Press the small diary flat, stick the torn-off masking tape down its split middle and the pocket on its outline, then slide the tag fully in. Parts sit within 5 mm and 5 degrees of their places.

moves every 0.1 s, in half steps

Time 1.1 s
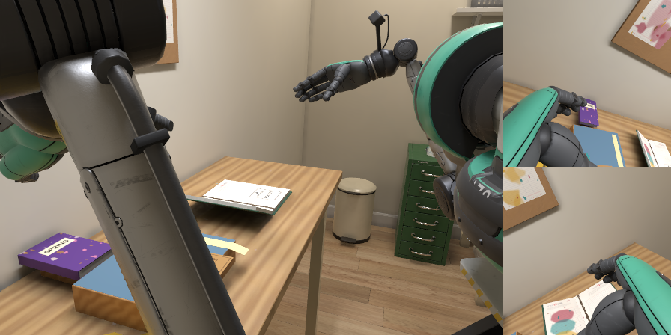C518 R539527474425556464456499590096t515488623i521606624m504606625r487607622l472604602e614571431 L468520334519545587598487486096t515512623i521394624m504394625r487393622l472396602e526564261

hold
B500499500
B499495499
B497489498
B496484496
B495479495
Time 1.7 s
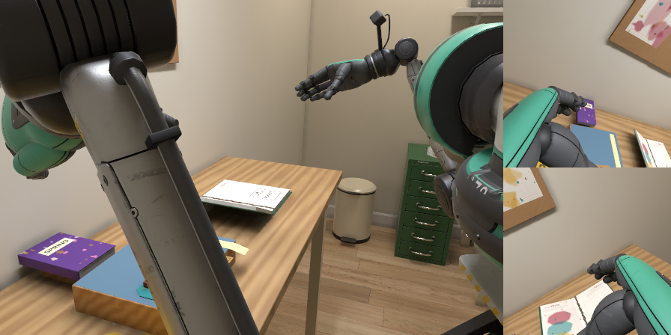C518 R541527477425556464456499590096t515488623i521606624m504606625r487607622l472604602e616571435 L469520338519545587598487485096t515512623i521394624m504394625r487393622l472396602e527564266

B494475494
B493470494
B492466493
B491462492
B490459491
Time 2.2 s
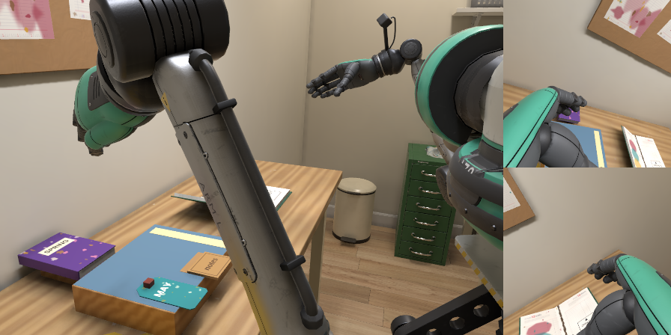C518 R550527495424556466459499591096t515488623i521606624m504606625r487607622l472604602e624571451 L475520358522545587598487482096t515512623i521394624m504394625r487393622l472396602e531564284

B489456490
B489453489
B488451489
B488450489
B487449489
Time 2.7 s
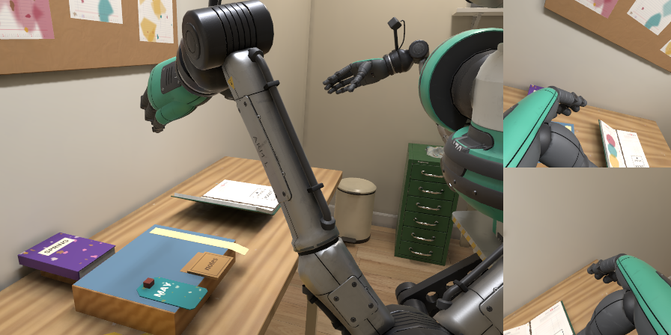C518 R566527522423556469462499593096t515488623i521606624m504606625r487607622l472604602e638571474 L486520388525545586597487479096t515512623i521394624m504394625r487393622l472396602e538564311

B487448489
B487448489
B488449488
B488450488
B489452489
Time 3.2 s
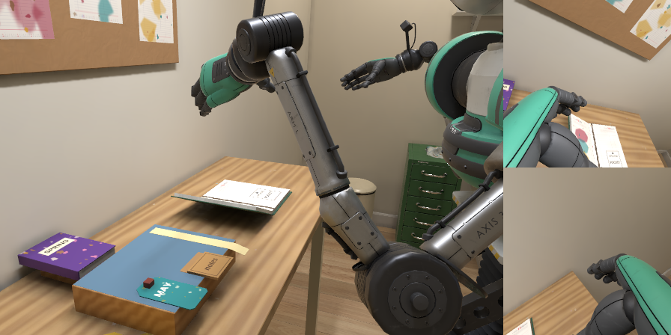C518 R584527551422556473466499594096t515488623i521606624m504606625r487607622l472604602e654571499 L498520420529545584596487474096t515512623i521394624m504394625r487393622l472396602e548564341

B489454490
B489456491
B490459491
B491463492
B492467493
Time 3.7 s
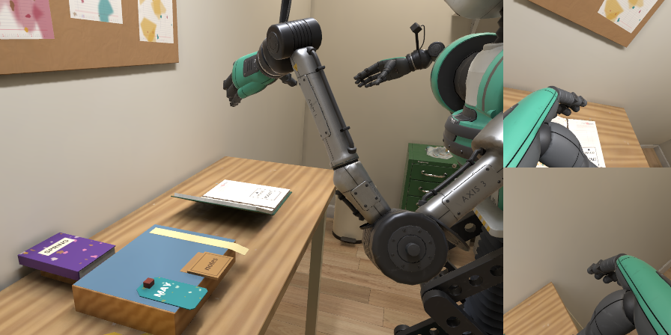C518 R600527573421555475470499595096t515488623i521606624m504606625r487607622l472604602e668571519 L510520446532545583595487471096t515512623i521394624m504394625r487393622l472396602e556564365

B493471494
L499500496 B495476494
B496481495
B497485497
B497490498
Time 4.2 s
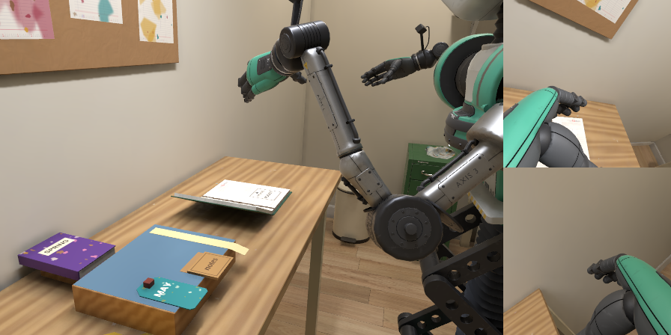C518 R609528585420556477471499596096t515488623i521606624m504606625r487607622l472604602e676572530 L516520460533545583594487469096t515512623i521394624m504394625r487393622l472396602e561564378

hold
hold
hold
hold
hold
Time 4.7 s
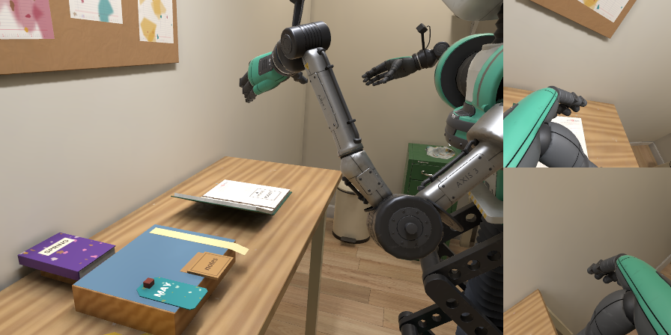C518 R610527586420556477472499596096t515488623i521606624m504606625r487607622l472604602e677572531 L516520460533545583594487469096t515512623i521394624m504394625r487393622l472396602e561564379

hold
hold
hold
hold
hold
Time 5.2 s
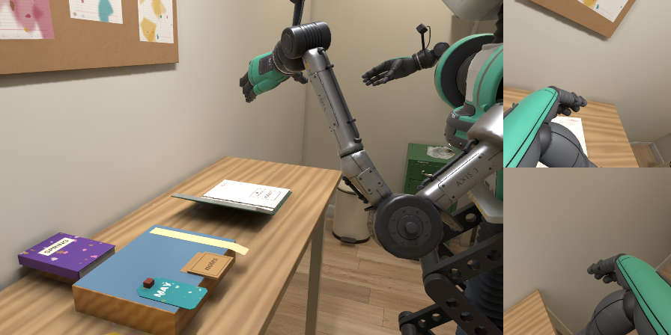C518 R610527586420556477472499596096t515488623i521606624m504606625r487607622l472604602e677572531 L517520461533545583594487469096t515512623i521394624m504394625r487393622l472396602e561564379

hold
Li499500500m500504500
Li498500500m500524497r500516501l500505502
Li496500500m501551480r500543492l502529507
Li495500500m502556456r502563465l506558492
Lm502536456r503549448l507559464
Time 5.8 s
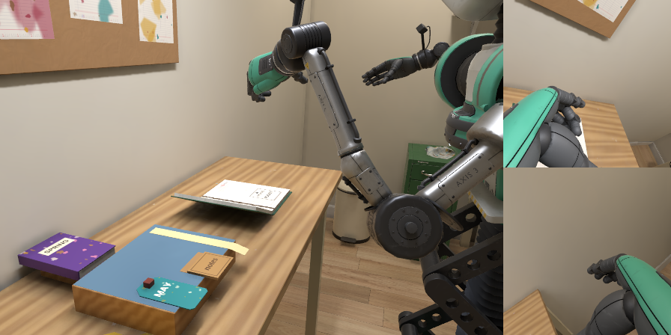C518 R610527586420556477472499596096t515488623i521606624m504606625r487607622l472604602e677572531 L517520461533545583594487469074t515512623i517395624m505451595r488449602l475440605e561564379

Lm501513472r503524456l505535455
Lm501503491r501504479l501508466
Lm500501495l500499486
Lr500499496l500500494
Rt511507502i500505498m500502500
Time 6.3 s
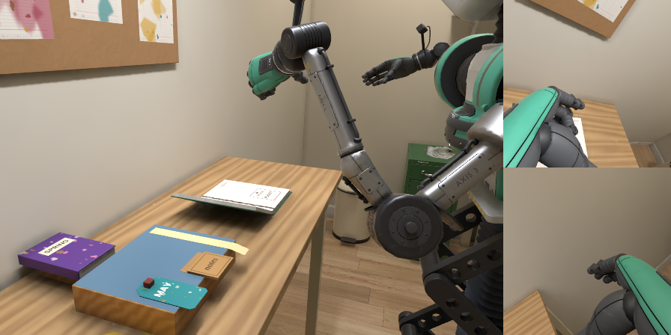C518 R610527586420556477472499596096t515488623i521606624m504606625r487607622l472604602e677572531 L517520461533545583594487469071t515512623i515396624m506456575r490460569l479461561e561564379

Rt543532499i502515493m500510498r500506498l499501499 Lr500500498
Rt560563483i504530481m500524494r498514495l496506496 Lr500500499
Rt546586463i505529479m500538482r496528485l492513489
Rt502588452i504525478m500535480r496530480l490515487
Rt484558466m501518488r497521484l492513487
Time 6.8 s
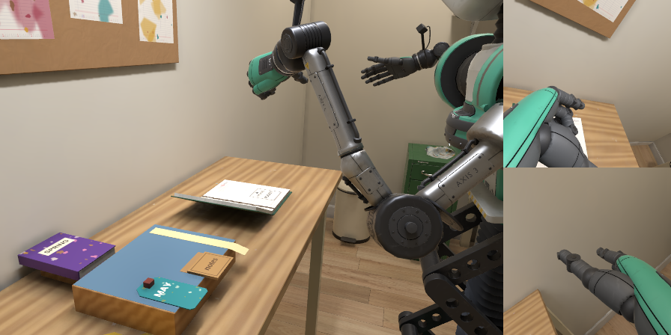C518 R610527586420556477472499596043t573586586i526640601m504648607r484637605l464615594e677572531 L517520461533545583594487469071t515512623i515396624m506456575r490460566l478461560e561564379

Rt483526484i501504496m501507493r499507494
Rt491506498i498493508m500499501l498505495
Rt495491507i491465526m499474515r500481513l498501498
Rt490477511i491434529m499421513r503437517l503469514
Rt480463509i494424519m502400476r506406487l512430504
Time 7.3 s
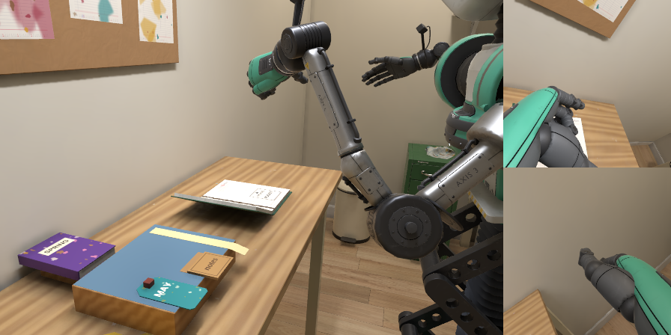C518 R610527586420556477472499596000t553587587i518597627m503597624r485600620l463603600e677572531 L517520461533545583594487469071t515512623i515396624m506456575r490460566l478461560e561564379

Rt469455498i498441505m503424456r506421455l516424475
Rt474466495r504460451l510450459
Rt484479494i499489498l506484469
Ri500496499m500499493l504499489
Rt497498498i500496499m500500495r500501495l502500495 Lt500498501i500502501
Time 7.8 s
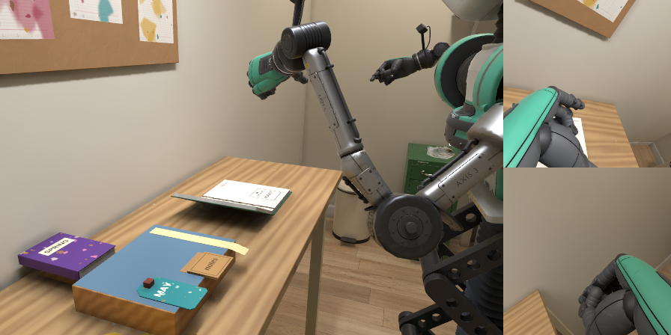C518 R610527586420556477472499596000t524546582i517552626m506543577r490539570l478538564e677572531 L517520461533545583594487469071t515512623i515396624m506456575r490460566l478461560e561564379

R487502504504496499500t497498498i501495499l500501496 L498502499t500493501i500507501
R468504511508492498500 L495508495499500502500t500488501i500512501
R441508519513488496500r500500499 L491516490495498505500t500486501i500512500
R417512524519486495500 L485522484494496508500i500511500
R404516519521484494500 L479530479492496509500i500511500
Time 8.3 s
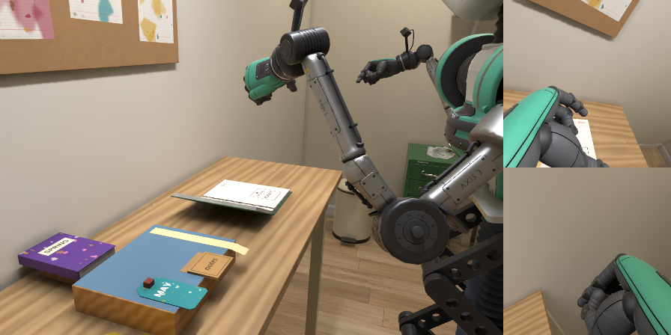C518 R595530590425561476462489592000t521544580i517548625m506543574r490541566l477539560e675569536 L514524458530549582595490471047t515496626i515413626m506456575r490460566l478461560e563565377

R399518512519484495500 L476536476491496511500t500497498i500512500
R399520504518486497500 L478538473491494513500t500493499i500511500
R399522496518486497500 L478538473491494511500t500489500i500506500
R399522489515488496500 L480536473491496511500t500489500i500505500
R399524483515488496500 L479536471491496511500t500489500i500504500
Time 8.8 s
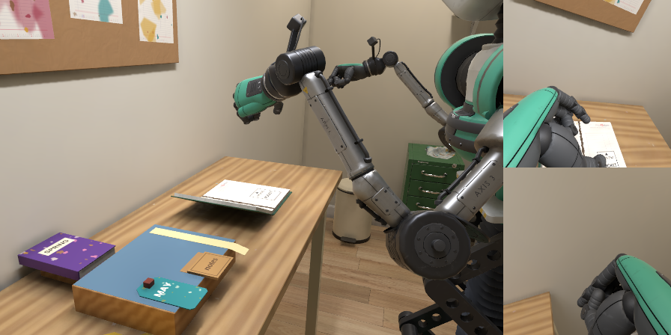C518 R571536590431568475450479584000t521544580i517548625m506543574r490540566l477539560e669565545 L508534451522558578597497475031t515487624i516425626m506456575r490460566l478461560e567567370

R399524475514490498500 L481538470491494513500t500497500i500507499m500500499r500500499
R401524468514490498500 L481538470491494513500t500501500i500501500
R405524460514490498500 L483538470489496512500t500498500
R408526456513490496500 L484538467489496512500t500491499i500507499l501500499
R410528449512490497500 L486538466491494513500t500499500i499500500m500500501l501500500
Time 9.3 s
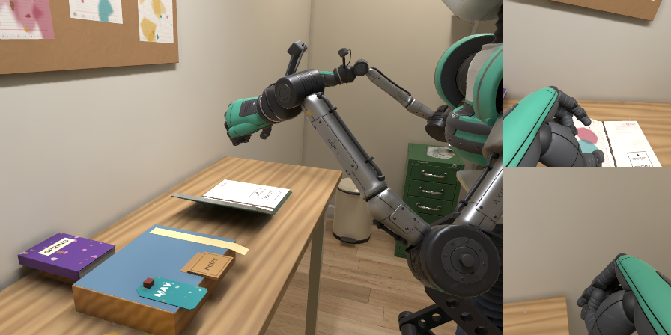C518 R545543581436573477440471574000t521544580i517548625m506543574r490540566l477539560e661559553 L503545443511567573598506479023t515480624i516429625m506457574r490460566l479461559e573570364

R413526444512490499500 L488538466491494513500t500498500r500500501
R416526439514490498500 L490540465489494512500
R419526436514488498500 L491540463489494512500i500498500
R426526430512488497500 L493540460489496513500
R429526427512490497500 L495538460489496513500
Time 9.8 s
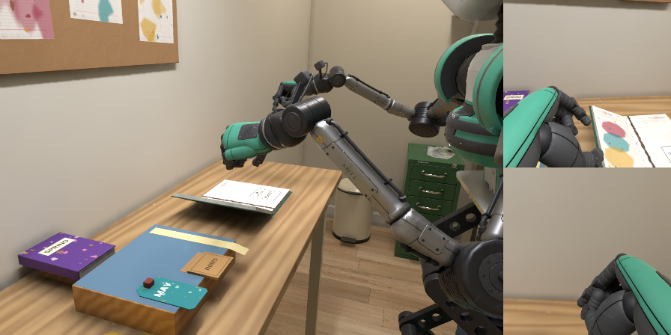C518 R521551562441578480431464562000t521544580i517548625m506543574r490540566l477539560e647556557 L500557431498575566597517483021t515479624i515428625m506457575r490460566l479461560e582572357

R434526421514490498500 L497538461489494513500
R439526418514488498500 L499536461489494513500
R444524414513486496500 L503536460489494513500
R448524411515486496500 L505534459489494513500
R453526409517486495500 L506534457489494513500
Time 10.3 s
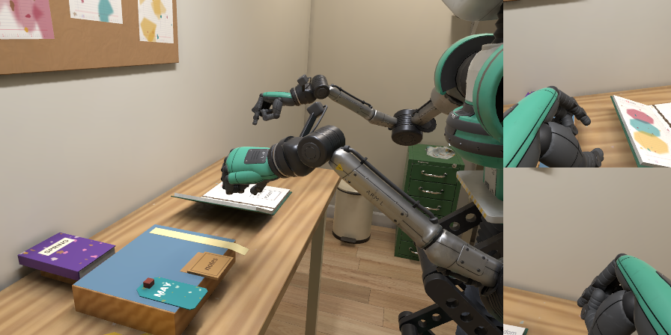C518 R505559538446583485423459548000t521544580i517548625m506543574r490540566l477539560e629562550 L500567420485581557595528486021t515478624i515428625m506457575r490460566l479461560e594574351

R457526408517486495500 L511534457489494513500
R463526407517484495500 L513532457487494514500
R468526403519482495500 L515530456487494514500
R474526403521482494500 L517526458487494514500
R478526402523480493500e459502472 L518524460487494514500
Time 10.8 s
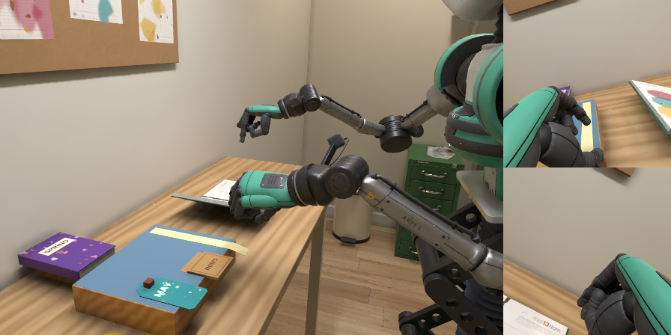C518 R497565515452587492415456529000t521544580i517548625m506543574r490540566l477539560e616565541 L502575409472583548592538487021t515478624i515428625m506457575r490460566l479461560e608574346

R483524405523478493500e462498476 L517520464489494513500
R489524410523478493500e464498475 L515514471491496511500
R495520431519482495500 L511508480494498508500
R498514455515488496500 L507506488497498503500
R500506477508492498500 L505504495498498501500
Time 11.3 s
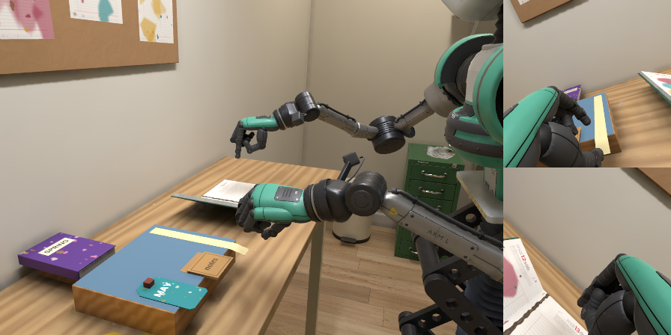C518 R495571494458591502410458504000t521544580i517548625m506543574r490540566l477539560e607565535 L506578402463584541588545487021t515478624i515428625m506457575r490460566l479461560e618574345

hold
R500500500
L500498500
L500500500501500502500
R496500487500498500500 L498508501502502506500
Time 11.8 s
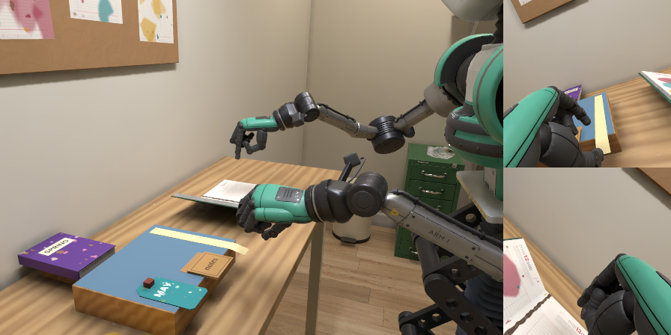C518 R495571493458591502409458503000t521544580i517548625m506543574r490540566l477539560e607565535 L506579402462583541588546487021t515478624i515428625m506457575r490460566l479461560e619574345

R490502472499496498500 L496522499503502512500
R478504446499492496500 L492536500505502519500
R468506424500486494500 L488546501509502523500
R462506409500484494500 L486546502508500521500
R461508407500484494500 L484540502504500515500
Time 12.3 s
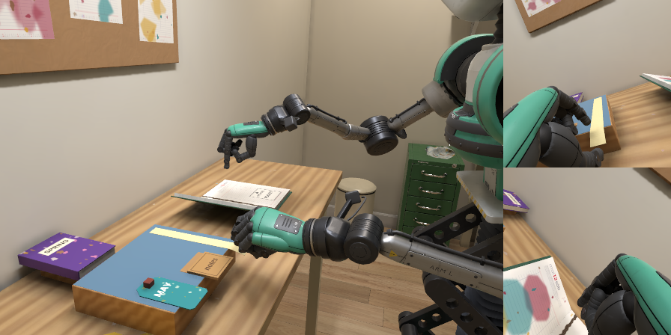C518 R487573474462593497408462493000t521544580i517548625m506543574r490540566l477539560e598563525 L502589402450573546579561489021t515478624i515428625m506457575r490460566l479461560e623574346

R467516414499486496500 L479524508503500510500
R470526425499490498500e468486453 L472508510
R477538440499494498500 L474502512
R481542455 L482500509
R488546466 L491500505
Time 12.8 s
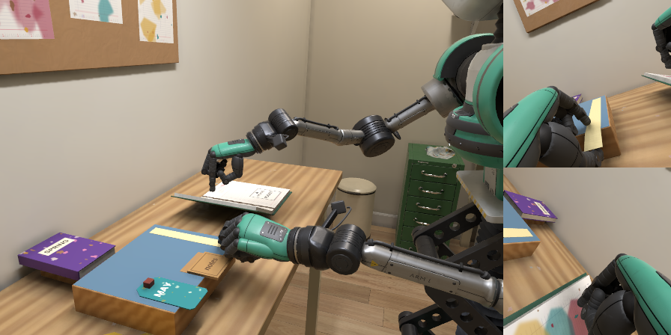C518 R481582457465594495407465487000t521544580i517548625m506543574r490540566l477539560e590561512 L496591405448572546577563489021t515478624i515428625m506457575r490460566l479461560e618575347

R493542475
R493542481
R494542485i500499500
R495538489i500499500
R498534492
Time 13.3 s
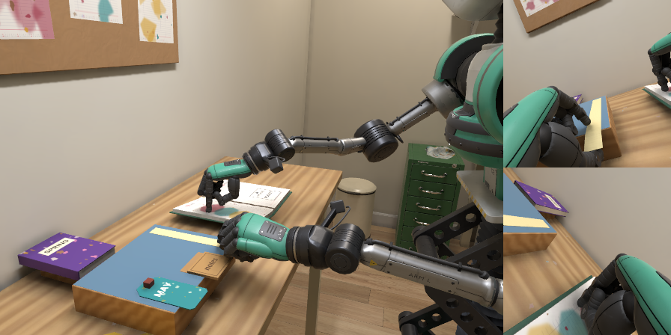C518 R479592453465593495407464487000t521544580i517547624m506543574r490540566l477539560e590563506 L496591405448572546577563489021t515478624i515428625m506457575r490460566l479461560e617575347

R498530494
R499526496i500501500
R499518498
R500512500i499500500
hold
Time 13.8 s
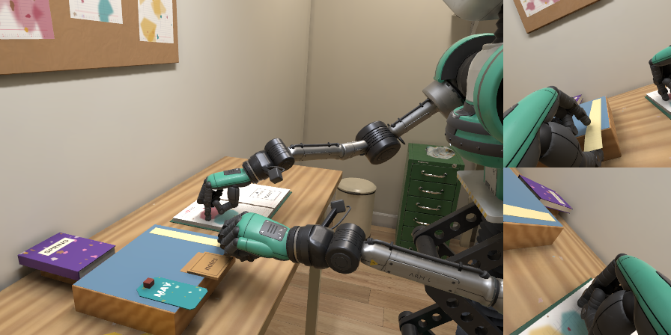C518 R479597452464593495408464487000t521544580i517547624m506543574r490540566l477539560e591564504 L496591405448572546577563489021t515478624i515428625m506457575r490460566l479461560e617575347

hold
R500510500i500501500
hold
Lt500498500i500501500
R501498504i499503501 Lt500495500i500505500
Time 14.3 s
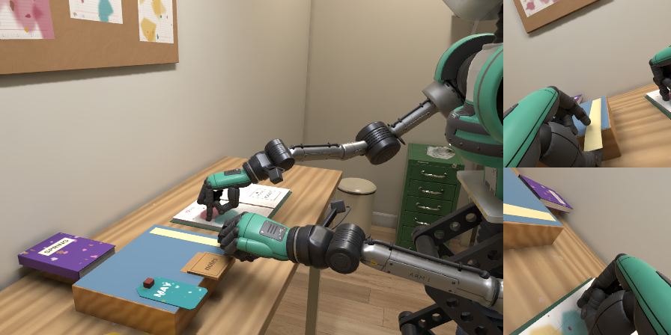C518 R479598452464593495408464487000t521544580i517546624m506543574r490540566l477539560e591564504 L496591405448572546577563489021t515478624i515428625m506457575r490460566l479461560e617575347

R502484508 L500498500
R504474530500504500500 L502494499t500496500i500505500
R508470558500508500500i500501500 L504490499t500496500i500505500
R513480584500512500500e518504555 L504490501t500496500i500505500
R514490600500514500500 L504492501t500496500i500505500
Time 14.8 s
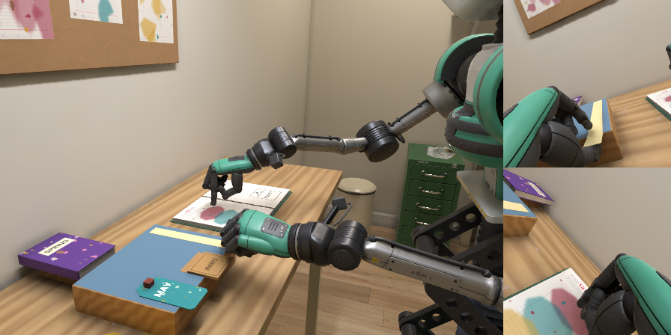C518 R481592466464593497407464494000t521544580i518546624m506543574r490540566l477539560e593564512 L497589405448572546577563489010t516471624i516436626m506457575r490460566l479461560e618575347

R514498606500516500500i500502501 L504492499501500498500t499496500i500505500
R514498608500516500500i500502501 L504490499t499496500i500505500
R514498608500516500500 L504490499t499496500i500505500
R514498608500516500500 L504490501t500496500i500506500
R514498606500516500500e528492548 L504492501t501496500i501506500
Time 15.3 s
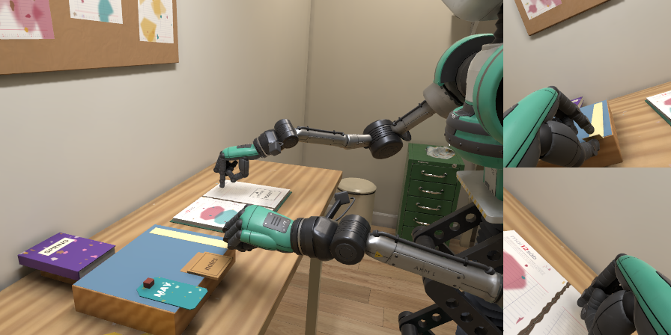C518 R484592493464593502407464506000t521544580i518548625m506543574r490540566l477539560e602566526 L498587405448572547578562490001t515466624i516442626m506457575r490460566l479461560e619575347

R514498606502514499500 L504492499t500495500i501506500
R513502598502512499500 L504492499t500495500i501505499
R513512584500512500500 Lt500495500
R510520555500508500500 L502498499t500495500
R505528526 Lt501496499i501505499m500500499r500500499
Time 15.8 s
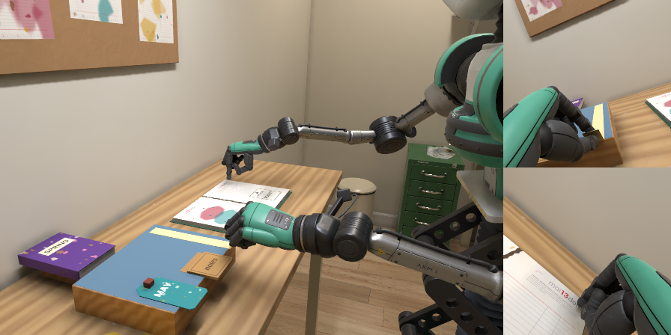C518 R487594517464593506408464517000t521544580i518548625m506543574r490540566l477539560e609565535 L499586404448572547577562490000t515460625i517447626m506457575r490460566l479461560e619575347

R502524508 Lt501494497i501509497m500500497r500500497l500500498
R501518502
R500510500 Lt500492497i501510497m500500497r500500497l501500497
Lt501491497i502508497m500500497r500500497l501500497
Ri499500500 Li501507498m500500497
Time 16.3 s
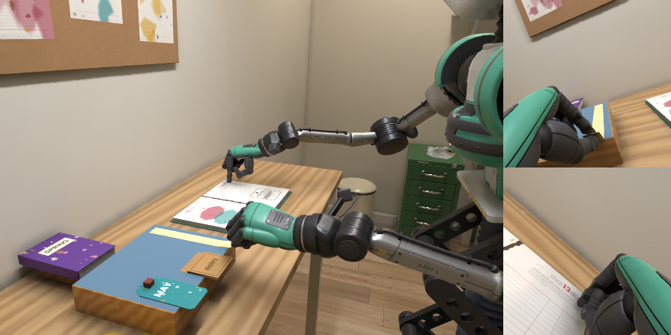C518 R487598518464593506408463516000t521544580i518548625m506543574r490540566l477539560e609566535 L499586404448572547577562490000t515461624i517450625m506456570r490460562l479461556e619575347

L498500501m500500497r500500497l500500498
Lm500500497r500500497l500499498
Lm500500497
Ri500501500 L498498501
L498492501499500498500m500499498r499499499l500499499
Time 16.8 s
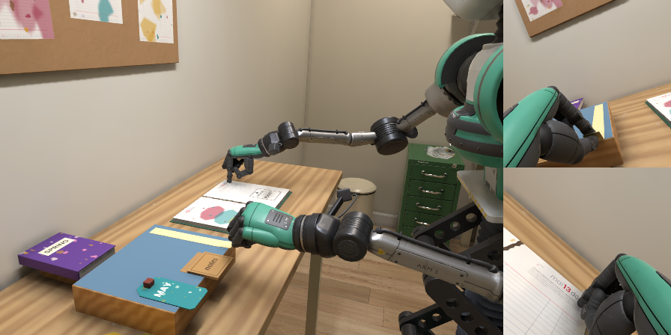C518 R487598518464593506408463516000t521544580i517547624m506543574r490540566l477539560e609566535 L499585404449572547578562490000t515461624i517450625m506456566r491460559l479460554e619575347

L495482504
Ri499502501 L491468505499500496500
Ri499501500 L486458508496500495500m500500499r500499499l500499499
Ri499503501 L476452511496500495500
L469450515498500494500
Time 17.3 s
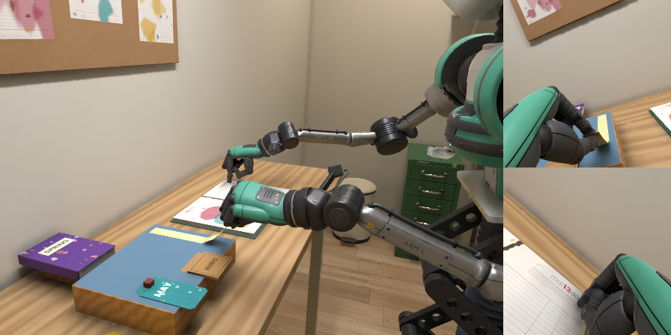C518 R487598518464593506408463516000t521544580i517547624m506543574r490540566l477539560e609566535 L494576406452575545580559489000t514461624i517450625m506456564r490458558l478459552e613577349

Ri499503501 L463446517498500494500
L459442518499500496500
L455440519499500496500
L450442521498500494500
L445442520498500494500
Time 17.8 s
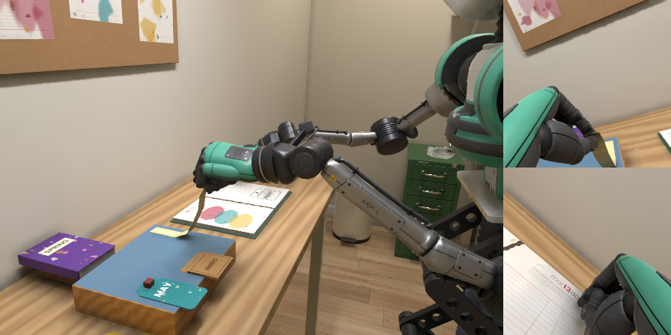C518 R487598518464593506408463516000t521544580i517548625m506543574r490540566l477539560e609566535 L482560411455578544583554488000t514461624i517450625m506456564r490458558l478459552e594575352

L443442520499500496500
L442440523499500496500
L443440525499500496500
L446436522496500495500
L455438519498500494500
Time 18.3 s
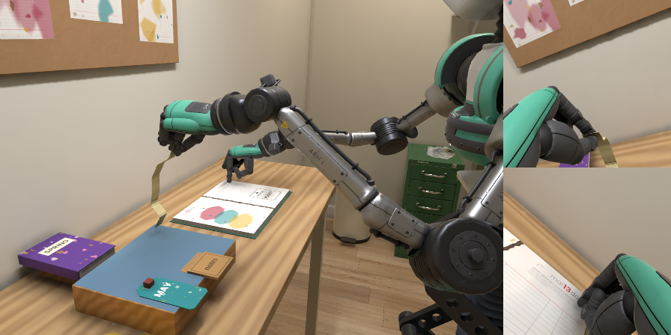C518 R487598518464593506408463516000t521544580i517548625m506543574r490540566l477539560e609566535 L467544416459581542586550487000t514461624i517450625m506456564r490458558l478459552e572566359

L470452513499500496500
L484470509499500498500
L493486504
hold
hold
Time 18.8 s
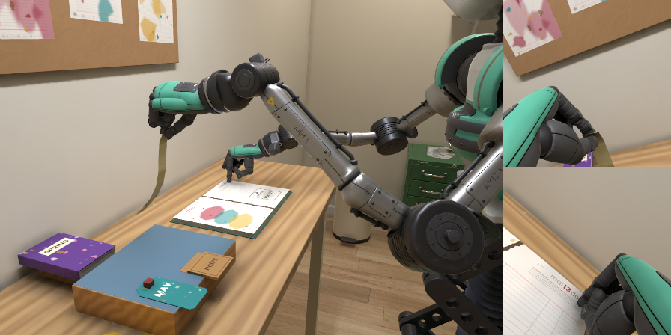C518 R487598518464593506408463516000t521544580i517548625m506543574r490540566l477539560e609566535 L464539417461582542586549487000t514461624i517450625m506456564r490458558l478459552e565561362

hold
L499500511498500501500
Ri499501500 L500500523496502501500
L502498545492502502500
L504498563488502503500
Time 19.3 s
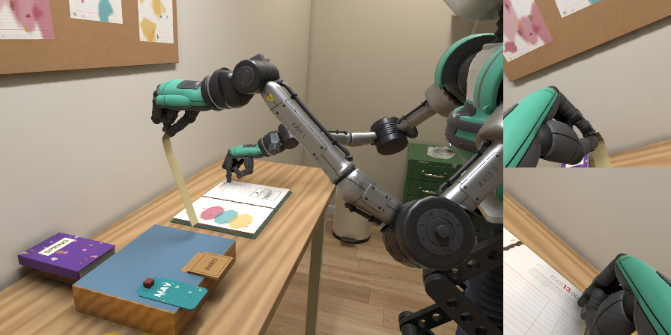C518 R487598518464593506408463516000t521544580i517548625m506543574r490540566l477539560e609566535 L464538424460583539586549484000t514461624i517450625m506456564r490458558l478459552e563560364

Ri499502501 L506498586487504506500
Ri499503501 L508498600485504506500t503492498r500499499
L507498606483504507500
Ri499501500 L507500606483504507500
L510508599485502506500
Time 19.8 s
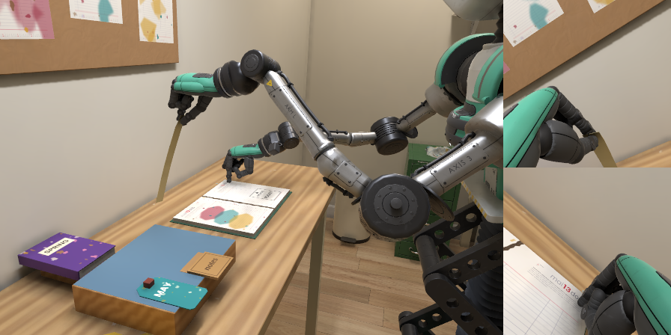C518 R487598518464593506408463516000t521544580i517549625m506543574r490540566l477539560e609566535 L466539450456585528582551473000t515461624i517450625m506456564r490458557l478459552e556558379

L514516592487502506500
Ri499503501 L520526584491502505500
L522534577493502506500
L524540568493502506500
Ri499502501 L526542561495500505500
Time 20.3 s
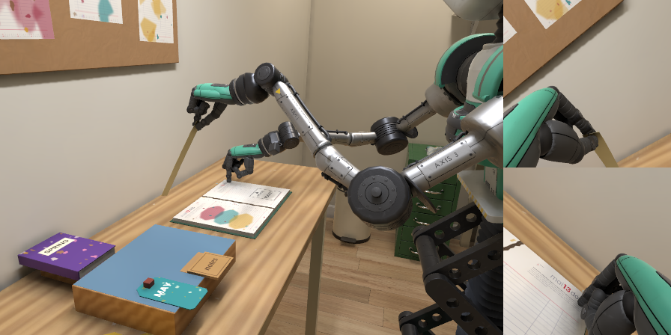C518 R487598518464593506408463516000t521544580i517549625m506543574r490540566l477539560e609566535 L472547471452585522579553468000t515461624i517450625m506456564r490458557l478459552e557560392

Ri500501500 L530546548497500505500
Ri499500500 L535548536497502503500e515520500
R500506500i500499500 L539546520497502503500e517522487
L543546506497500505500e525530485
L546544501499500504500e532534480
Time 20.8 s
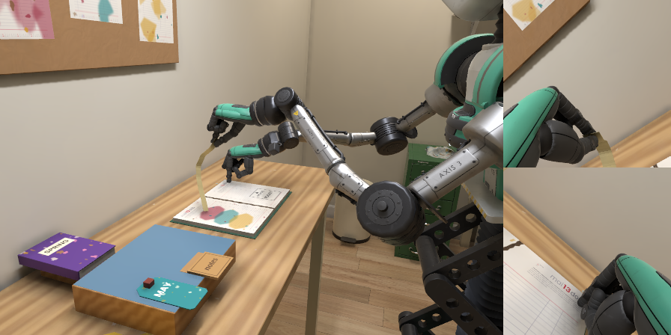C518 R487598518464593506408463516000t521544580i517548625m506543574r490540566l477539560e609566535 L482559478449583520576555466000t515461624i517450625m506456564r490458557l478459552e562566392

L547544497499502504500
L546546493499502504500
L545550491499500504500
L545550491501500504500
Ri500499499 L546550493501502504500
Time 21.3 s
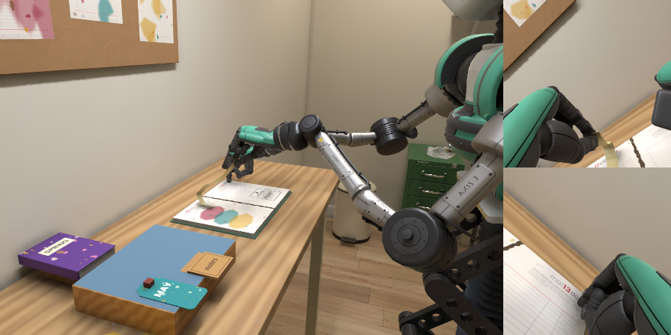C518 R487598518464593506408463516000t521544580i517548625m506543574r490540566l477539560e609566535 L494571476446581521574558465000t515461624i517450625m506456564r490458557l478459552e572575385

L546550493
Ri500497499 L544550494501500502500
Ri500498500 L543548496501500504500e535516477
L539546499501502504500
Ri500498499 L535540500501502504500
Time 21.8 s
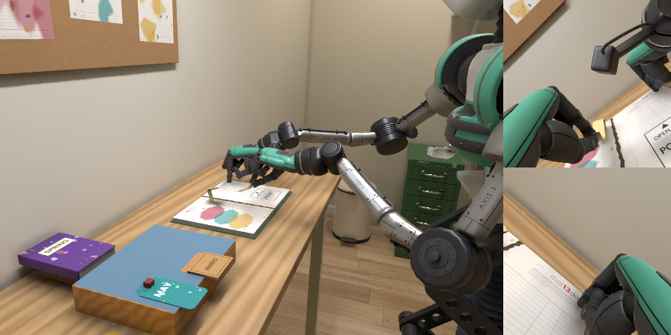C518 R487598518464593506408463516000t521544580i517547624m506543574r490540566l477539560e609566535 L507585475443579523571561465000t515461624i517450625m506456564r490458557l478459552e583580379

Ri500499499 L534536501
L529532500501500502500
Ri500499500 L523528502
L517522501
Ri500501500 L512516499
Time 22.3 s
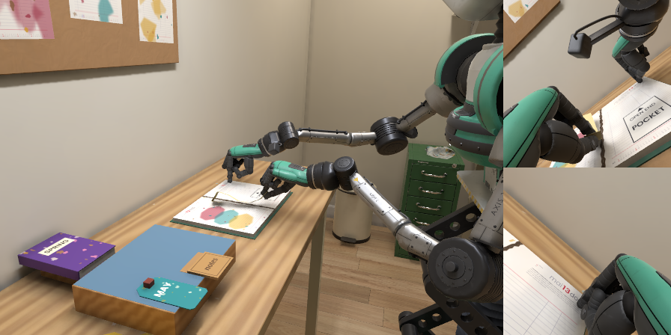C518 R487598518464593506408463516000t521544580i517546624m506543574r490540566l477539560e609566535 L514592475442578523570562465000t515461625i517450625m506456564r490458557l478459552e590583377

Ri500502500 L508510498
L504506499
Ri499503501
Ri499501500
Ri499505502
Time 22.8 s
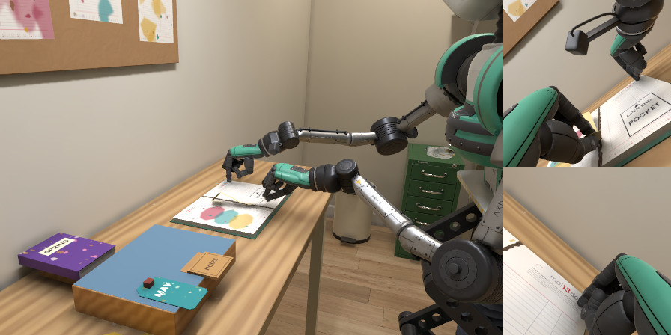C518 R487598518464593506408463516000t521544580i517548624m506543574r490540566l477539560e609566535 L515593475442578523570562465000t515461625i517450625m506456564r490458557l478459552e591583377

Ri499504501
hold
Ri500501500
Ri501494498
Ri501492497
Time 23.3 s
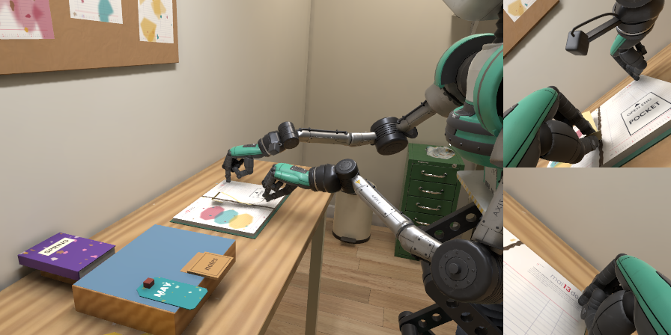C518 R487598518464593506408463516000t521544580i517550625m506543574r490540566l477539560e609566535 L515593475442578523570562465000t515461625i517450625m506456564r490458557l478459552e591583377

Ri501491497
Ri501492497
Ri501496498
Ri501494497
hold
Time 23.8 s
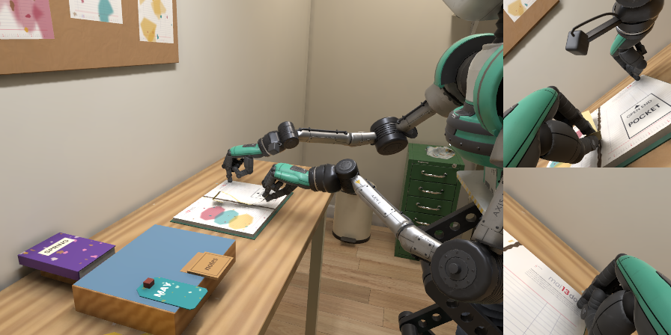C518 R487598518464593506408463517000t521544580i518545623m506543574r490540566l477539560e609566535 L515593475442578523570562465000t515461625i517450625m506456564r490458557l478459552e591583377

Ri501496498
Ri501495498
Ri501495498
Ri501495498
Ri501494497
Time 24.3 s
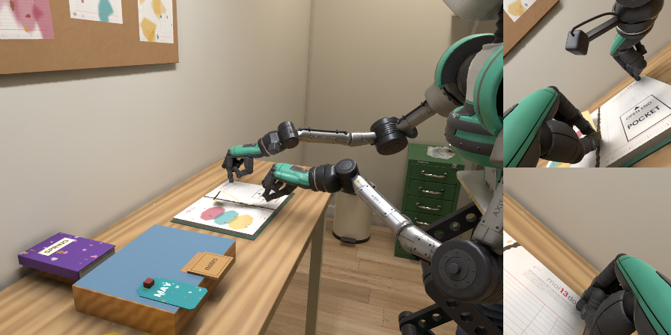C518 R487597518464593506408463517000t521544580i519541621m506543574r490540566l477539560e609566535 L515593475442578523570562465000t515461625i517450625m506456564r490458557l478459552e591583377

Ri501494497
hold
hold
hold
hold
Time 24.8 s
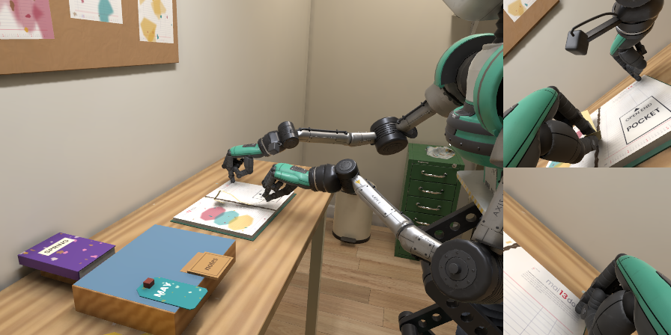C518 R487597518464593506408464517000t521544580i519537619m506543574r490540566l477539560e609566535 L515593475442578523570562465000t515461625i517450625m506456564r490458557l478459552e591583377

Ri500499500
hold
hold
Ri500499499 L501502502499500502500
Ri500499499 L501502504497500503500
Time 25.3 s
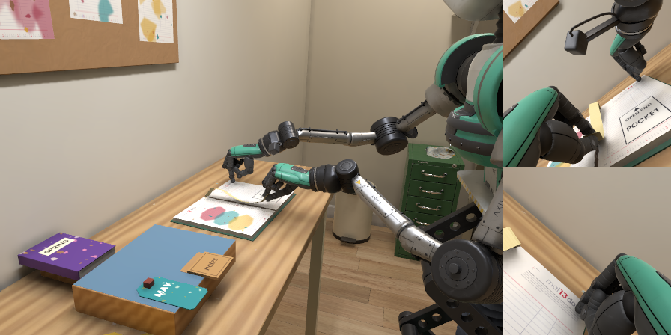C518 R487597518464593506408464517000t521544580i519537620m506543574r490540566l477539560e609566535 L515593475441578523569563464000t515461625i517450625m506456564r490458557l478459552e591584377

Ri500500499 L502502506493500504500
Ri500499500 L502502508489500505500
Ri499503502 L505504509489500505500
Ri499501501 L505504511489500505500
Ri499500500 L505504509487500506500
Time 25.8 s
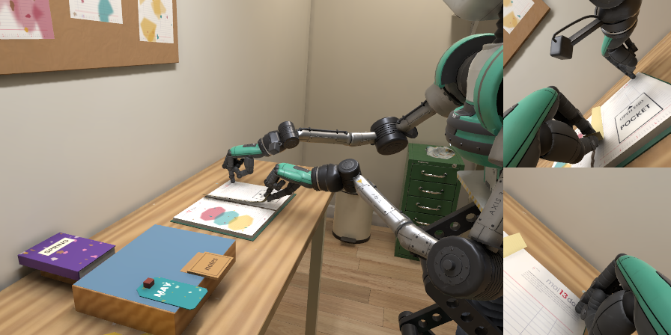C518 R487597518464593506408464517000t521544580i519538620m506543574r490540566l477539560e609566535 L516594477438577515566562458000t515461625i517450625m506456564r490458557l478459552e591584380

L505506509487500506500
Ri499500500 L505504509489500505500
L505504509490500507500
Ri499501501 L505506509488500508500
Ri499501501 L503506510487500506500
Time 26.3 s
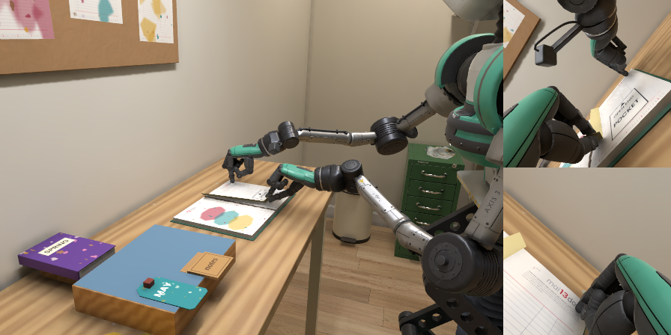C518 R487597518464593506408464517000t521544580i519539621m506543574r490540566l477539560e609566535 L517595479433574506562561451000t515461625i517450625m506456564r490458557l478459552e590584383

L502504508490502503500
Ri499502500 L502504506494502502500
Ri498503500 L501504502496500501500
Ri498502500 L499502502
Ri498503500
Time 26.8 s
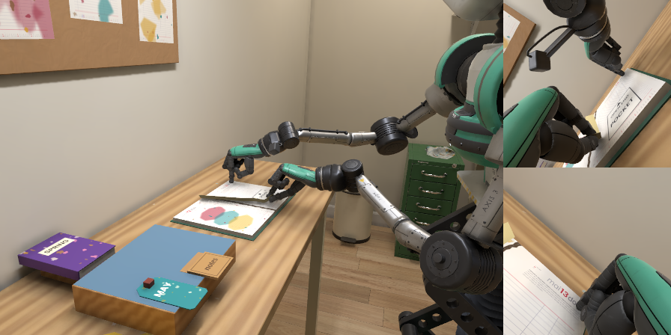C518 R488598518464593506408464516000t521543581i518542622m506543574r490540566l477539560e609566535 L518596480432573504561560448000t515461625i517450625m506456564r490458557l478459552e590584384

Ri498504501
Ri497505501
Ri497505501 L498500499502502499500
Ri497505501 L498496494505502496500
Ri497506501 L497494488512504490500e493496477
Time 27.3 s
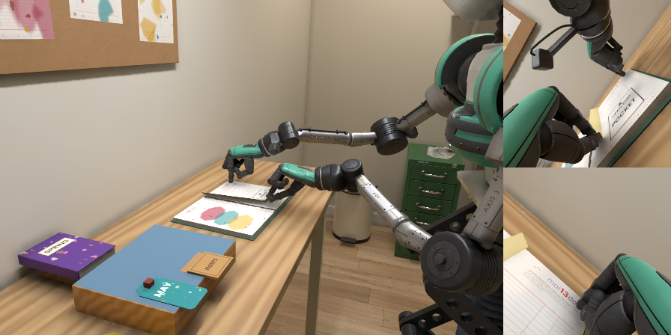C518 R487598518464593506408464516000t521543581i518544623m506543574r490540566l477539560e609566535 L518595479433574506562560449000t515461625i517450625m506456564r490458557l478459552e590584383

Ri497506501 L496494485517508487500
Ri496507502 L495494483517510487500
Ri496507502 L495496481519510486500
Ri496508502 L495496483519510486500
Ri496507501 L495498483519510486500
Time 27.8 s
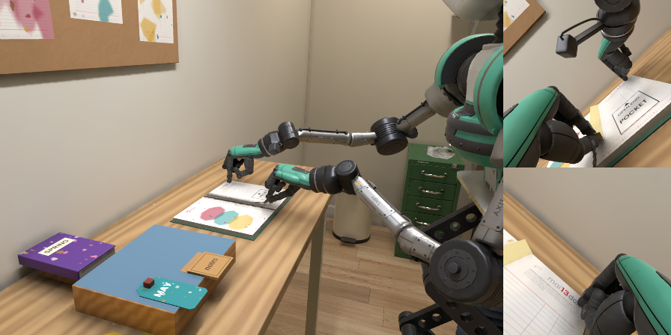C518 R487598518464593506408464516000t521544580i517549625m506543574r490540566l477539560e609566535 L517594475445579525565560454000t515461625i517450625m506456564r490458557l478459552e589582373

L495498483519510486500
L495500483518510484500
Ri496506501 L496498485515508487500
L497500488510504493500
Ri496505501 L498502494507502496500
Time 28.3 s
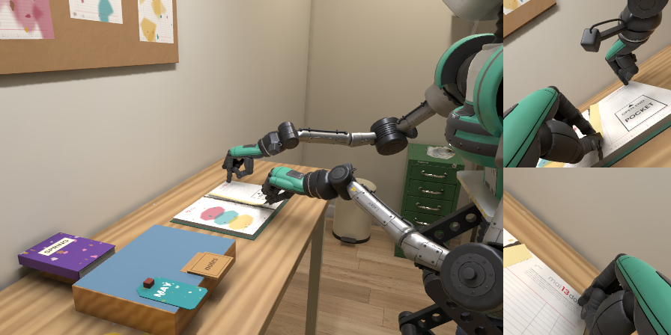C518 R487598518464593506408464516000t521544580i517550625m506543574r490540566l477539560e609566535 L517594472455580540569559458000t515461625i517450625m506456564r490458557l478459552e589579365

hold
Ri497503500
Ri497501500
hold
hold
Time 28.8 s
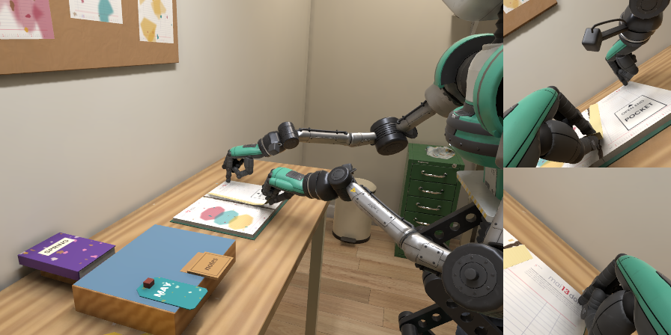C518 R487598518464593506408464516000t521544580i516551626m506543574r490540566l477539560e609566535 L517594472456580540569559458000t515461625i517450625m506456564r490458557l478459552e589579365

Ri498499499 L498500501498498501500
L499500502
Ri498499500 L499500504499494502500
Ri499497499 L499500504497490505500
Ri499496499 L499500504495490505500
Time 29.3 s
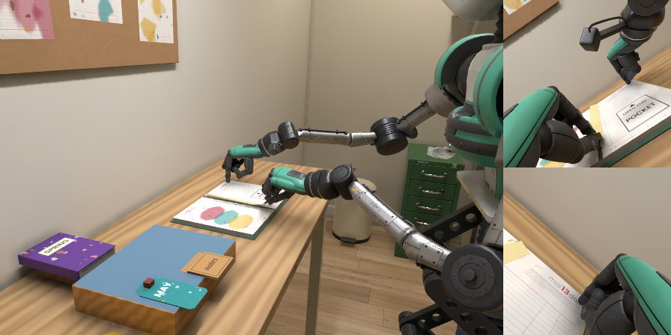C518 R487598518464593506408463516000t521544580i516552626m506543574r490540566l477539560e609566535 L516594472452580537569560460000t515461625i517450625m506456564r490458557l478459552e590581367

L499500504495490505500
Ri499496498 L499500502497492505500
Ri499496498 L501500502499494504500
hold
Ri498500500 L501500502500498500500e496498501
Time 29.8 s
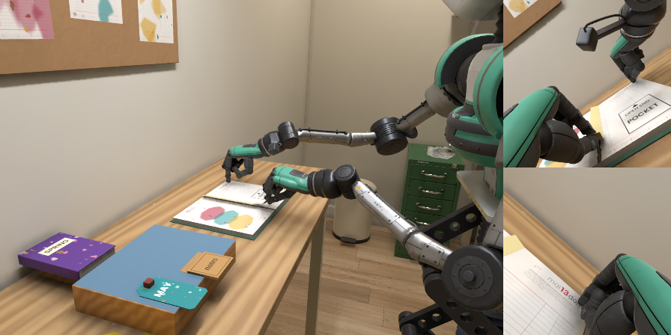C518 R487598518464593506408463516000t521544580i517550625m506543574r490540566l477539560e609566535 L516594473447578532569562464000t515461625i517450625m506456564r490458557l478459552e593583371

Ri499495498
hold
Ri500495498
R503498495i500495498
R507486488i500494498 L499500498498502501500
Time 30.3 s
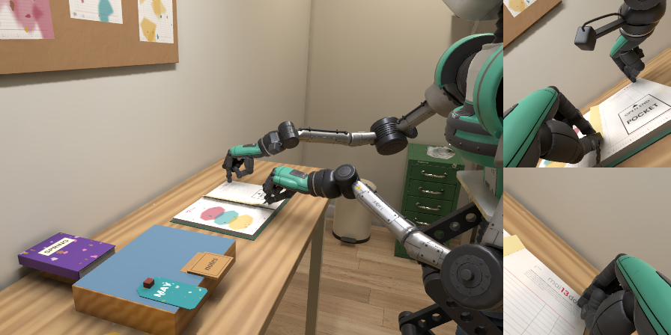C518 R488597517464593506408464517000t521544580i518546623m506543574r490540566l477539560e609566535 L516594473447579532570562464000t515461625i517450625m506456564r490458557l478459552e592582371

R500476471500492500500i499498499 L499500496504502499500
R488470449500484500500i499501501 L500500494512500497500
R473476427500474500500i499503501 L500502494515500496500
R461488413500468500500 L498504494517500493500
R456498411500466500500 L496506493517500493500
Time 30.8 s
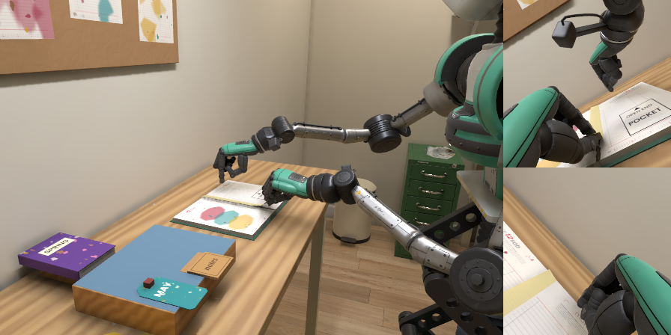C518 R482592499464593499407464497000t521544580i517547624m506543574r490540566l477539560e603563532 L516595472451577541572563470000t515461625i517450625m506456564r490458557l478459552e594583369

R457504416500468500500i500501501e451472473 L498504494517500493500
R470516438500476500500 L498504494515500494500
R484528465498484501500 L499504496515500496500
R494530485498492501500 L499502496510498497500
R499522496
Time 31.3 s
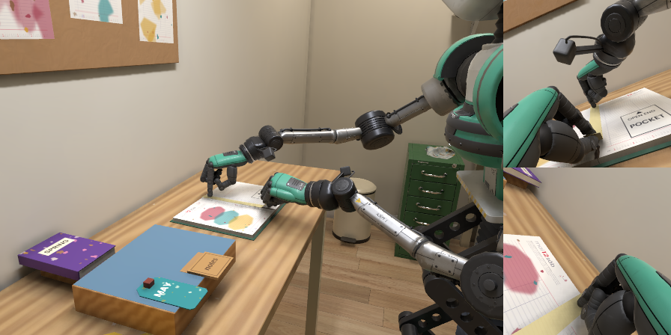C518 R476597488464593493409464482000t521544580i517547624m506543574r490540566l477539560e595559526 L516595471453573550575563478000t515461625i517450625m506456564r490458557l478459552e598583368

R501516498i500499500 L500500500502500499500
L500502500
Ri499500500
Ri500501500
Lt502492498i501506498
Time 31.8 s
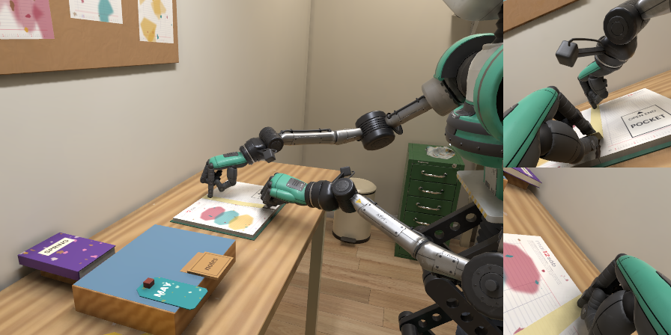C518 R476598488464593493409463482000t521544580i517547624m506543574r490540566l477539560e595560525 L516596471454573550575563478000t515461625i517450625m506456564r490458557l478459552e598583368

L499498502t501496499i501503499
L497496503t500501500i500499500
Ri499502501 L495496504
L495496504t500502500i499498501
Ri499503501 L496496501t501501500i499496501
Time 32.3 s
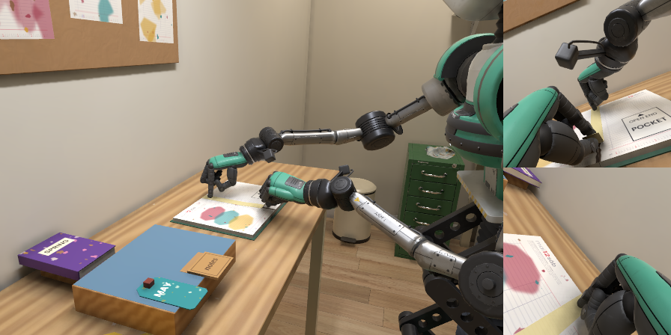C518 R476597487464593493409463482000t521544580i517547624m506543574r490540566l477539560e595560525 L515595471454573550575563478000t513463625i517450625m506456564r490458557l478459552e597583368

L501496498t501503500i499493501
L507498496t502510500i498486501m500501504r500501504l500500502
L513500494t502511499m500502505l500500503
L516500491t502510499i499493500m500502505r500501503l500502505
L522498490t502508499i500499499m500501504r500502504l500501503e510498483
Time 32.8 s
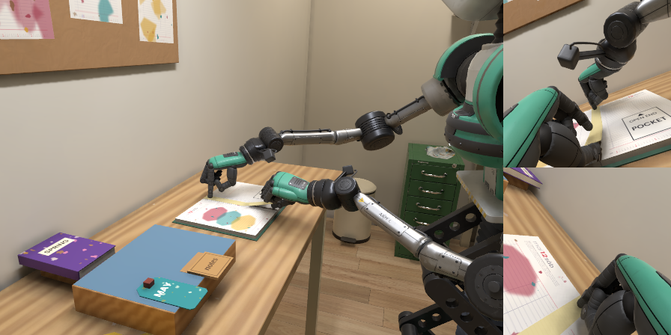C518 R476597487464593492409463482000t521544580i517547624m506543574r490540566l477539560e595560525 L517594470453573550575563478009t515471624i515437626m506458570r490459561l478460556e599583367

R501510504 L526496488t501507500
Ri499504501 L528494488m500500502r500501503l500500502
L528488488t500499501m500500502r500500502
L526484488t500494501r500500502
R501498504i499504501 L515484481m500499502l501500501
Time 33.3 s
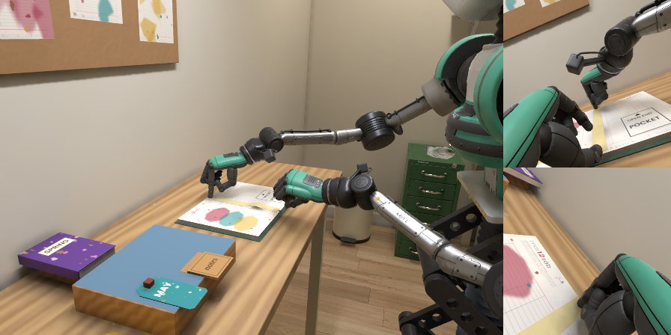C518 R476598487464593492409463482000t521544580i517547624m506543574r490540566l477539560e595560525 L525591467454573550575563478010t516473624i515438625m506458573r490460565l478460558e603583362

R506482500 L498482470r500499501l501501501
R524478491i499505501 L483476449t499498500l501501501
R548490480i500502501 L475464428e478456429
R543510484 L469458413
R519526493i500501500 L467458407
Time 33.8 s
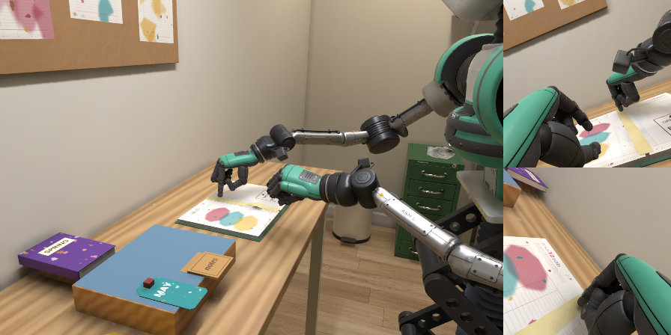C518 R483596485464593493409464482000t521544580i517549625m506543574r490540566l477539560e600563529 L520584451454573550575562478008t515470625i515437625m506457574r490460566l479461559e600574347

R503524497i500499500 L467470406501498502500
R500510500 L465480406499496504500
R504500499i500499500 L464490404500496506500e526444445
R508482498i500498499 L463496400502494508500e535454457
R524478489i500498499 L465500398502494508500e543468469
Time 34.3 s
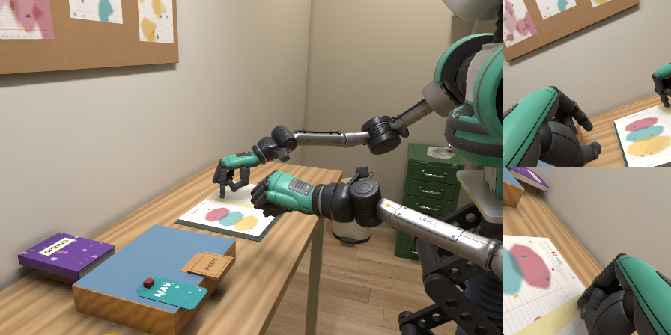C518 R485596484465593493409464482000t521544580i517548625m506543574r490540566l477539560e601564529 L510579425450571550573566481008t515470625i515437625m506457574r490460566l479461559e605558330

R546490480 L466500397500494506500e546480480
R543512484 L467498399500494506500e542486488
R521524492i500501501 L465500400502494506500
R504526499 L466508402501496504500
Ri500502501 L464514404
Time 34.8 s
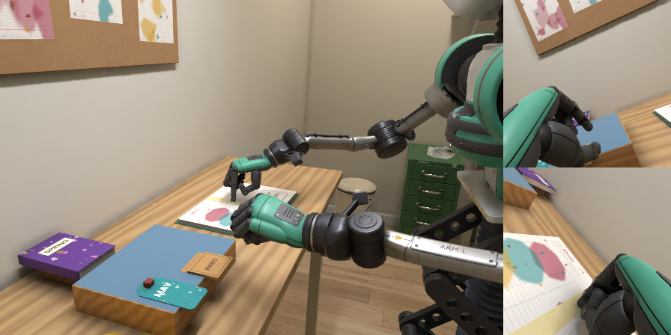C518 R492597481464593492409463482000t521544580i517547624m506543574r490540566l477539560e606567530 L500579395444567548570569484008t515470625i515437625m506457574r490460566l479461559e616553327

R501500498i500501500 L470514423
R505484496 L478510446
R522480490 L489506470
R546490480
R545510483
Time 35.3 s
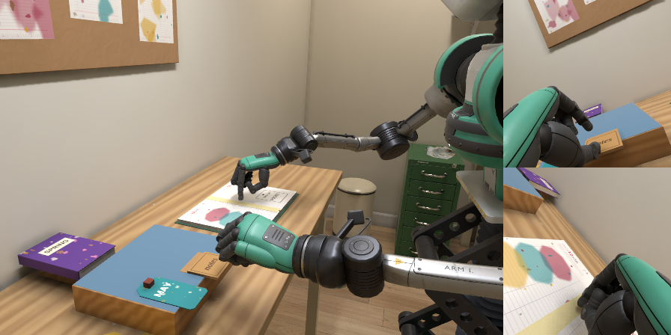C518 R499595478464593493409464482000t521544580i517548624m506543574r490540566l477539560e609569531 L496581385444567548570569485008t515470625i515437625m506457574r490460566l479461559e616552326

R519524493
R502524499
Ri499504502
Ri499504502
hold
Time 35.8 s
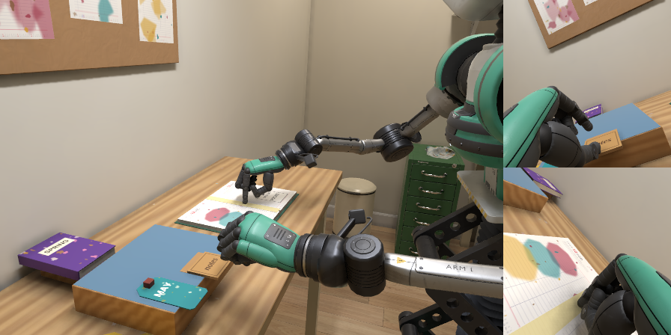C518 R500597478464593492409463482000t521544580i517548624m506543574r490540566l477539560e612570531 L497581385444567548570569485008t515470625i515437625m506457574r490460566l479461559e616552326

Ri500501500
hold
Ri500501500
Ri500501500
R503506497 L498502501t500503500i499496500
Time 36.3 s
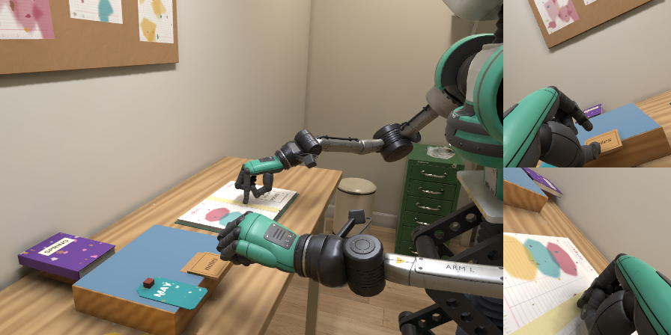C518 R500597478464593492409463482000t521544580i518546624m506543574r490540566l477539560e612570531 L497581385444567548570569485008t515470625i515437625m506457574r490460566l479461559e616552326

R516490489e502496508 L498510501501500502500t500505500i499495500
R532478480 L496520499501500504500t500504500i500495500
R549482476i500501500 L496530501502500508500
R554500478i500501500 L497536503505498509500i500499500
R534518486 L491532505504498507500
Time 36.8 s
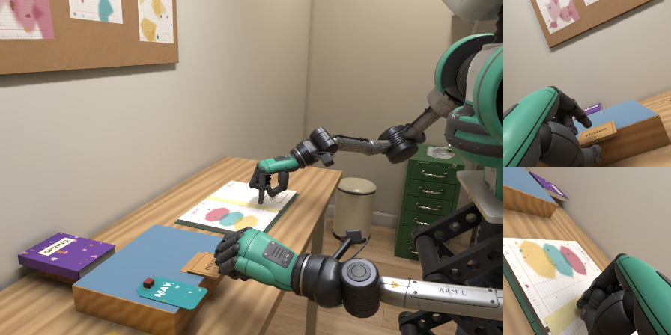C518 R510596473464593493409464482000t521544580i518545623m506543574r490540566l477539560e616572533 L495588386440563549566574487014t515474625i515432625m506457574r490460566l479461559e618562332

R509526495i500501500 L483522507501500504500
R498518501 L476512509
Ri500501500 L476504509
L479500508
Ri499502501 L485500506500500500500
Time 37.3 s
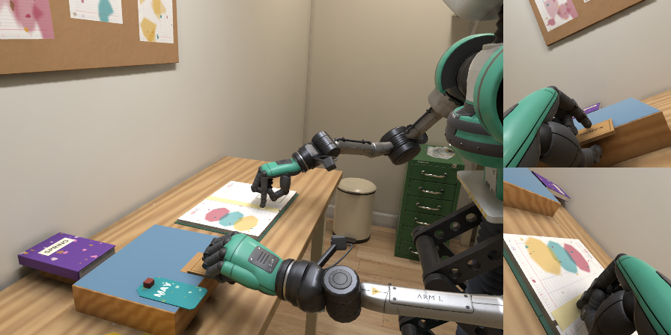C518 R511597473464593492409463482000t521543580i518544623m506543574r490540566l477539560e618573533 L490590388439562550565574487015t515474625i515432625m506457574r490460566l479461559e613566336

R500510500501500498500
Ri499504501
Ri499505501
hold
R498506501 Lt500495500i500504500
R502490499i499505502 Lt500494500i500505500
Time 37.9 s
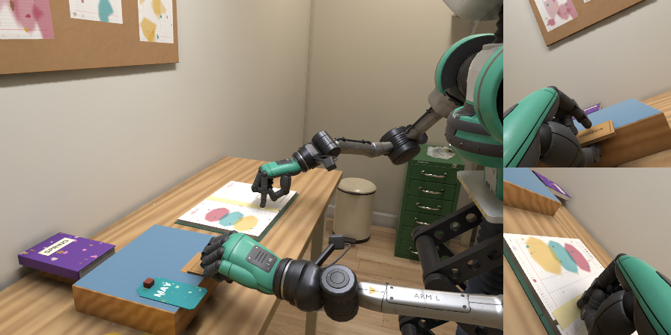C518 R511597473465593493408464482000t521544580i518546624m506543574r490540566l477539560e618573533 L489590388439562550565575487012t515472625i515434625m506457574r490460566l479461559e612566336

R513480494i499506502 L500496500i500505500
R535482486i499504501 L502490499t500495500i500505500
R550500479i500501500 L504488499t501500500i500505500
R534518486i500499500 L504488499t500501500i500505500
R512528497 L502488499i501505500
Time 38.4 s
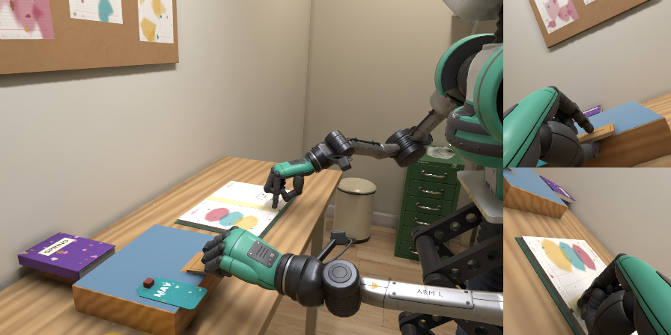C518 R519597470465593493408464482000t521544580i517547624m506543574r490540566l477539560e622574533 L490588388439562549565574487005t515469625i516441626m506457574r490460566l479461559e613564335

R500520500 L500490500i501505500
Ri500501500 L502490499i501505500
L502490499i500505500
Ri500499500 L499490498t500495499i500503499
Ri500502501 L499490498t500498500i500501500
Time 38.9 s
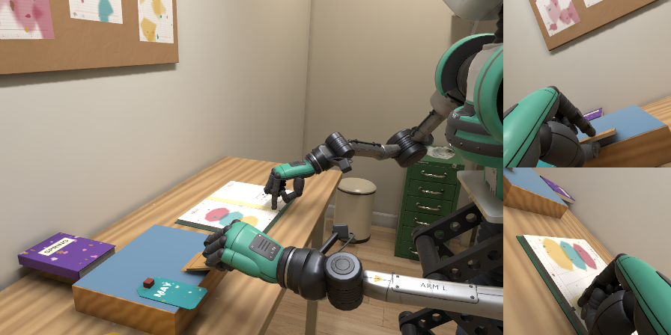C518 R519597470464593493409463482000t521544580i517548624m506543574r490540566l477539560e623575533 L490585387439562550565574487000t515468624i517448626m506457574r490460566l479461559e613563333

L500490500t500494500i500502499
Ri500499500 L500492500t501497499i501504499
Ri499500500 L500494500t501492497i501508497m500500498r500500498l500500498
Ri499500500 Lm500500497r500500497
Ri500501500 Lt500491498i501508497m500500497l501500497
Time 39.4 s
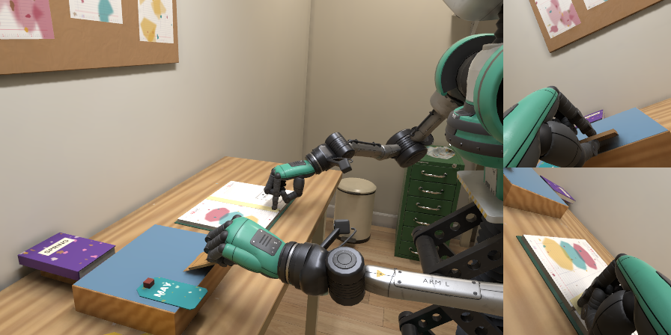C518 R519597470464593493409463482000t521544580i517547624m506543574r490540566l477539560e623575533 L491583387439562550565575487000t515466624i517450625m506457572r490460564l479461558e613561332

Lm500500497r500500497
Ri500501500 Lm500500497r500500497l501500498
Ri500501500 Lt501493498m500500497l500500498
Lm500500497r500500497l500500498
R499504502 L498494501
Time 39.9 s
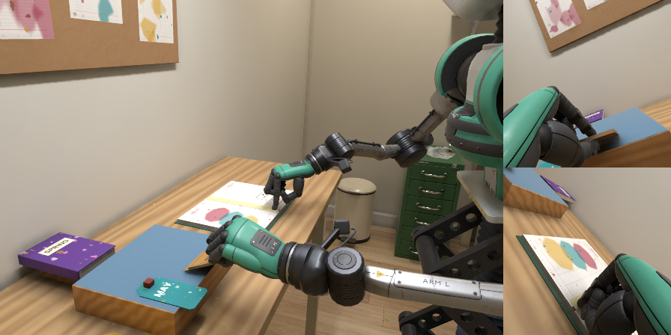C518 R519597470464593493409463482000t521544580i517547624m506543574r490540566l477539560e623575533 L491583387439562550565575487000t515466624i517450625m506457567r491460560l479461554e613561332

R497494503501498498500 L498486501499500498500m500500497l500499498
R492480515500494500500 L500474506499500496500m500499498r499499498
R490466530500488500500 L504464515498500494500
R490470553500482500500i500501500 L511466538498502494500
R492482575500478500500e508440573 L517480568499502496500m500500499r500498499l500499499
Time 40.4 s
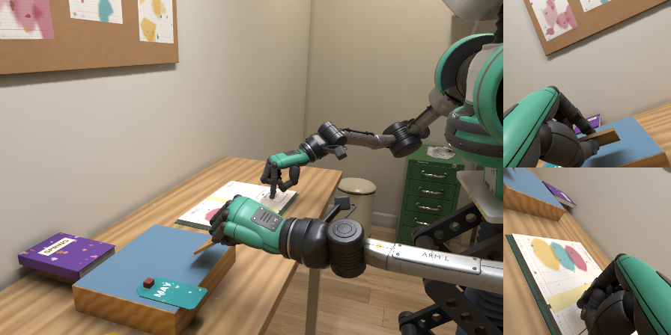C518 R517592478466593490411464472000t521544580i518545624m506543574r490540566l477539560e622569540 L492576393442565549568572485000t515465624i517450625m506456565r490459558l479460553e611554327

R493492591500476500500 L521490590499502496500
R491496598499474498500i500501500 L524494599499502496500e469506507
R491498598498474499500 L527496602499502496500e462508513
R490496596498476501500 L527496602499502496500e460516520
R493494579498480501500i500501500 L527496601e458524527
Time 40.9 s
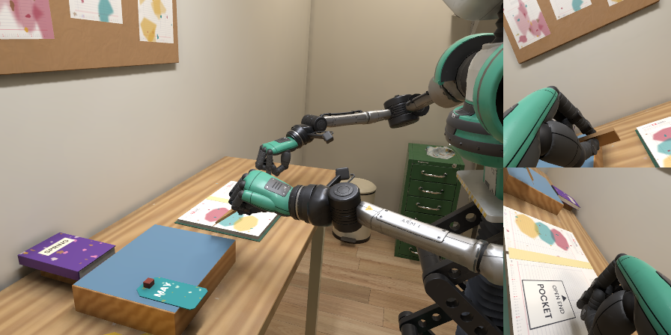C518 R514591504469593482419464453000t521544580i518545623m506543574r490540566l477539560e625550557 L499575420445568549570569484000t515465624i517450625m506456564r490457557l478459552e602556330

R496496553498486501500 L527498601499504496500e458532535
R498498528498492501500 L527496602e461540546
R498498509500496500500 L529496602499504496500
L529496600
R501500498i499500500 L527496601499502496500
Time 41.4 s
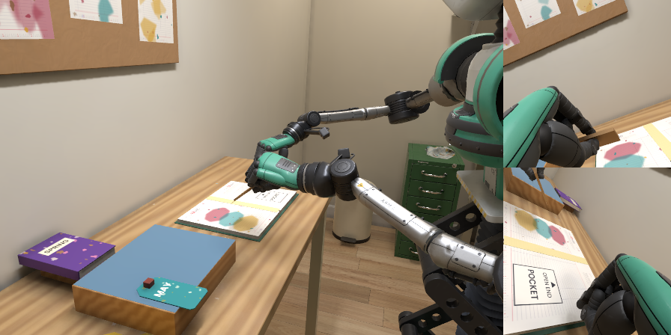C518 R513591509470593480422464449000t521544580i518545623m506543574r490540566l477539560e626547559 L506575448448570550572567482000t515465624i517450625m506456564r490457557l478459552e591568344

L527498601499502496500
Ri500502501 L527498601499502496500e474540582
Ri500502501 L527502596e479534581
Ri500502501 L528508590499502498500
Ri499502501 L527518582500502500500
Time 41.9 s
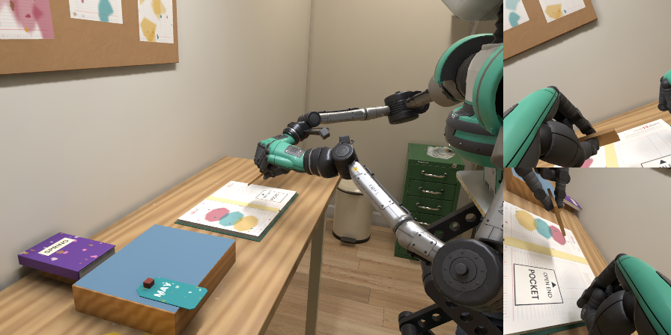C518 R514591509470593480422464449000t521544580i518547624m506543574r490540566l477539560e626547559 L513576474450571550573565480000t515465624i517450625m506456564r490457557l478459552e586579366

L527528571503502503500
L526534561504500505500
L524536555502500506500
L518536543501500504500
L513532530
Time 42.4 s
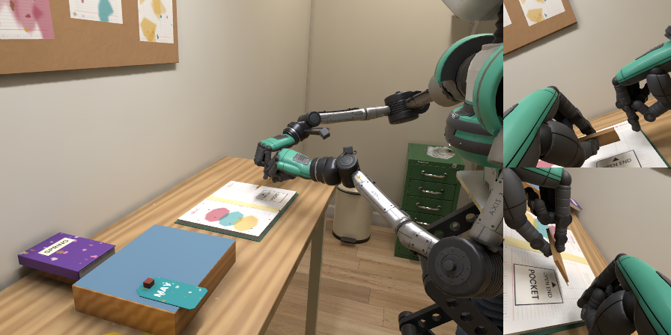C518 R514591509470593480422464449000t521544580i517547624m506543574r490540566l477539560e626547559 L519585489448569551571568481000t515465624i517450625m506456564r490457557l478459552e592585381

L509526516e507504510
L505516509
L501508504
L500502500
hold
hold
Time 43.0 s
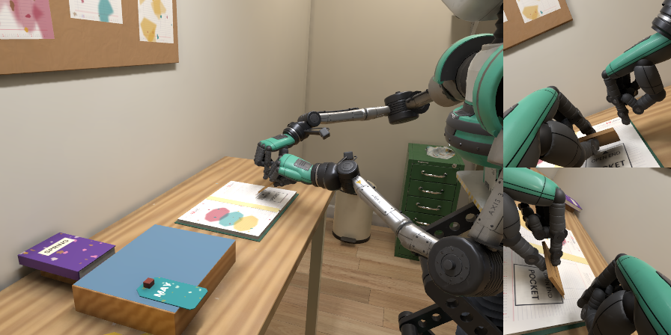C518 R514591509470593480422464449000t521544580i517547624m506543574r490540566l477539560e626547559 L520588491448568551571568481000t515465624i517450625m506456564r490457557l478459552e593585383

R498502492 L502502501502496499500
R495504483 L505506503502494499500
R490506472 L507510502499494498500
R488508466 L506512500
R489506468 L508514498500498500500
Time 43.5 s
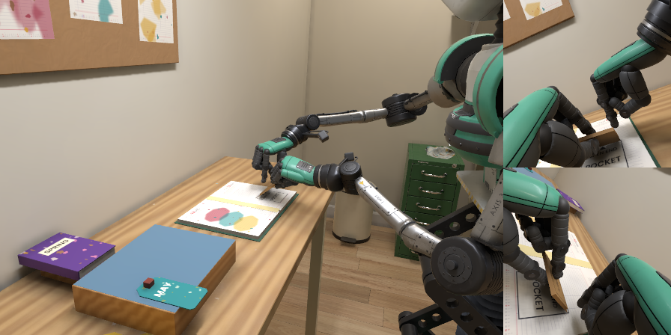C518 R512592503470593480422464449000t521544580i517547624m506543574r490540566l477539560e623549557 L521590491447569549572568484000t515465624i517450625m506456564r490457557l478459552e596586385

R493506477 L507516496
R501508487501500498500 L508514498
R505512495 L506510498
R505516496500500500500 L502506499
R505518496
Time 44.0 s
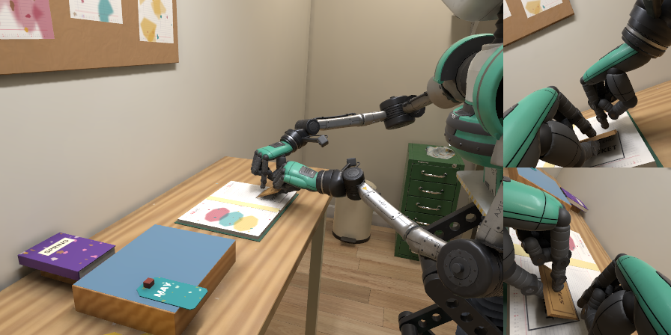C518 R512595500471594481422465449000t521544580i517547624m506543574r490540566l477539560e621551555 L523593491446568549572568484000t515466624i517450625m506456564r490457557l478459552e598587385

R505516496 Lt502492498
R506514498 L500500500
hold
R502508499 L500500500
hold
hold
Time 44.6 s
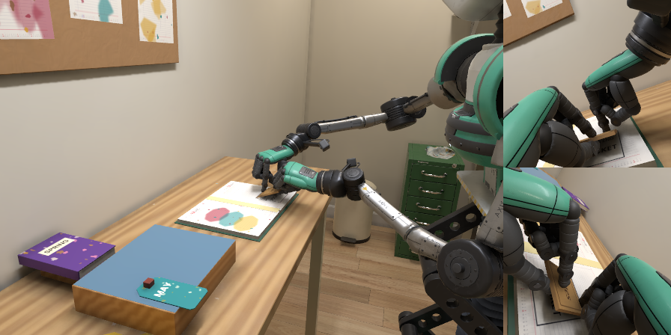C518 R512597499470593480422464449000t521544580i517547624m506543574r490540566l477539560e622552555 L523593491446568549572568484000t515466624i517450625m506456564r490457557l478459552e598587385

Lt502493498i501505498
Lt500498499i500502499
L498498501t500501500i500499500
Lt500501500i500499500
Ri500501500 Lt501502500i500498500
Lt500502500i499497500
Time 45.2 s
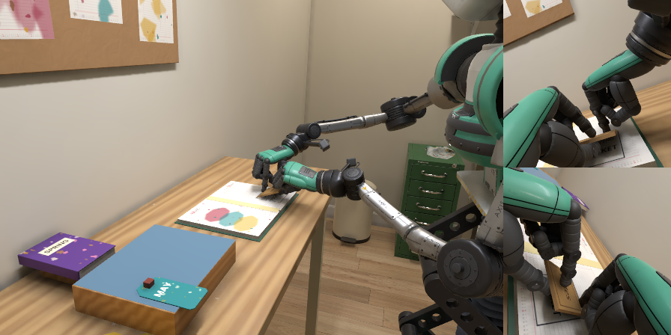C518 R512597499470593480422464449000t521544580i517547624m506543574r490540566l477539560e622552555 L523593491446568549572568484002t515469625i517448625m506456564r490457557l478459552e598587385

Ri500502501 Lt501505500i499492500m500500502r500501501l500500501
Lt501505499i499490500r500502504
Ri499503501 Li499491500m500501507r500501504l500502505
Lt500502500r500501503
Lt500501500m500500504r500500502l500500503
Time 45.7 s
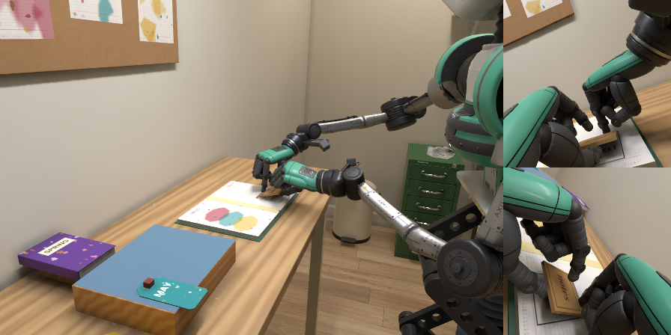C518 R513597499470593480422464449000t521544580i517549625m506543574r490540566l477539560e622552555 L523593491446568549572568484013t515475624i516438625m506457571r490459561l478461556e598587385

Ri500501500 Lm500500502r500500502l500500503
Lt500499500m500500502r500500502l501500502
L501500498r500500502
Ri499503501 L505498496t500498500m500500502r500500502l501500501
L511500495r500500502
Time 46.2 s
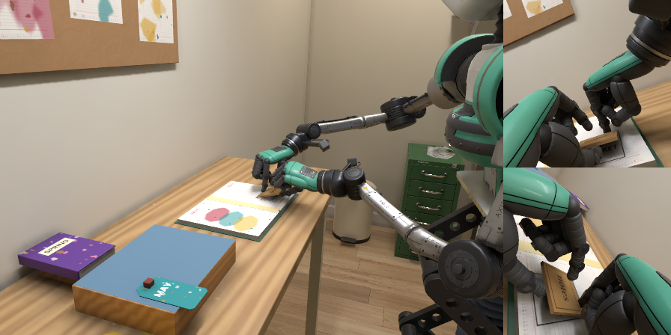C518 R512597499470593480422464449000t521544580i517547624m506543574r490540566l477539560e622552555 L523593490446568549572568484013t515475624i516437625m507457573r490459564l479461559e598587384

L515502494t501497500
Ri500502500 L519504493
Ri500501500 L520502490t500499500r500501501
L522496490
Ri500499500 L524494489t500499500
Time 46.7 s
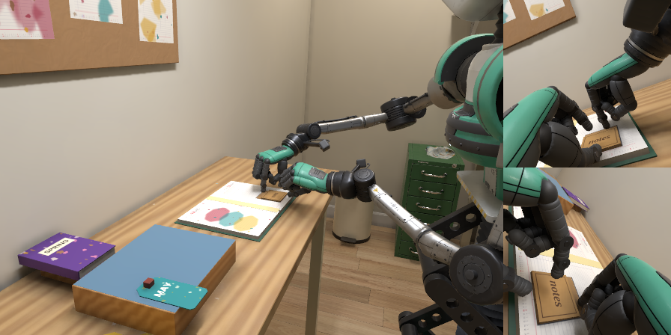C518 R512598499470593480422464449000t521544580i517549625m506543574r490540566l477539560e622552555 L529593488446568549572568484011t515473624i516437625m507457574r490460566l479461559e602587381

L526490488t500498500e508498483
R499502498i500498499 L523486487t500496500
R499486498500506500500i500499500 L507484479498502494500
R504472493500510500500 L487484468497502488500
R526476476500508500500 L466476447495504481500
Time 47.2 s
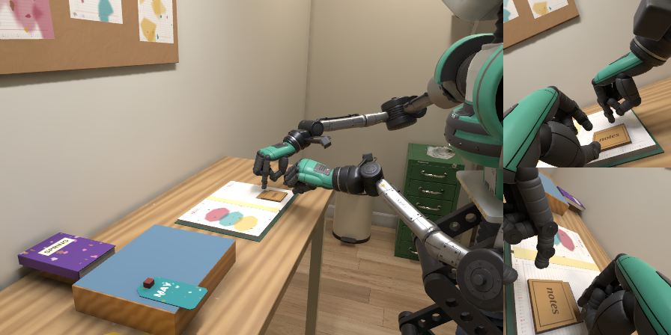C518 R513594498469593482420464453000t521544580i517548625m506543574r490540566l477539560e623551555 L531589482451572549576563482007t515469624i516437625m507457574r490460566l479461559e602586376

R547494462 L454470428493506475500e440470436
R537516471 L450464421492508471500e427456425
R514530490 L448464419491508469500e429446427
R500524500 L447468417492508471500e440438428
R501514502 L447476417493508475500e454436426
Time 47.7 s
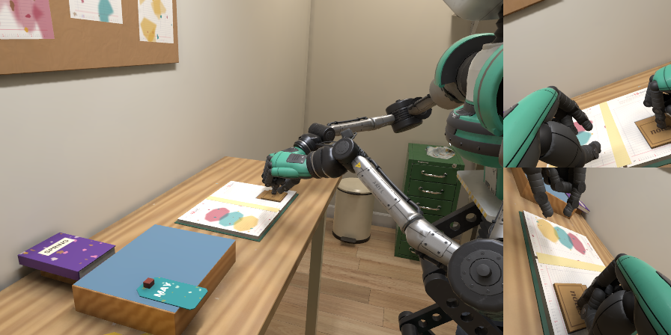C518 R519596493468593481420463453000t521544580i517547624m506543574r490540566l477539560e627553556 L517581459474586545587540473007t515469624i516437625m507457574r490460566l479461559e585574357

R501514502 L447486415495506481500e469436428
L446494413498504486500e484436430
L444498412499502488500e493434433
L444500412497502488500
L444500414497502490500
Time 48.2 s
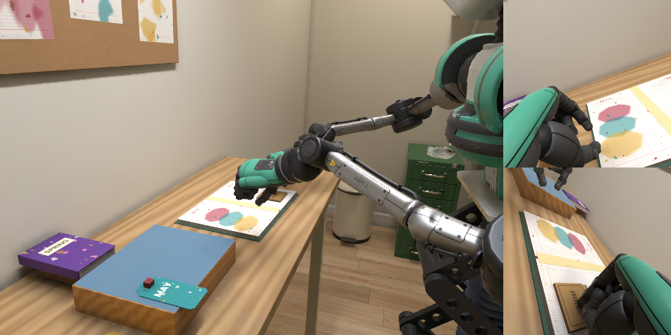C518 R520597493468593481420463453000t521544580i517548624m506543574r490540566l477539560e627553556 L503580434486589543591528470007t515469624i516437625m507457574r490460566l479461559e581556339

L446502413497502490500
L444500412497502490500
L444500412497502490500
L446500412497504488500
Ri500501500 L446500413497504488500
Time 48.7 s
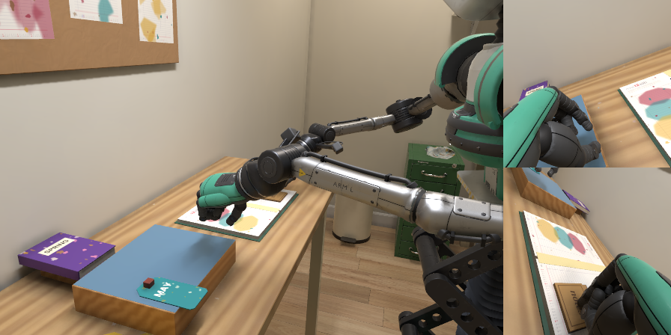C518 R520597493468593481420463453000t521544580i517548624m506543574r490540566l477539560e627553556 L489580410496591540592519467007t515469624i516437625m507457574r490460566l479461559e580542331

L444500414497502490500
L444502414498502492500
L446504413498502494500
Ri500499500 L446504413
L449506415
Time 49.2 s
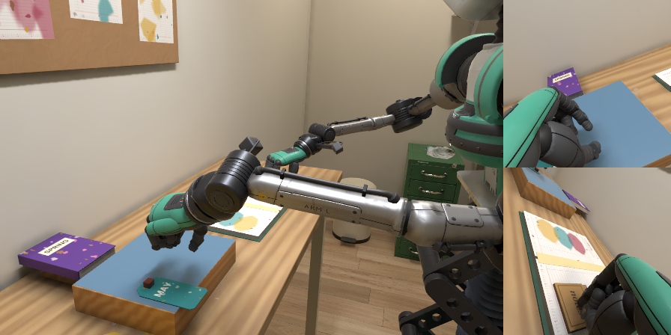C518 R520596493468593481420463453000t521544580i517548624m506543574r490540566l477539560e627553556 L475580385501592540593514466007t515469624i516437625m507457574r490460566l479461559e577542333

Ri500498500 L450506421500500500500
Ri500501500 L462504438
Ri500501500 L474502460
L486502481
hold
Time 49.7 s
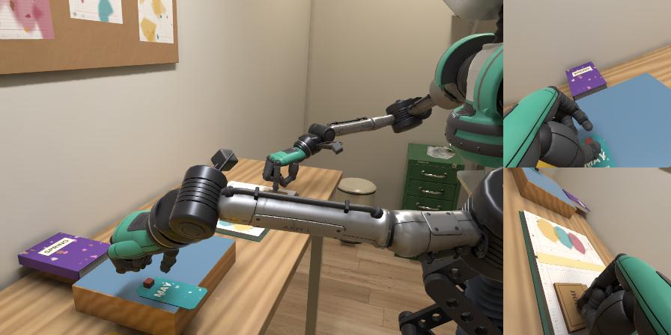C518 R519597493468593481420463453000t521544580i518547624m506543574r490540566l477539560e627553556 L467581373501592540593514466007t515469624i516437625m507457574r490460566l479461559e572543337

Ri499503501 L500500500
hold
R501510502 L498502501t500504500i500496500
R501502504501502498500 L493506498498500494500t500505500i500495500
R502490508501504498500 L487512498497498488500
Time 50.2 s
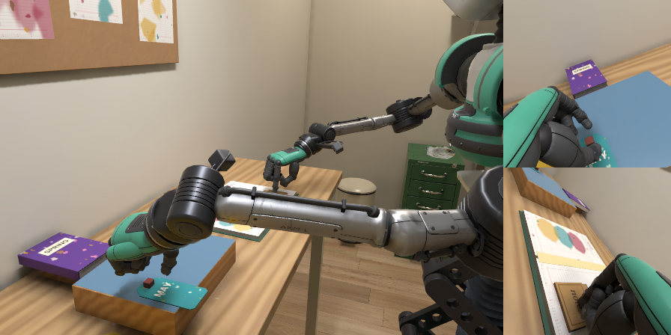C518 R520596494469593482419464454000t521544580i517548625m506543574r490540566l477539560e627553556 L467581372503592539593511466013t515473624i516434625m507457574r490460566l479461559e571543338

R505474524502508499500 L482518497494498487500
R512460542500512500500i500501500 L485524498494498485500
R520462563500516500500i500499500 L492522500494498487500
R523468579500518500500i500501500 L496518501
R524472585500518500500 L498514501498500499500
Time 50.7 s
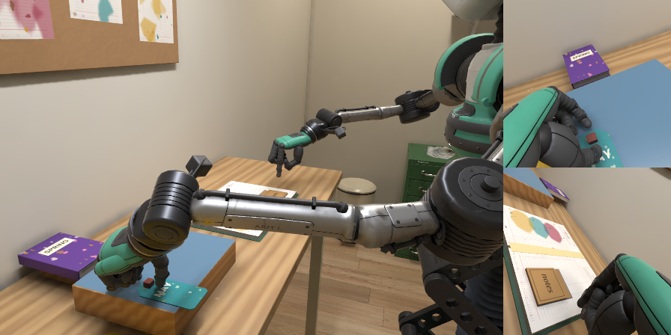C518 R524587510467593487413464465000t521544580i517547624m506543574r490540566l477539560e635547561 L464587372512593535594500467014t515474624i516432625m507457574r490460566l479461559e564543344

R524472583500518500500i500501500 L500510500
R519478565500514500500i500499500
R513486544500510500500i500498499 Lt499500500
R505494524i500499500 L500506500
Ri500501500
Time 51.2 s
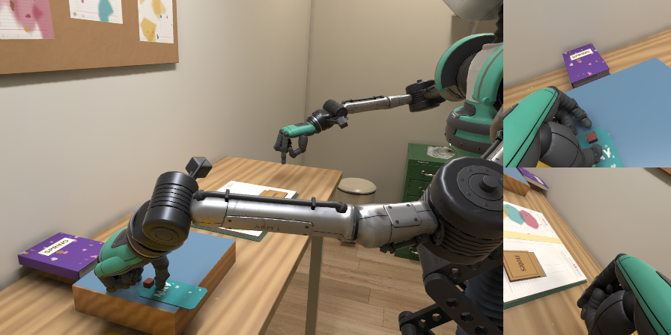C518 R527583523466593490410464474000t521544580i517547624m506543574r490540566l477539560e644538565 L464587372512593535594500467014t516474624i516432625m507457574r490460566l479461559e564543345

R498500501i500501500
Lt498501500
Lt499499500i500501500
L500504500502500499500t499496500i499503500
hold
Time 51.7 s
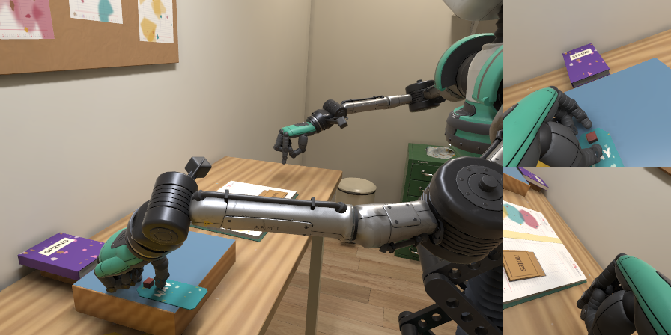C518 R527583523466593490410464474000t521544580i518545624m506543574r490540566l477539560e644538565 L464587372512593535594500467014t516473624i515433625m507457574r490460566l479461559e564543345

Li500504500
L500504500500500500500t499496500i500504500
Li500504500
Lt499497500i500504500
Lt499496500i501504500
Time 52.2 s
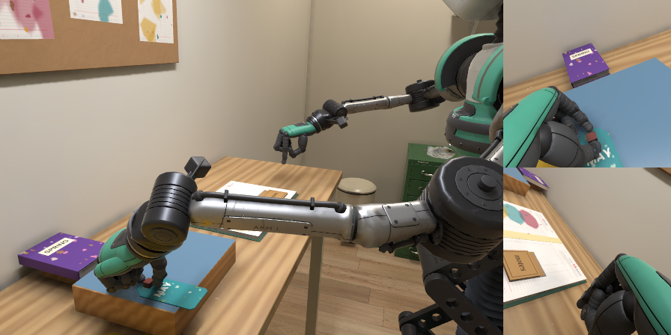C518 R527583523466593490410464474000t521544580i518545624m506543574r490540566l477539560e644538565 L464587372513593535594500467006t516469624i515439625m507457574r490460566l479461559e564543345

Lt499496500i501504500
Lt499496500i501504500
Lt499496500i500501500
Lt499499499i500502499
Lt499495498i500506498m500500499r500499499
Lt499491497i501510497m500500497r500500497l500500497
Lt500489496i502511496
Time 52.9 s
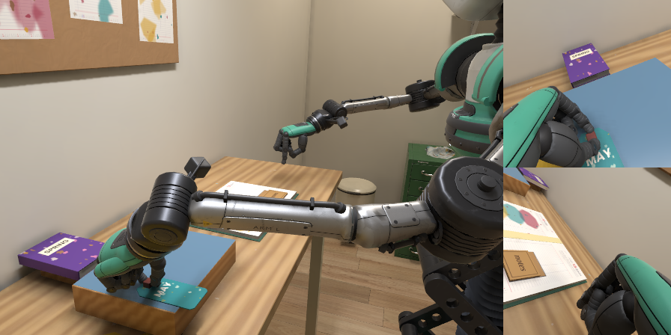C518 R527584523466593490410464474000t521544580i518545624m506543574r490540566l477539560e644538565 L464587372513593535594500467001t516465624i516443625m507457572r490460564l479460558e564543345

L500502500t500489497m500500497r500500497
L500496500m500500497r500500497l501499498
L501488502m500500497r500500497l501499498
L504478513t500493498i501507498m500500497r500500497l501499498
L508474529t500496499i500504499m500500497r500500497l500500498
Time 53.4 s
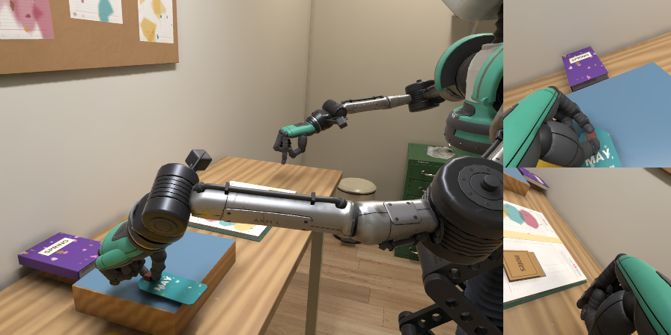C518 R527584523466593490410464474000t521544580i518545624m506543574r490540566l477539560e644538565 L465584374513593535594500467001t516465624i516443625m507457568r490460560l479459554e564543344

L515482558r500499498l500500498
L517492582500502500500m500499499l500500499
L522496598r499498500e504506499
L523498602l500500501
L523500602502502501500
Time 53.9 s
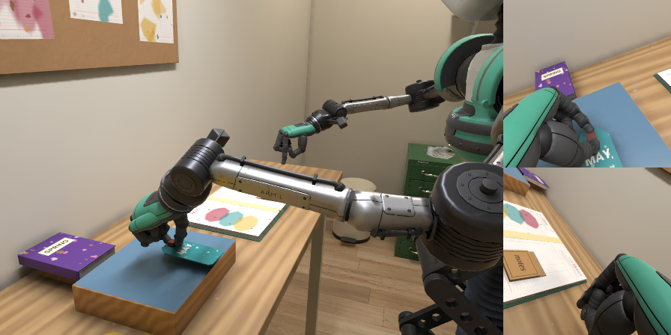C518 R527584523466593490410464474000t521544580i518545624m506543574r490540566l477539560e644539565 L470583398513593535594500466002t516466624i516442625m507456566r490458559l479459553e565544344

L523500602
L523498602
L521498602501502502500
L521498602
L523498602
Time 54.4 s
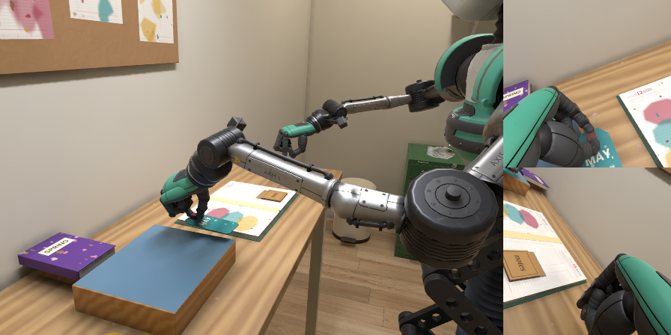C518 R527584523466593490410464474000t521544580i518545624m506543574r490540566l477539560e644539565 L475583423512592536593502465002t516466624i516442625m507456566r490458559l478459554e562549351

L523498602500502500500
L523500602501502502500
L523498602
L523500602e480506554
L523500602500502500500
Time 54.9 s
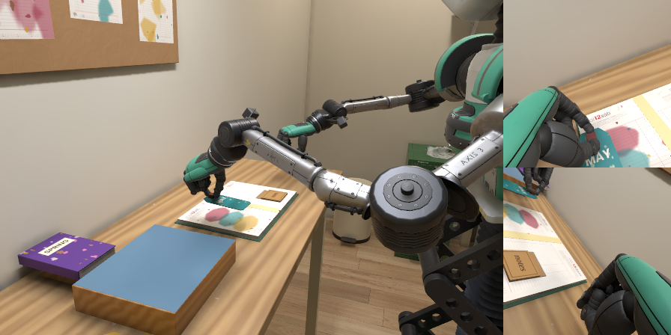C518 R527583523466593490410464474000t521544580i518545624m506543574r490540566l477539560e644539565 L481583454512592536593502463002t516466624i516442625m507456566r490458559l478459554e556552365

L523498602
L523498602502502501500
L523500602
L523498602501502502500
L523500602t501495499
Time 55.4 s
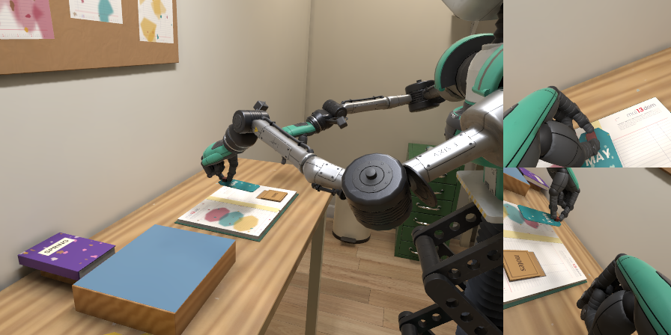C518 R527584523466593490410464474000t521544580i518545624m506543574r490540566l477539560e644539565 L486583479512592536592503461002t516466624i516442625m507456566r490458559l478459554e552553384

L521506596501500502500
L520514586503500503500t501494498i501506498
L517526568t501493498i501507498m500500499r500500499l500500499
L515534552502500506500t501492497i501508497m500500498r500499498
L510536537t501491497i502509497l500499498
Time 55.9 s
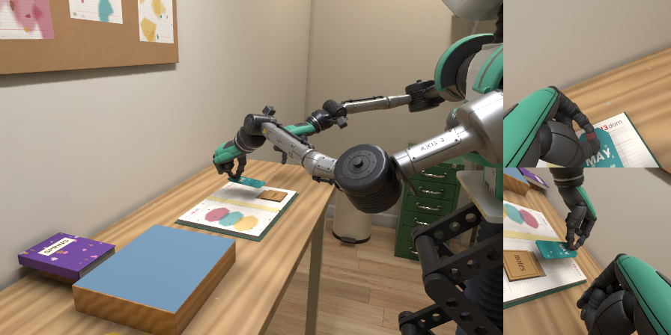C518 R527584523466593490410464474000t521544580i518545624m506543574r490540566l477539560e644539565 L491588500510592537592506461001t516465624i516442625m507456565r490458558l478459553e554554401

L509532524t500492498i501508498m500500498r500499498
L506524513t500496499i500504499r500500499e502502508
L502514506i500504499m500500501r500500501l501500501
L500506500r500501502l501501501
Lt501495499m500500502l501501502
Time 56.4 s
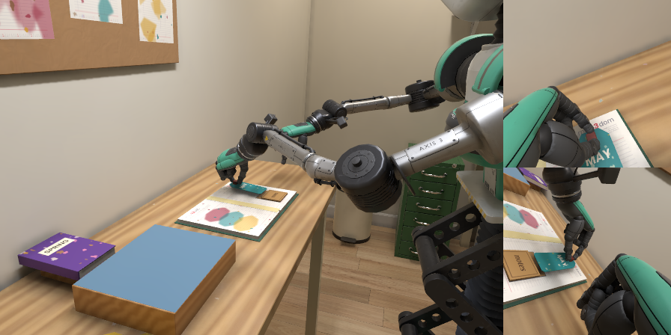C518 R527584523466593490410464474000t521544580i518545624m506543574r490540566l477539560e644539565 L492594504509592538592507461002t516466624i516442626m507456565r490458558l479459553e555555404

hold
hold
L498502499
L495506497499498502500
L495508495499496502500
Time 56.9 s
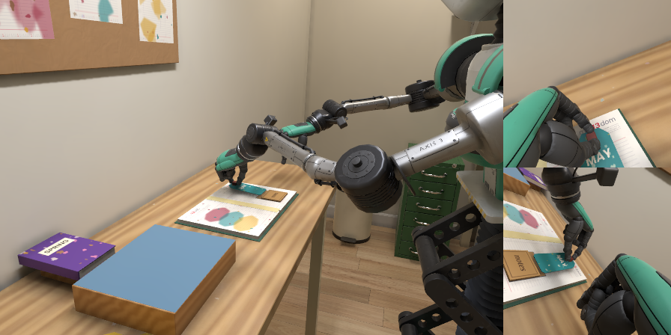C518 R527584523466593490410464474000t521544580i518545624m506543574r490540566l477539560e644539565 L491595504508593537592508462002t516465624i516442626m507456566r490458559l479459554e555555404

L496510495498496501500
L504506493
L512502492
L516500491
L517500493498500499500
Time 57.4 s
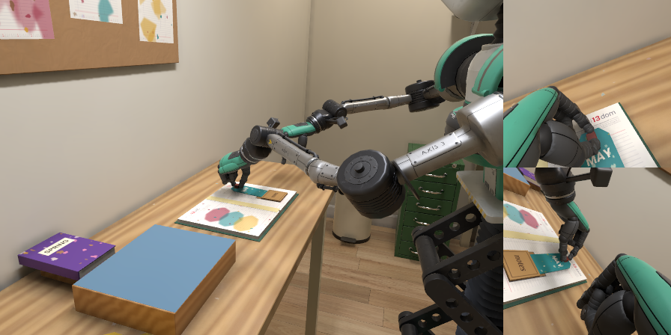C518 R527584523466593490410464474000t521544580i518545624m506543574r490540566l477539560e644539565 L494596502507593536593507463002t516465624i516442626m507456566r490458559l479459554e556557402

L516502491497500497500
L518502491498500494500
L520502490498500494500
L523502491499500496500
L523502491499500496500
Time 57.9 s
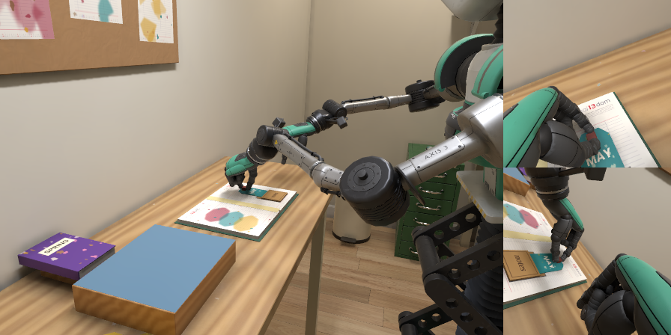C518 R527584523466593490410464474000t521544580i518545624m506543574r490540566l477539560e644539565 L499597499511593535593503463002t516465624i516442626m507456566r490458559l479459554e556559399

L520502490
L519500493498500499500
L517500493498500499500
L513500494499500498500
L509500495
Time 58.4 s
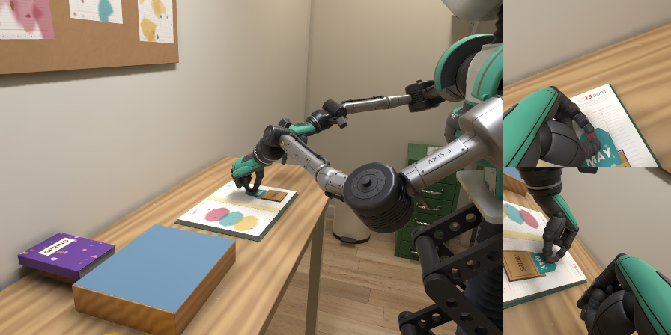C518 R527584523466593490410464474000t521544580i518545624m506543574r490540566l477539560e644539565 L503597497512593534593501463002t516465624i516442626m507456566r490458559l479459554e557561396

hold
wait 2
Lt500498499i500502499
L502496499t501500500i500501500
Lt500501500i500499500
L500494500t500502500i500498500
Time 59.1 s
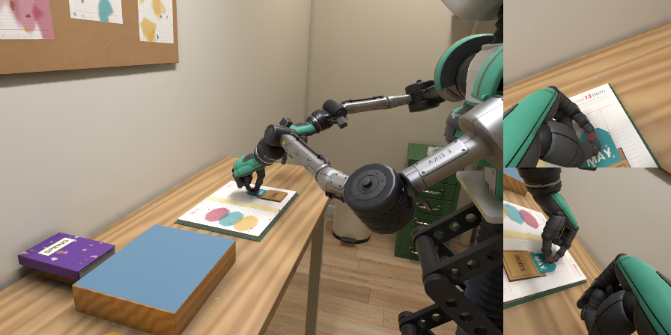C518 R527584523466593490410464474000t521544580i518545624m506543574r490540566l477539560e644539565 L504597497512593534593501463003t516466625i516441626m507455566r490458559l479459554e557561395

L500490500t500502500i500497500
L500484500t500503500
L505472495501500504500t499505500i499494500m500500502r500500502l500500502
L511460488502500508500r500502503
L525450478502500514500m500502505r500502504e498498463
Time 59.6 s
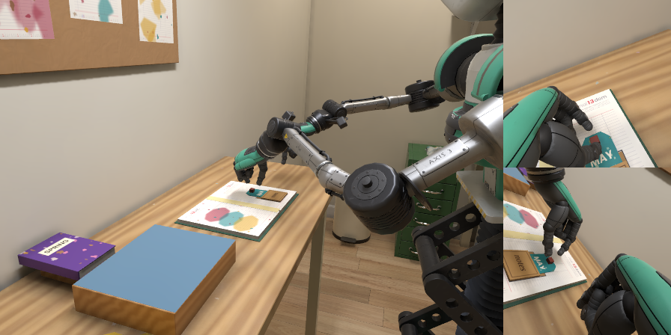C518 R527584523466593490410464474000t521544580i518545624m506543574r490540566l477539560e644539565 L505591496510593535593504463011t516471625i515436626m507455567r490459561l478460555e557560393

L537444469502500522500i500498500r500502503l500500502e500500450
L544442465505502526500m499500505r500500502
L544444465505502526500m499500502r500500502l500500502
L534456472504500520500m499500502r500500502
L524472481502500514500m500500502r500500502l500500501
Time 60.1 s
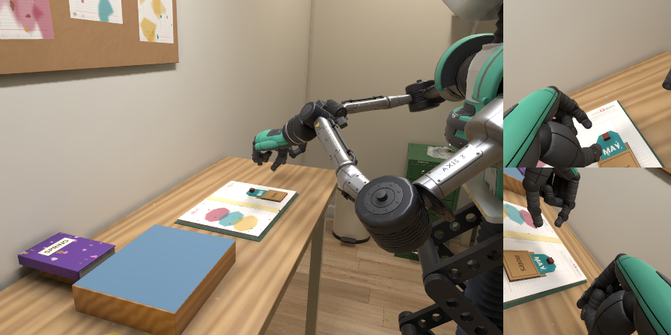C518 R527584523466593490410464474000t521544580i518545624m506543574r490540566l477539560e644539565 L515576488490592538590525463012t515473624i515434626m506457573r490460565l478460558e559561380

L512486490
Ll500501501
hold
hold
Ll501500501
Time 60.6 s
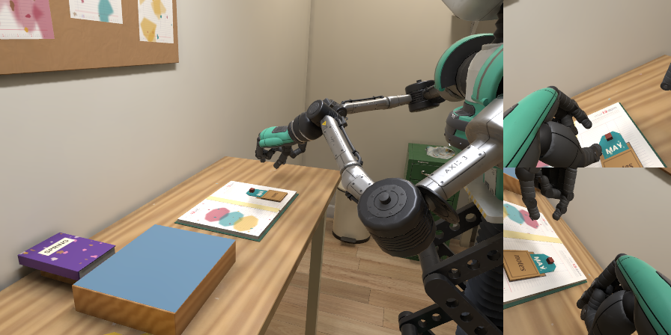C518 R527584523466593490410464474000t521544580i518545624m506543574r490540566l477539560e644539565 L516575487488591539589527463013t515473624i515433626m506457574r490460566l478460559e559561379

Ll501500501
hold
hold
hold
hold
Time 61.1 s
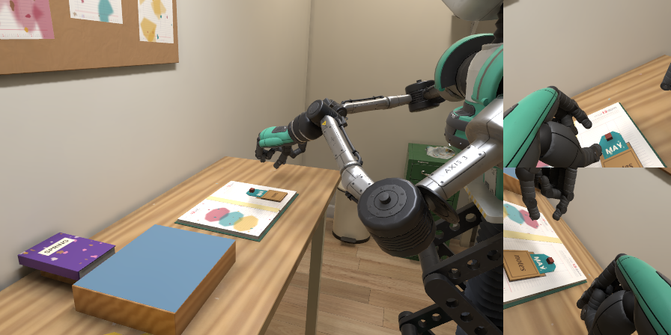C518 R527584523466593490410464474000t521544580i518545624m506543574r490540566l477539560e644539565 L516575487488591539589527463013t515473624i515433626m506457574r490460566l479460560e559561379

done
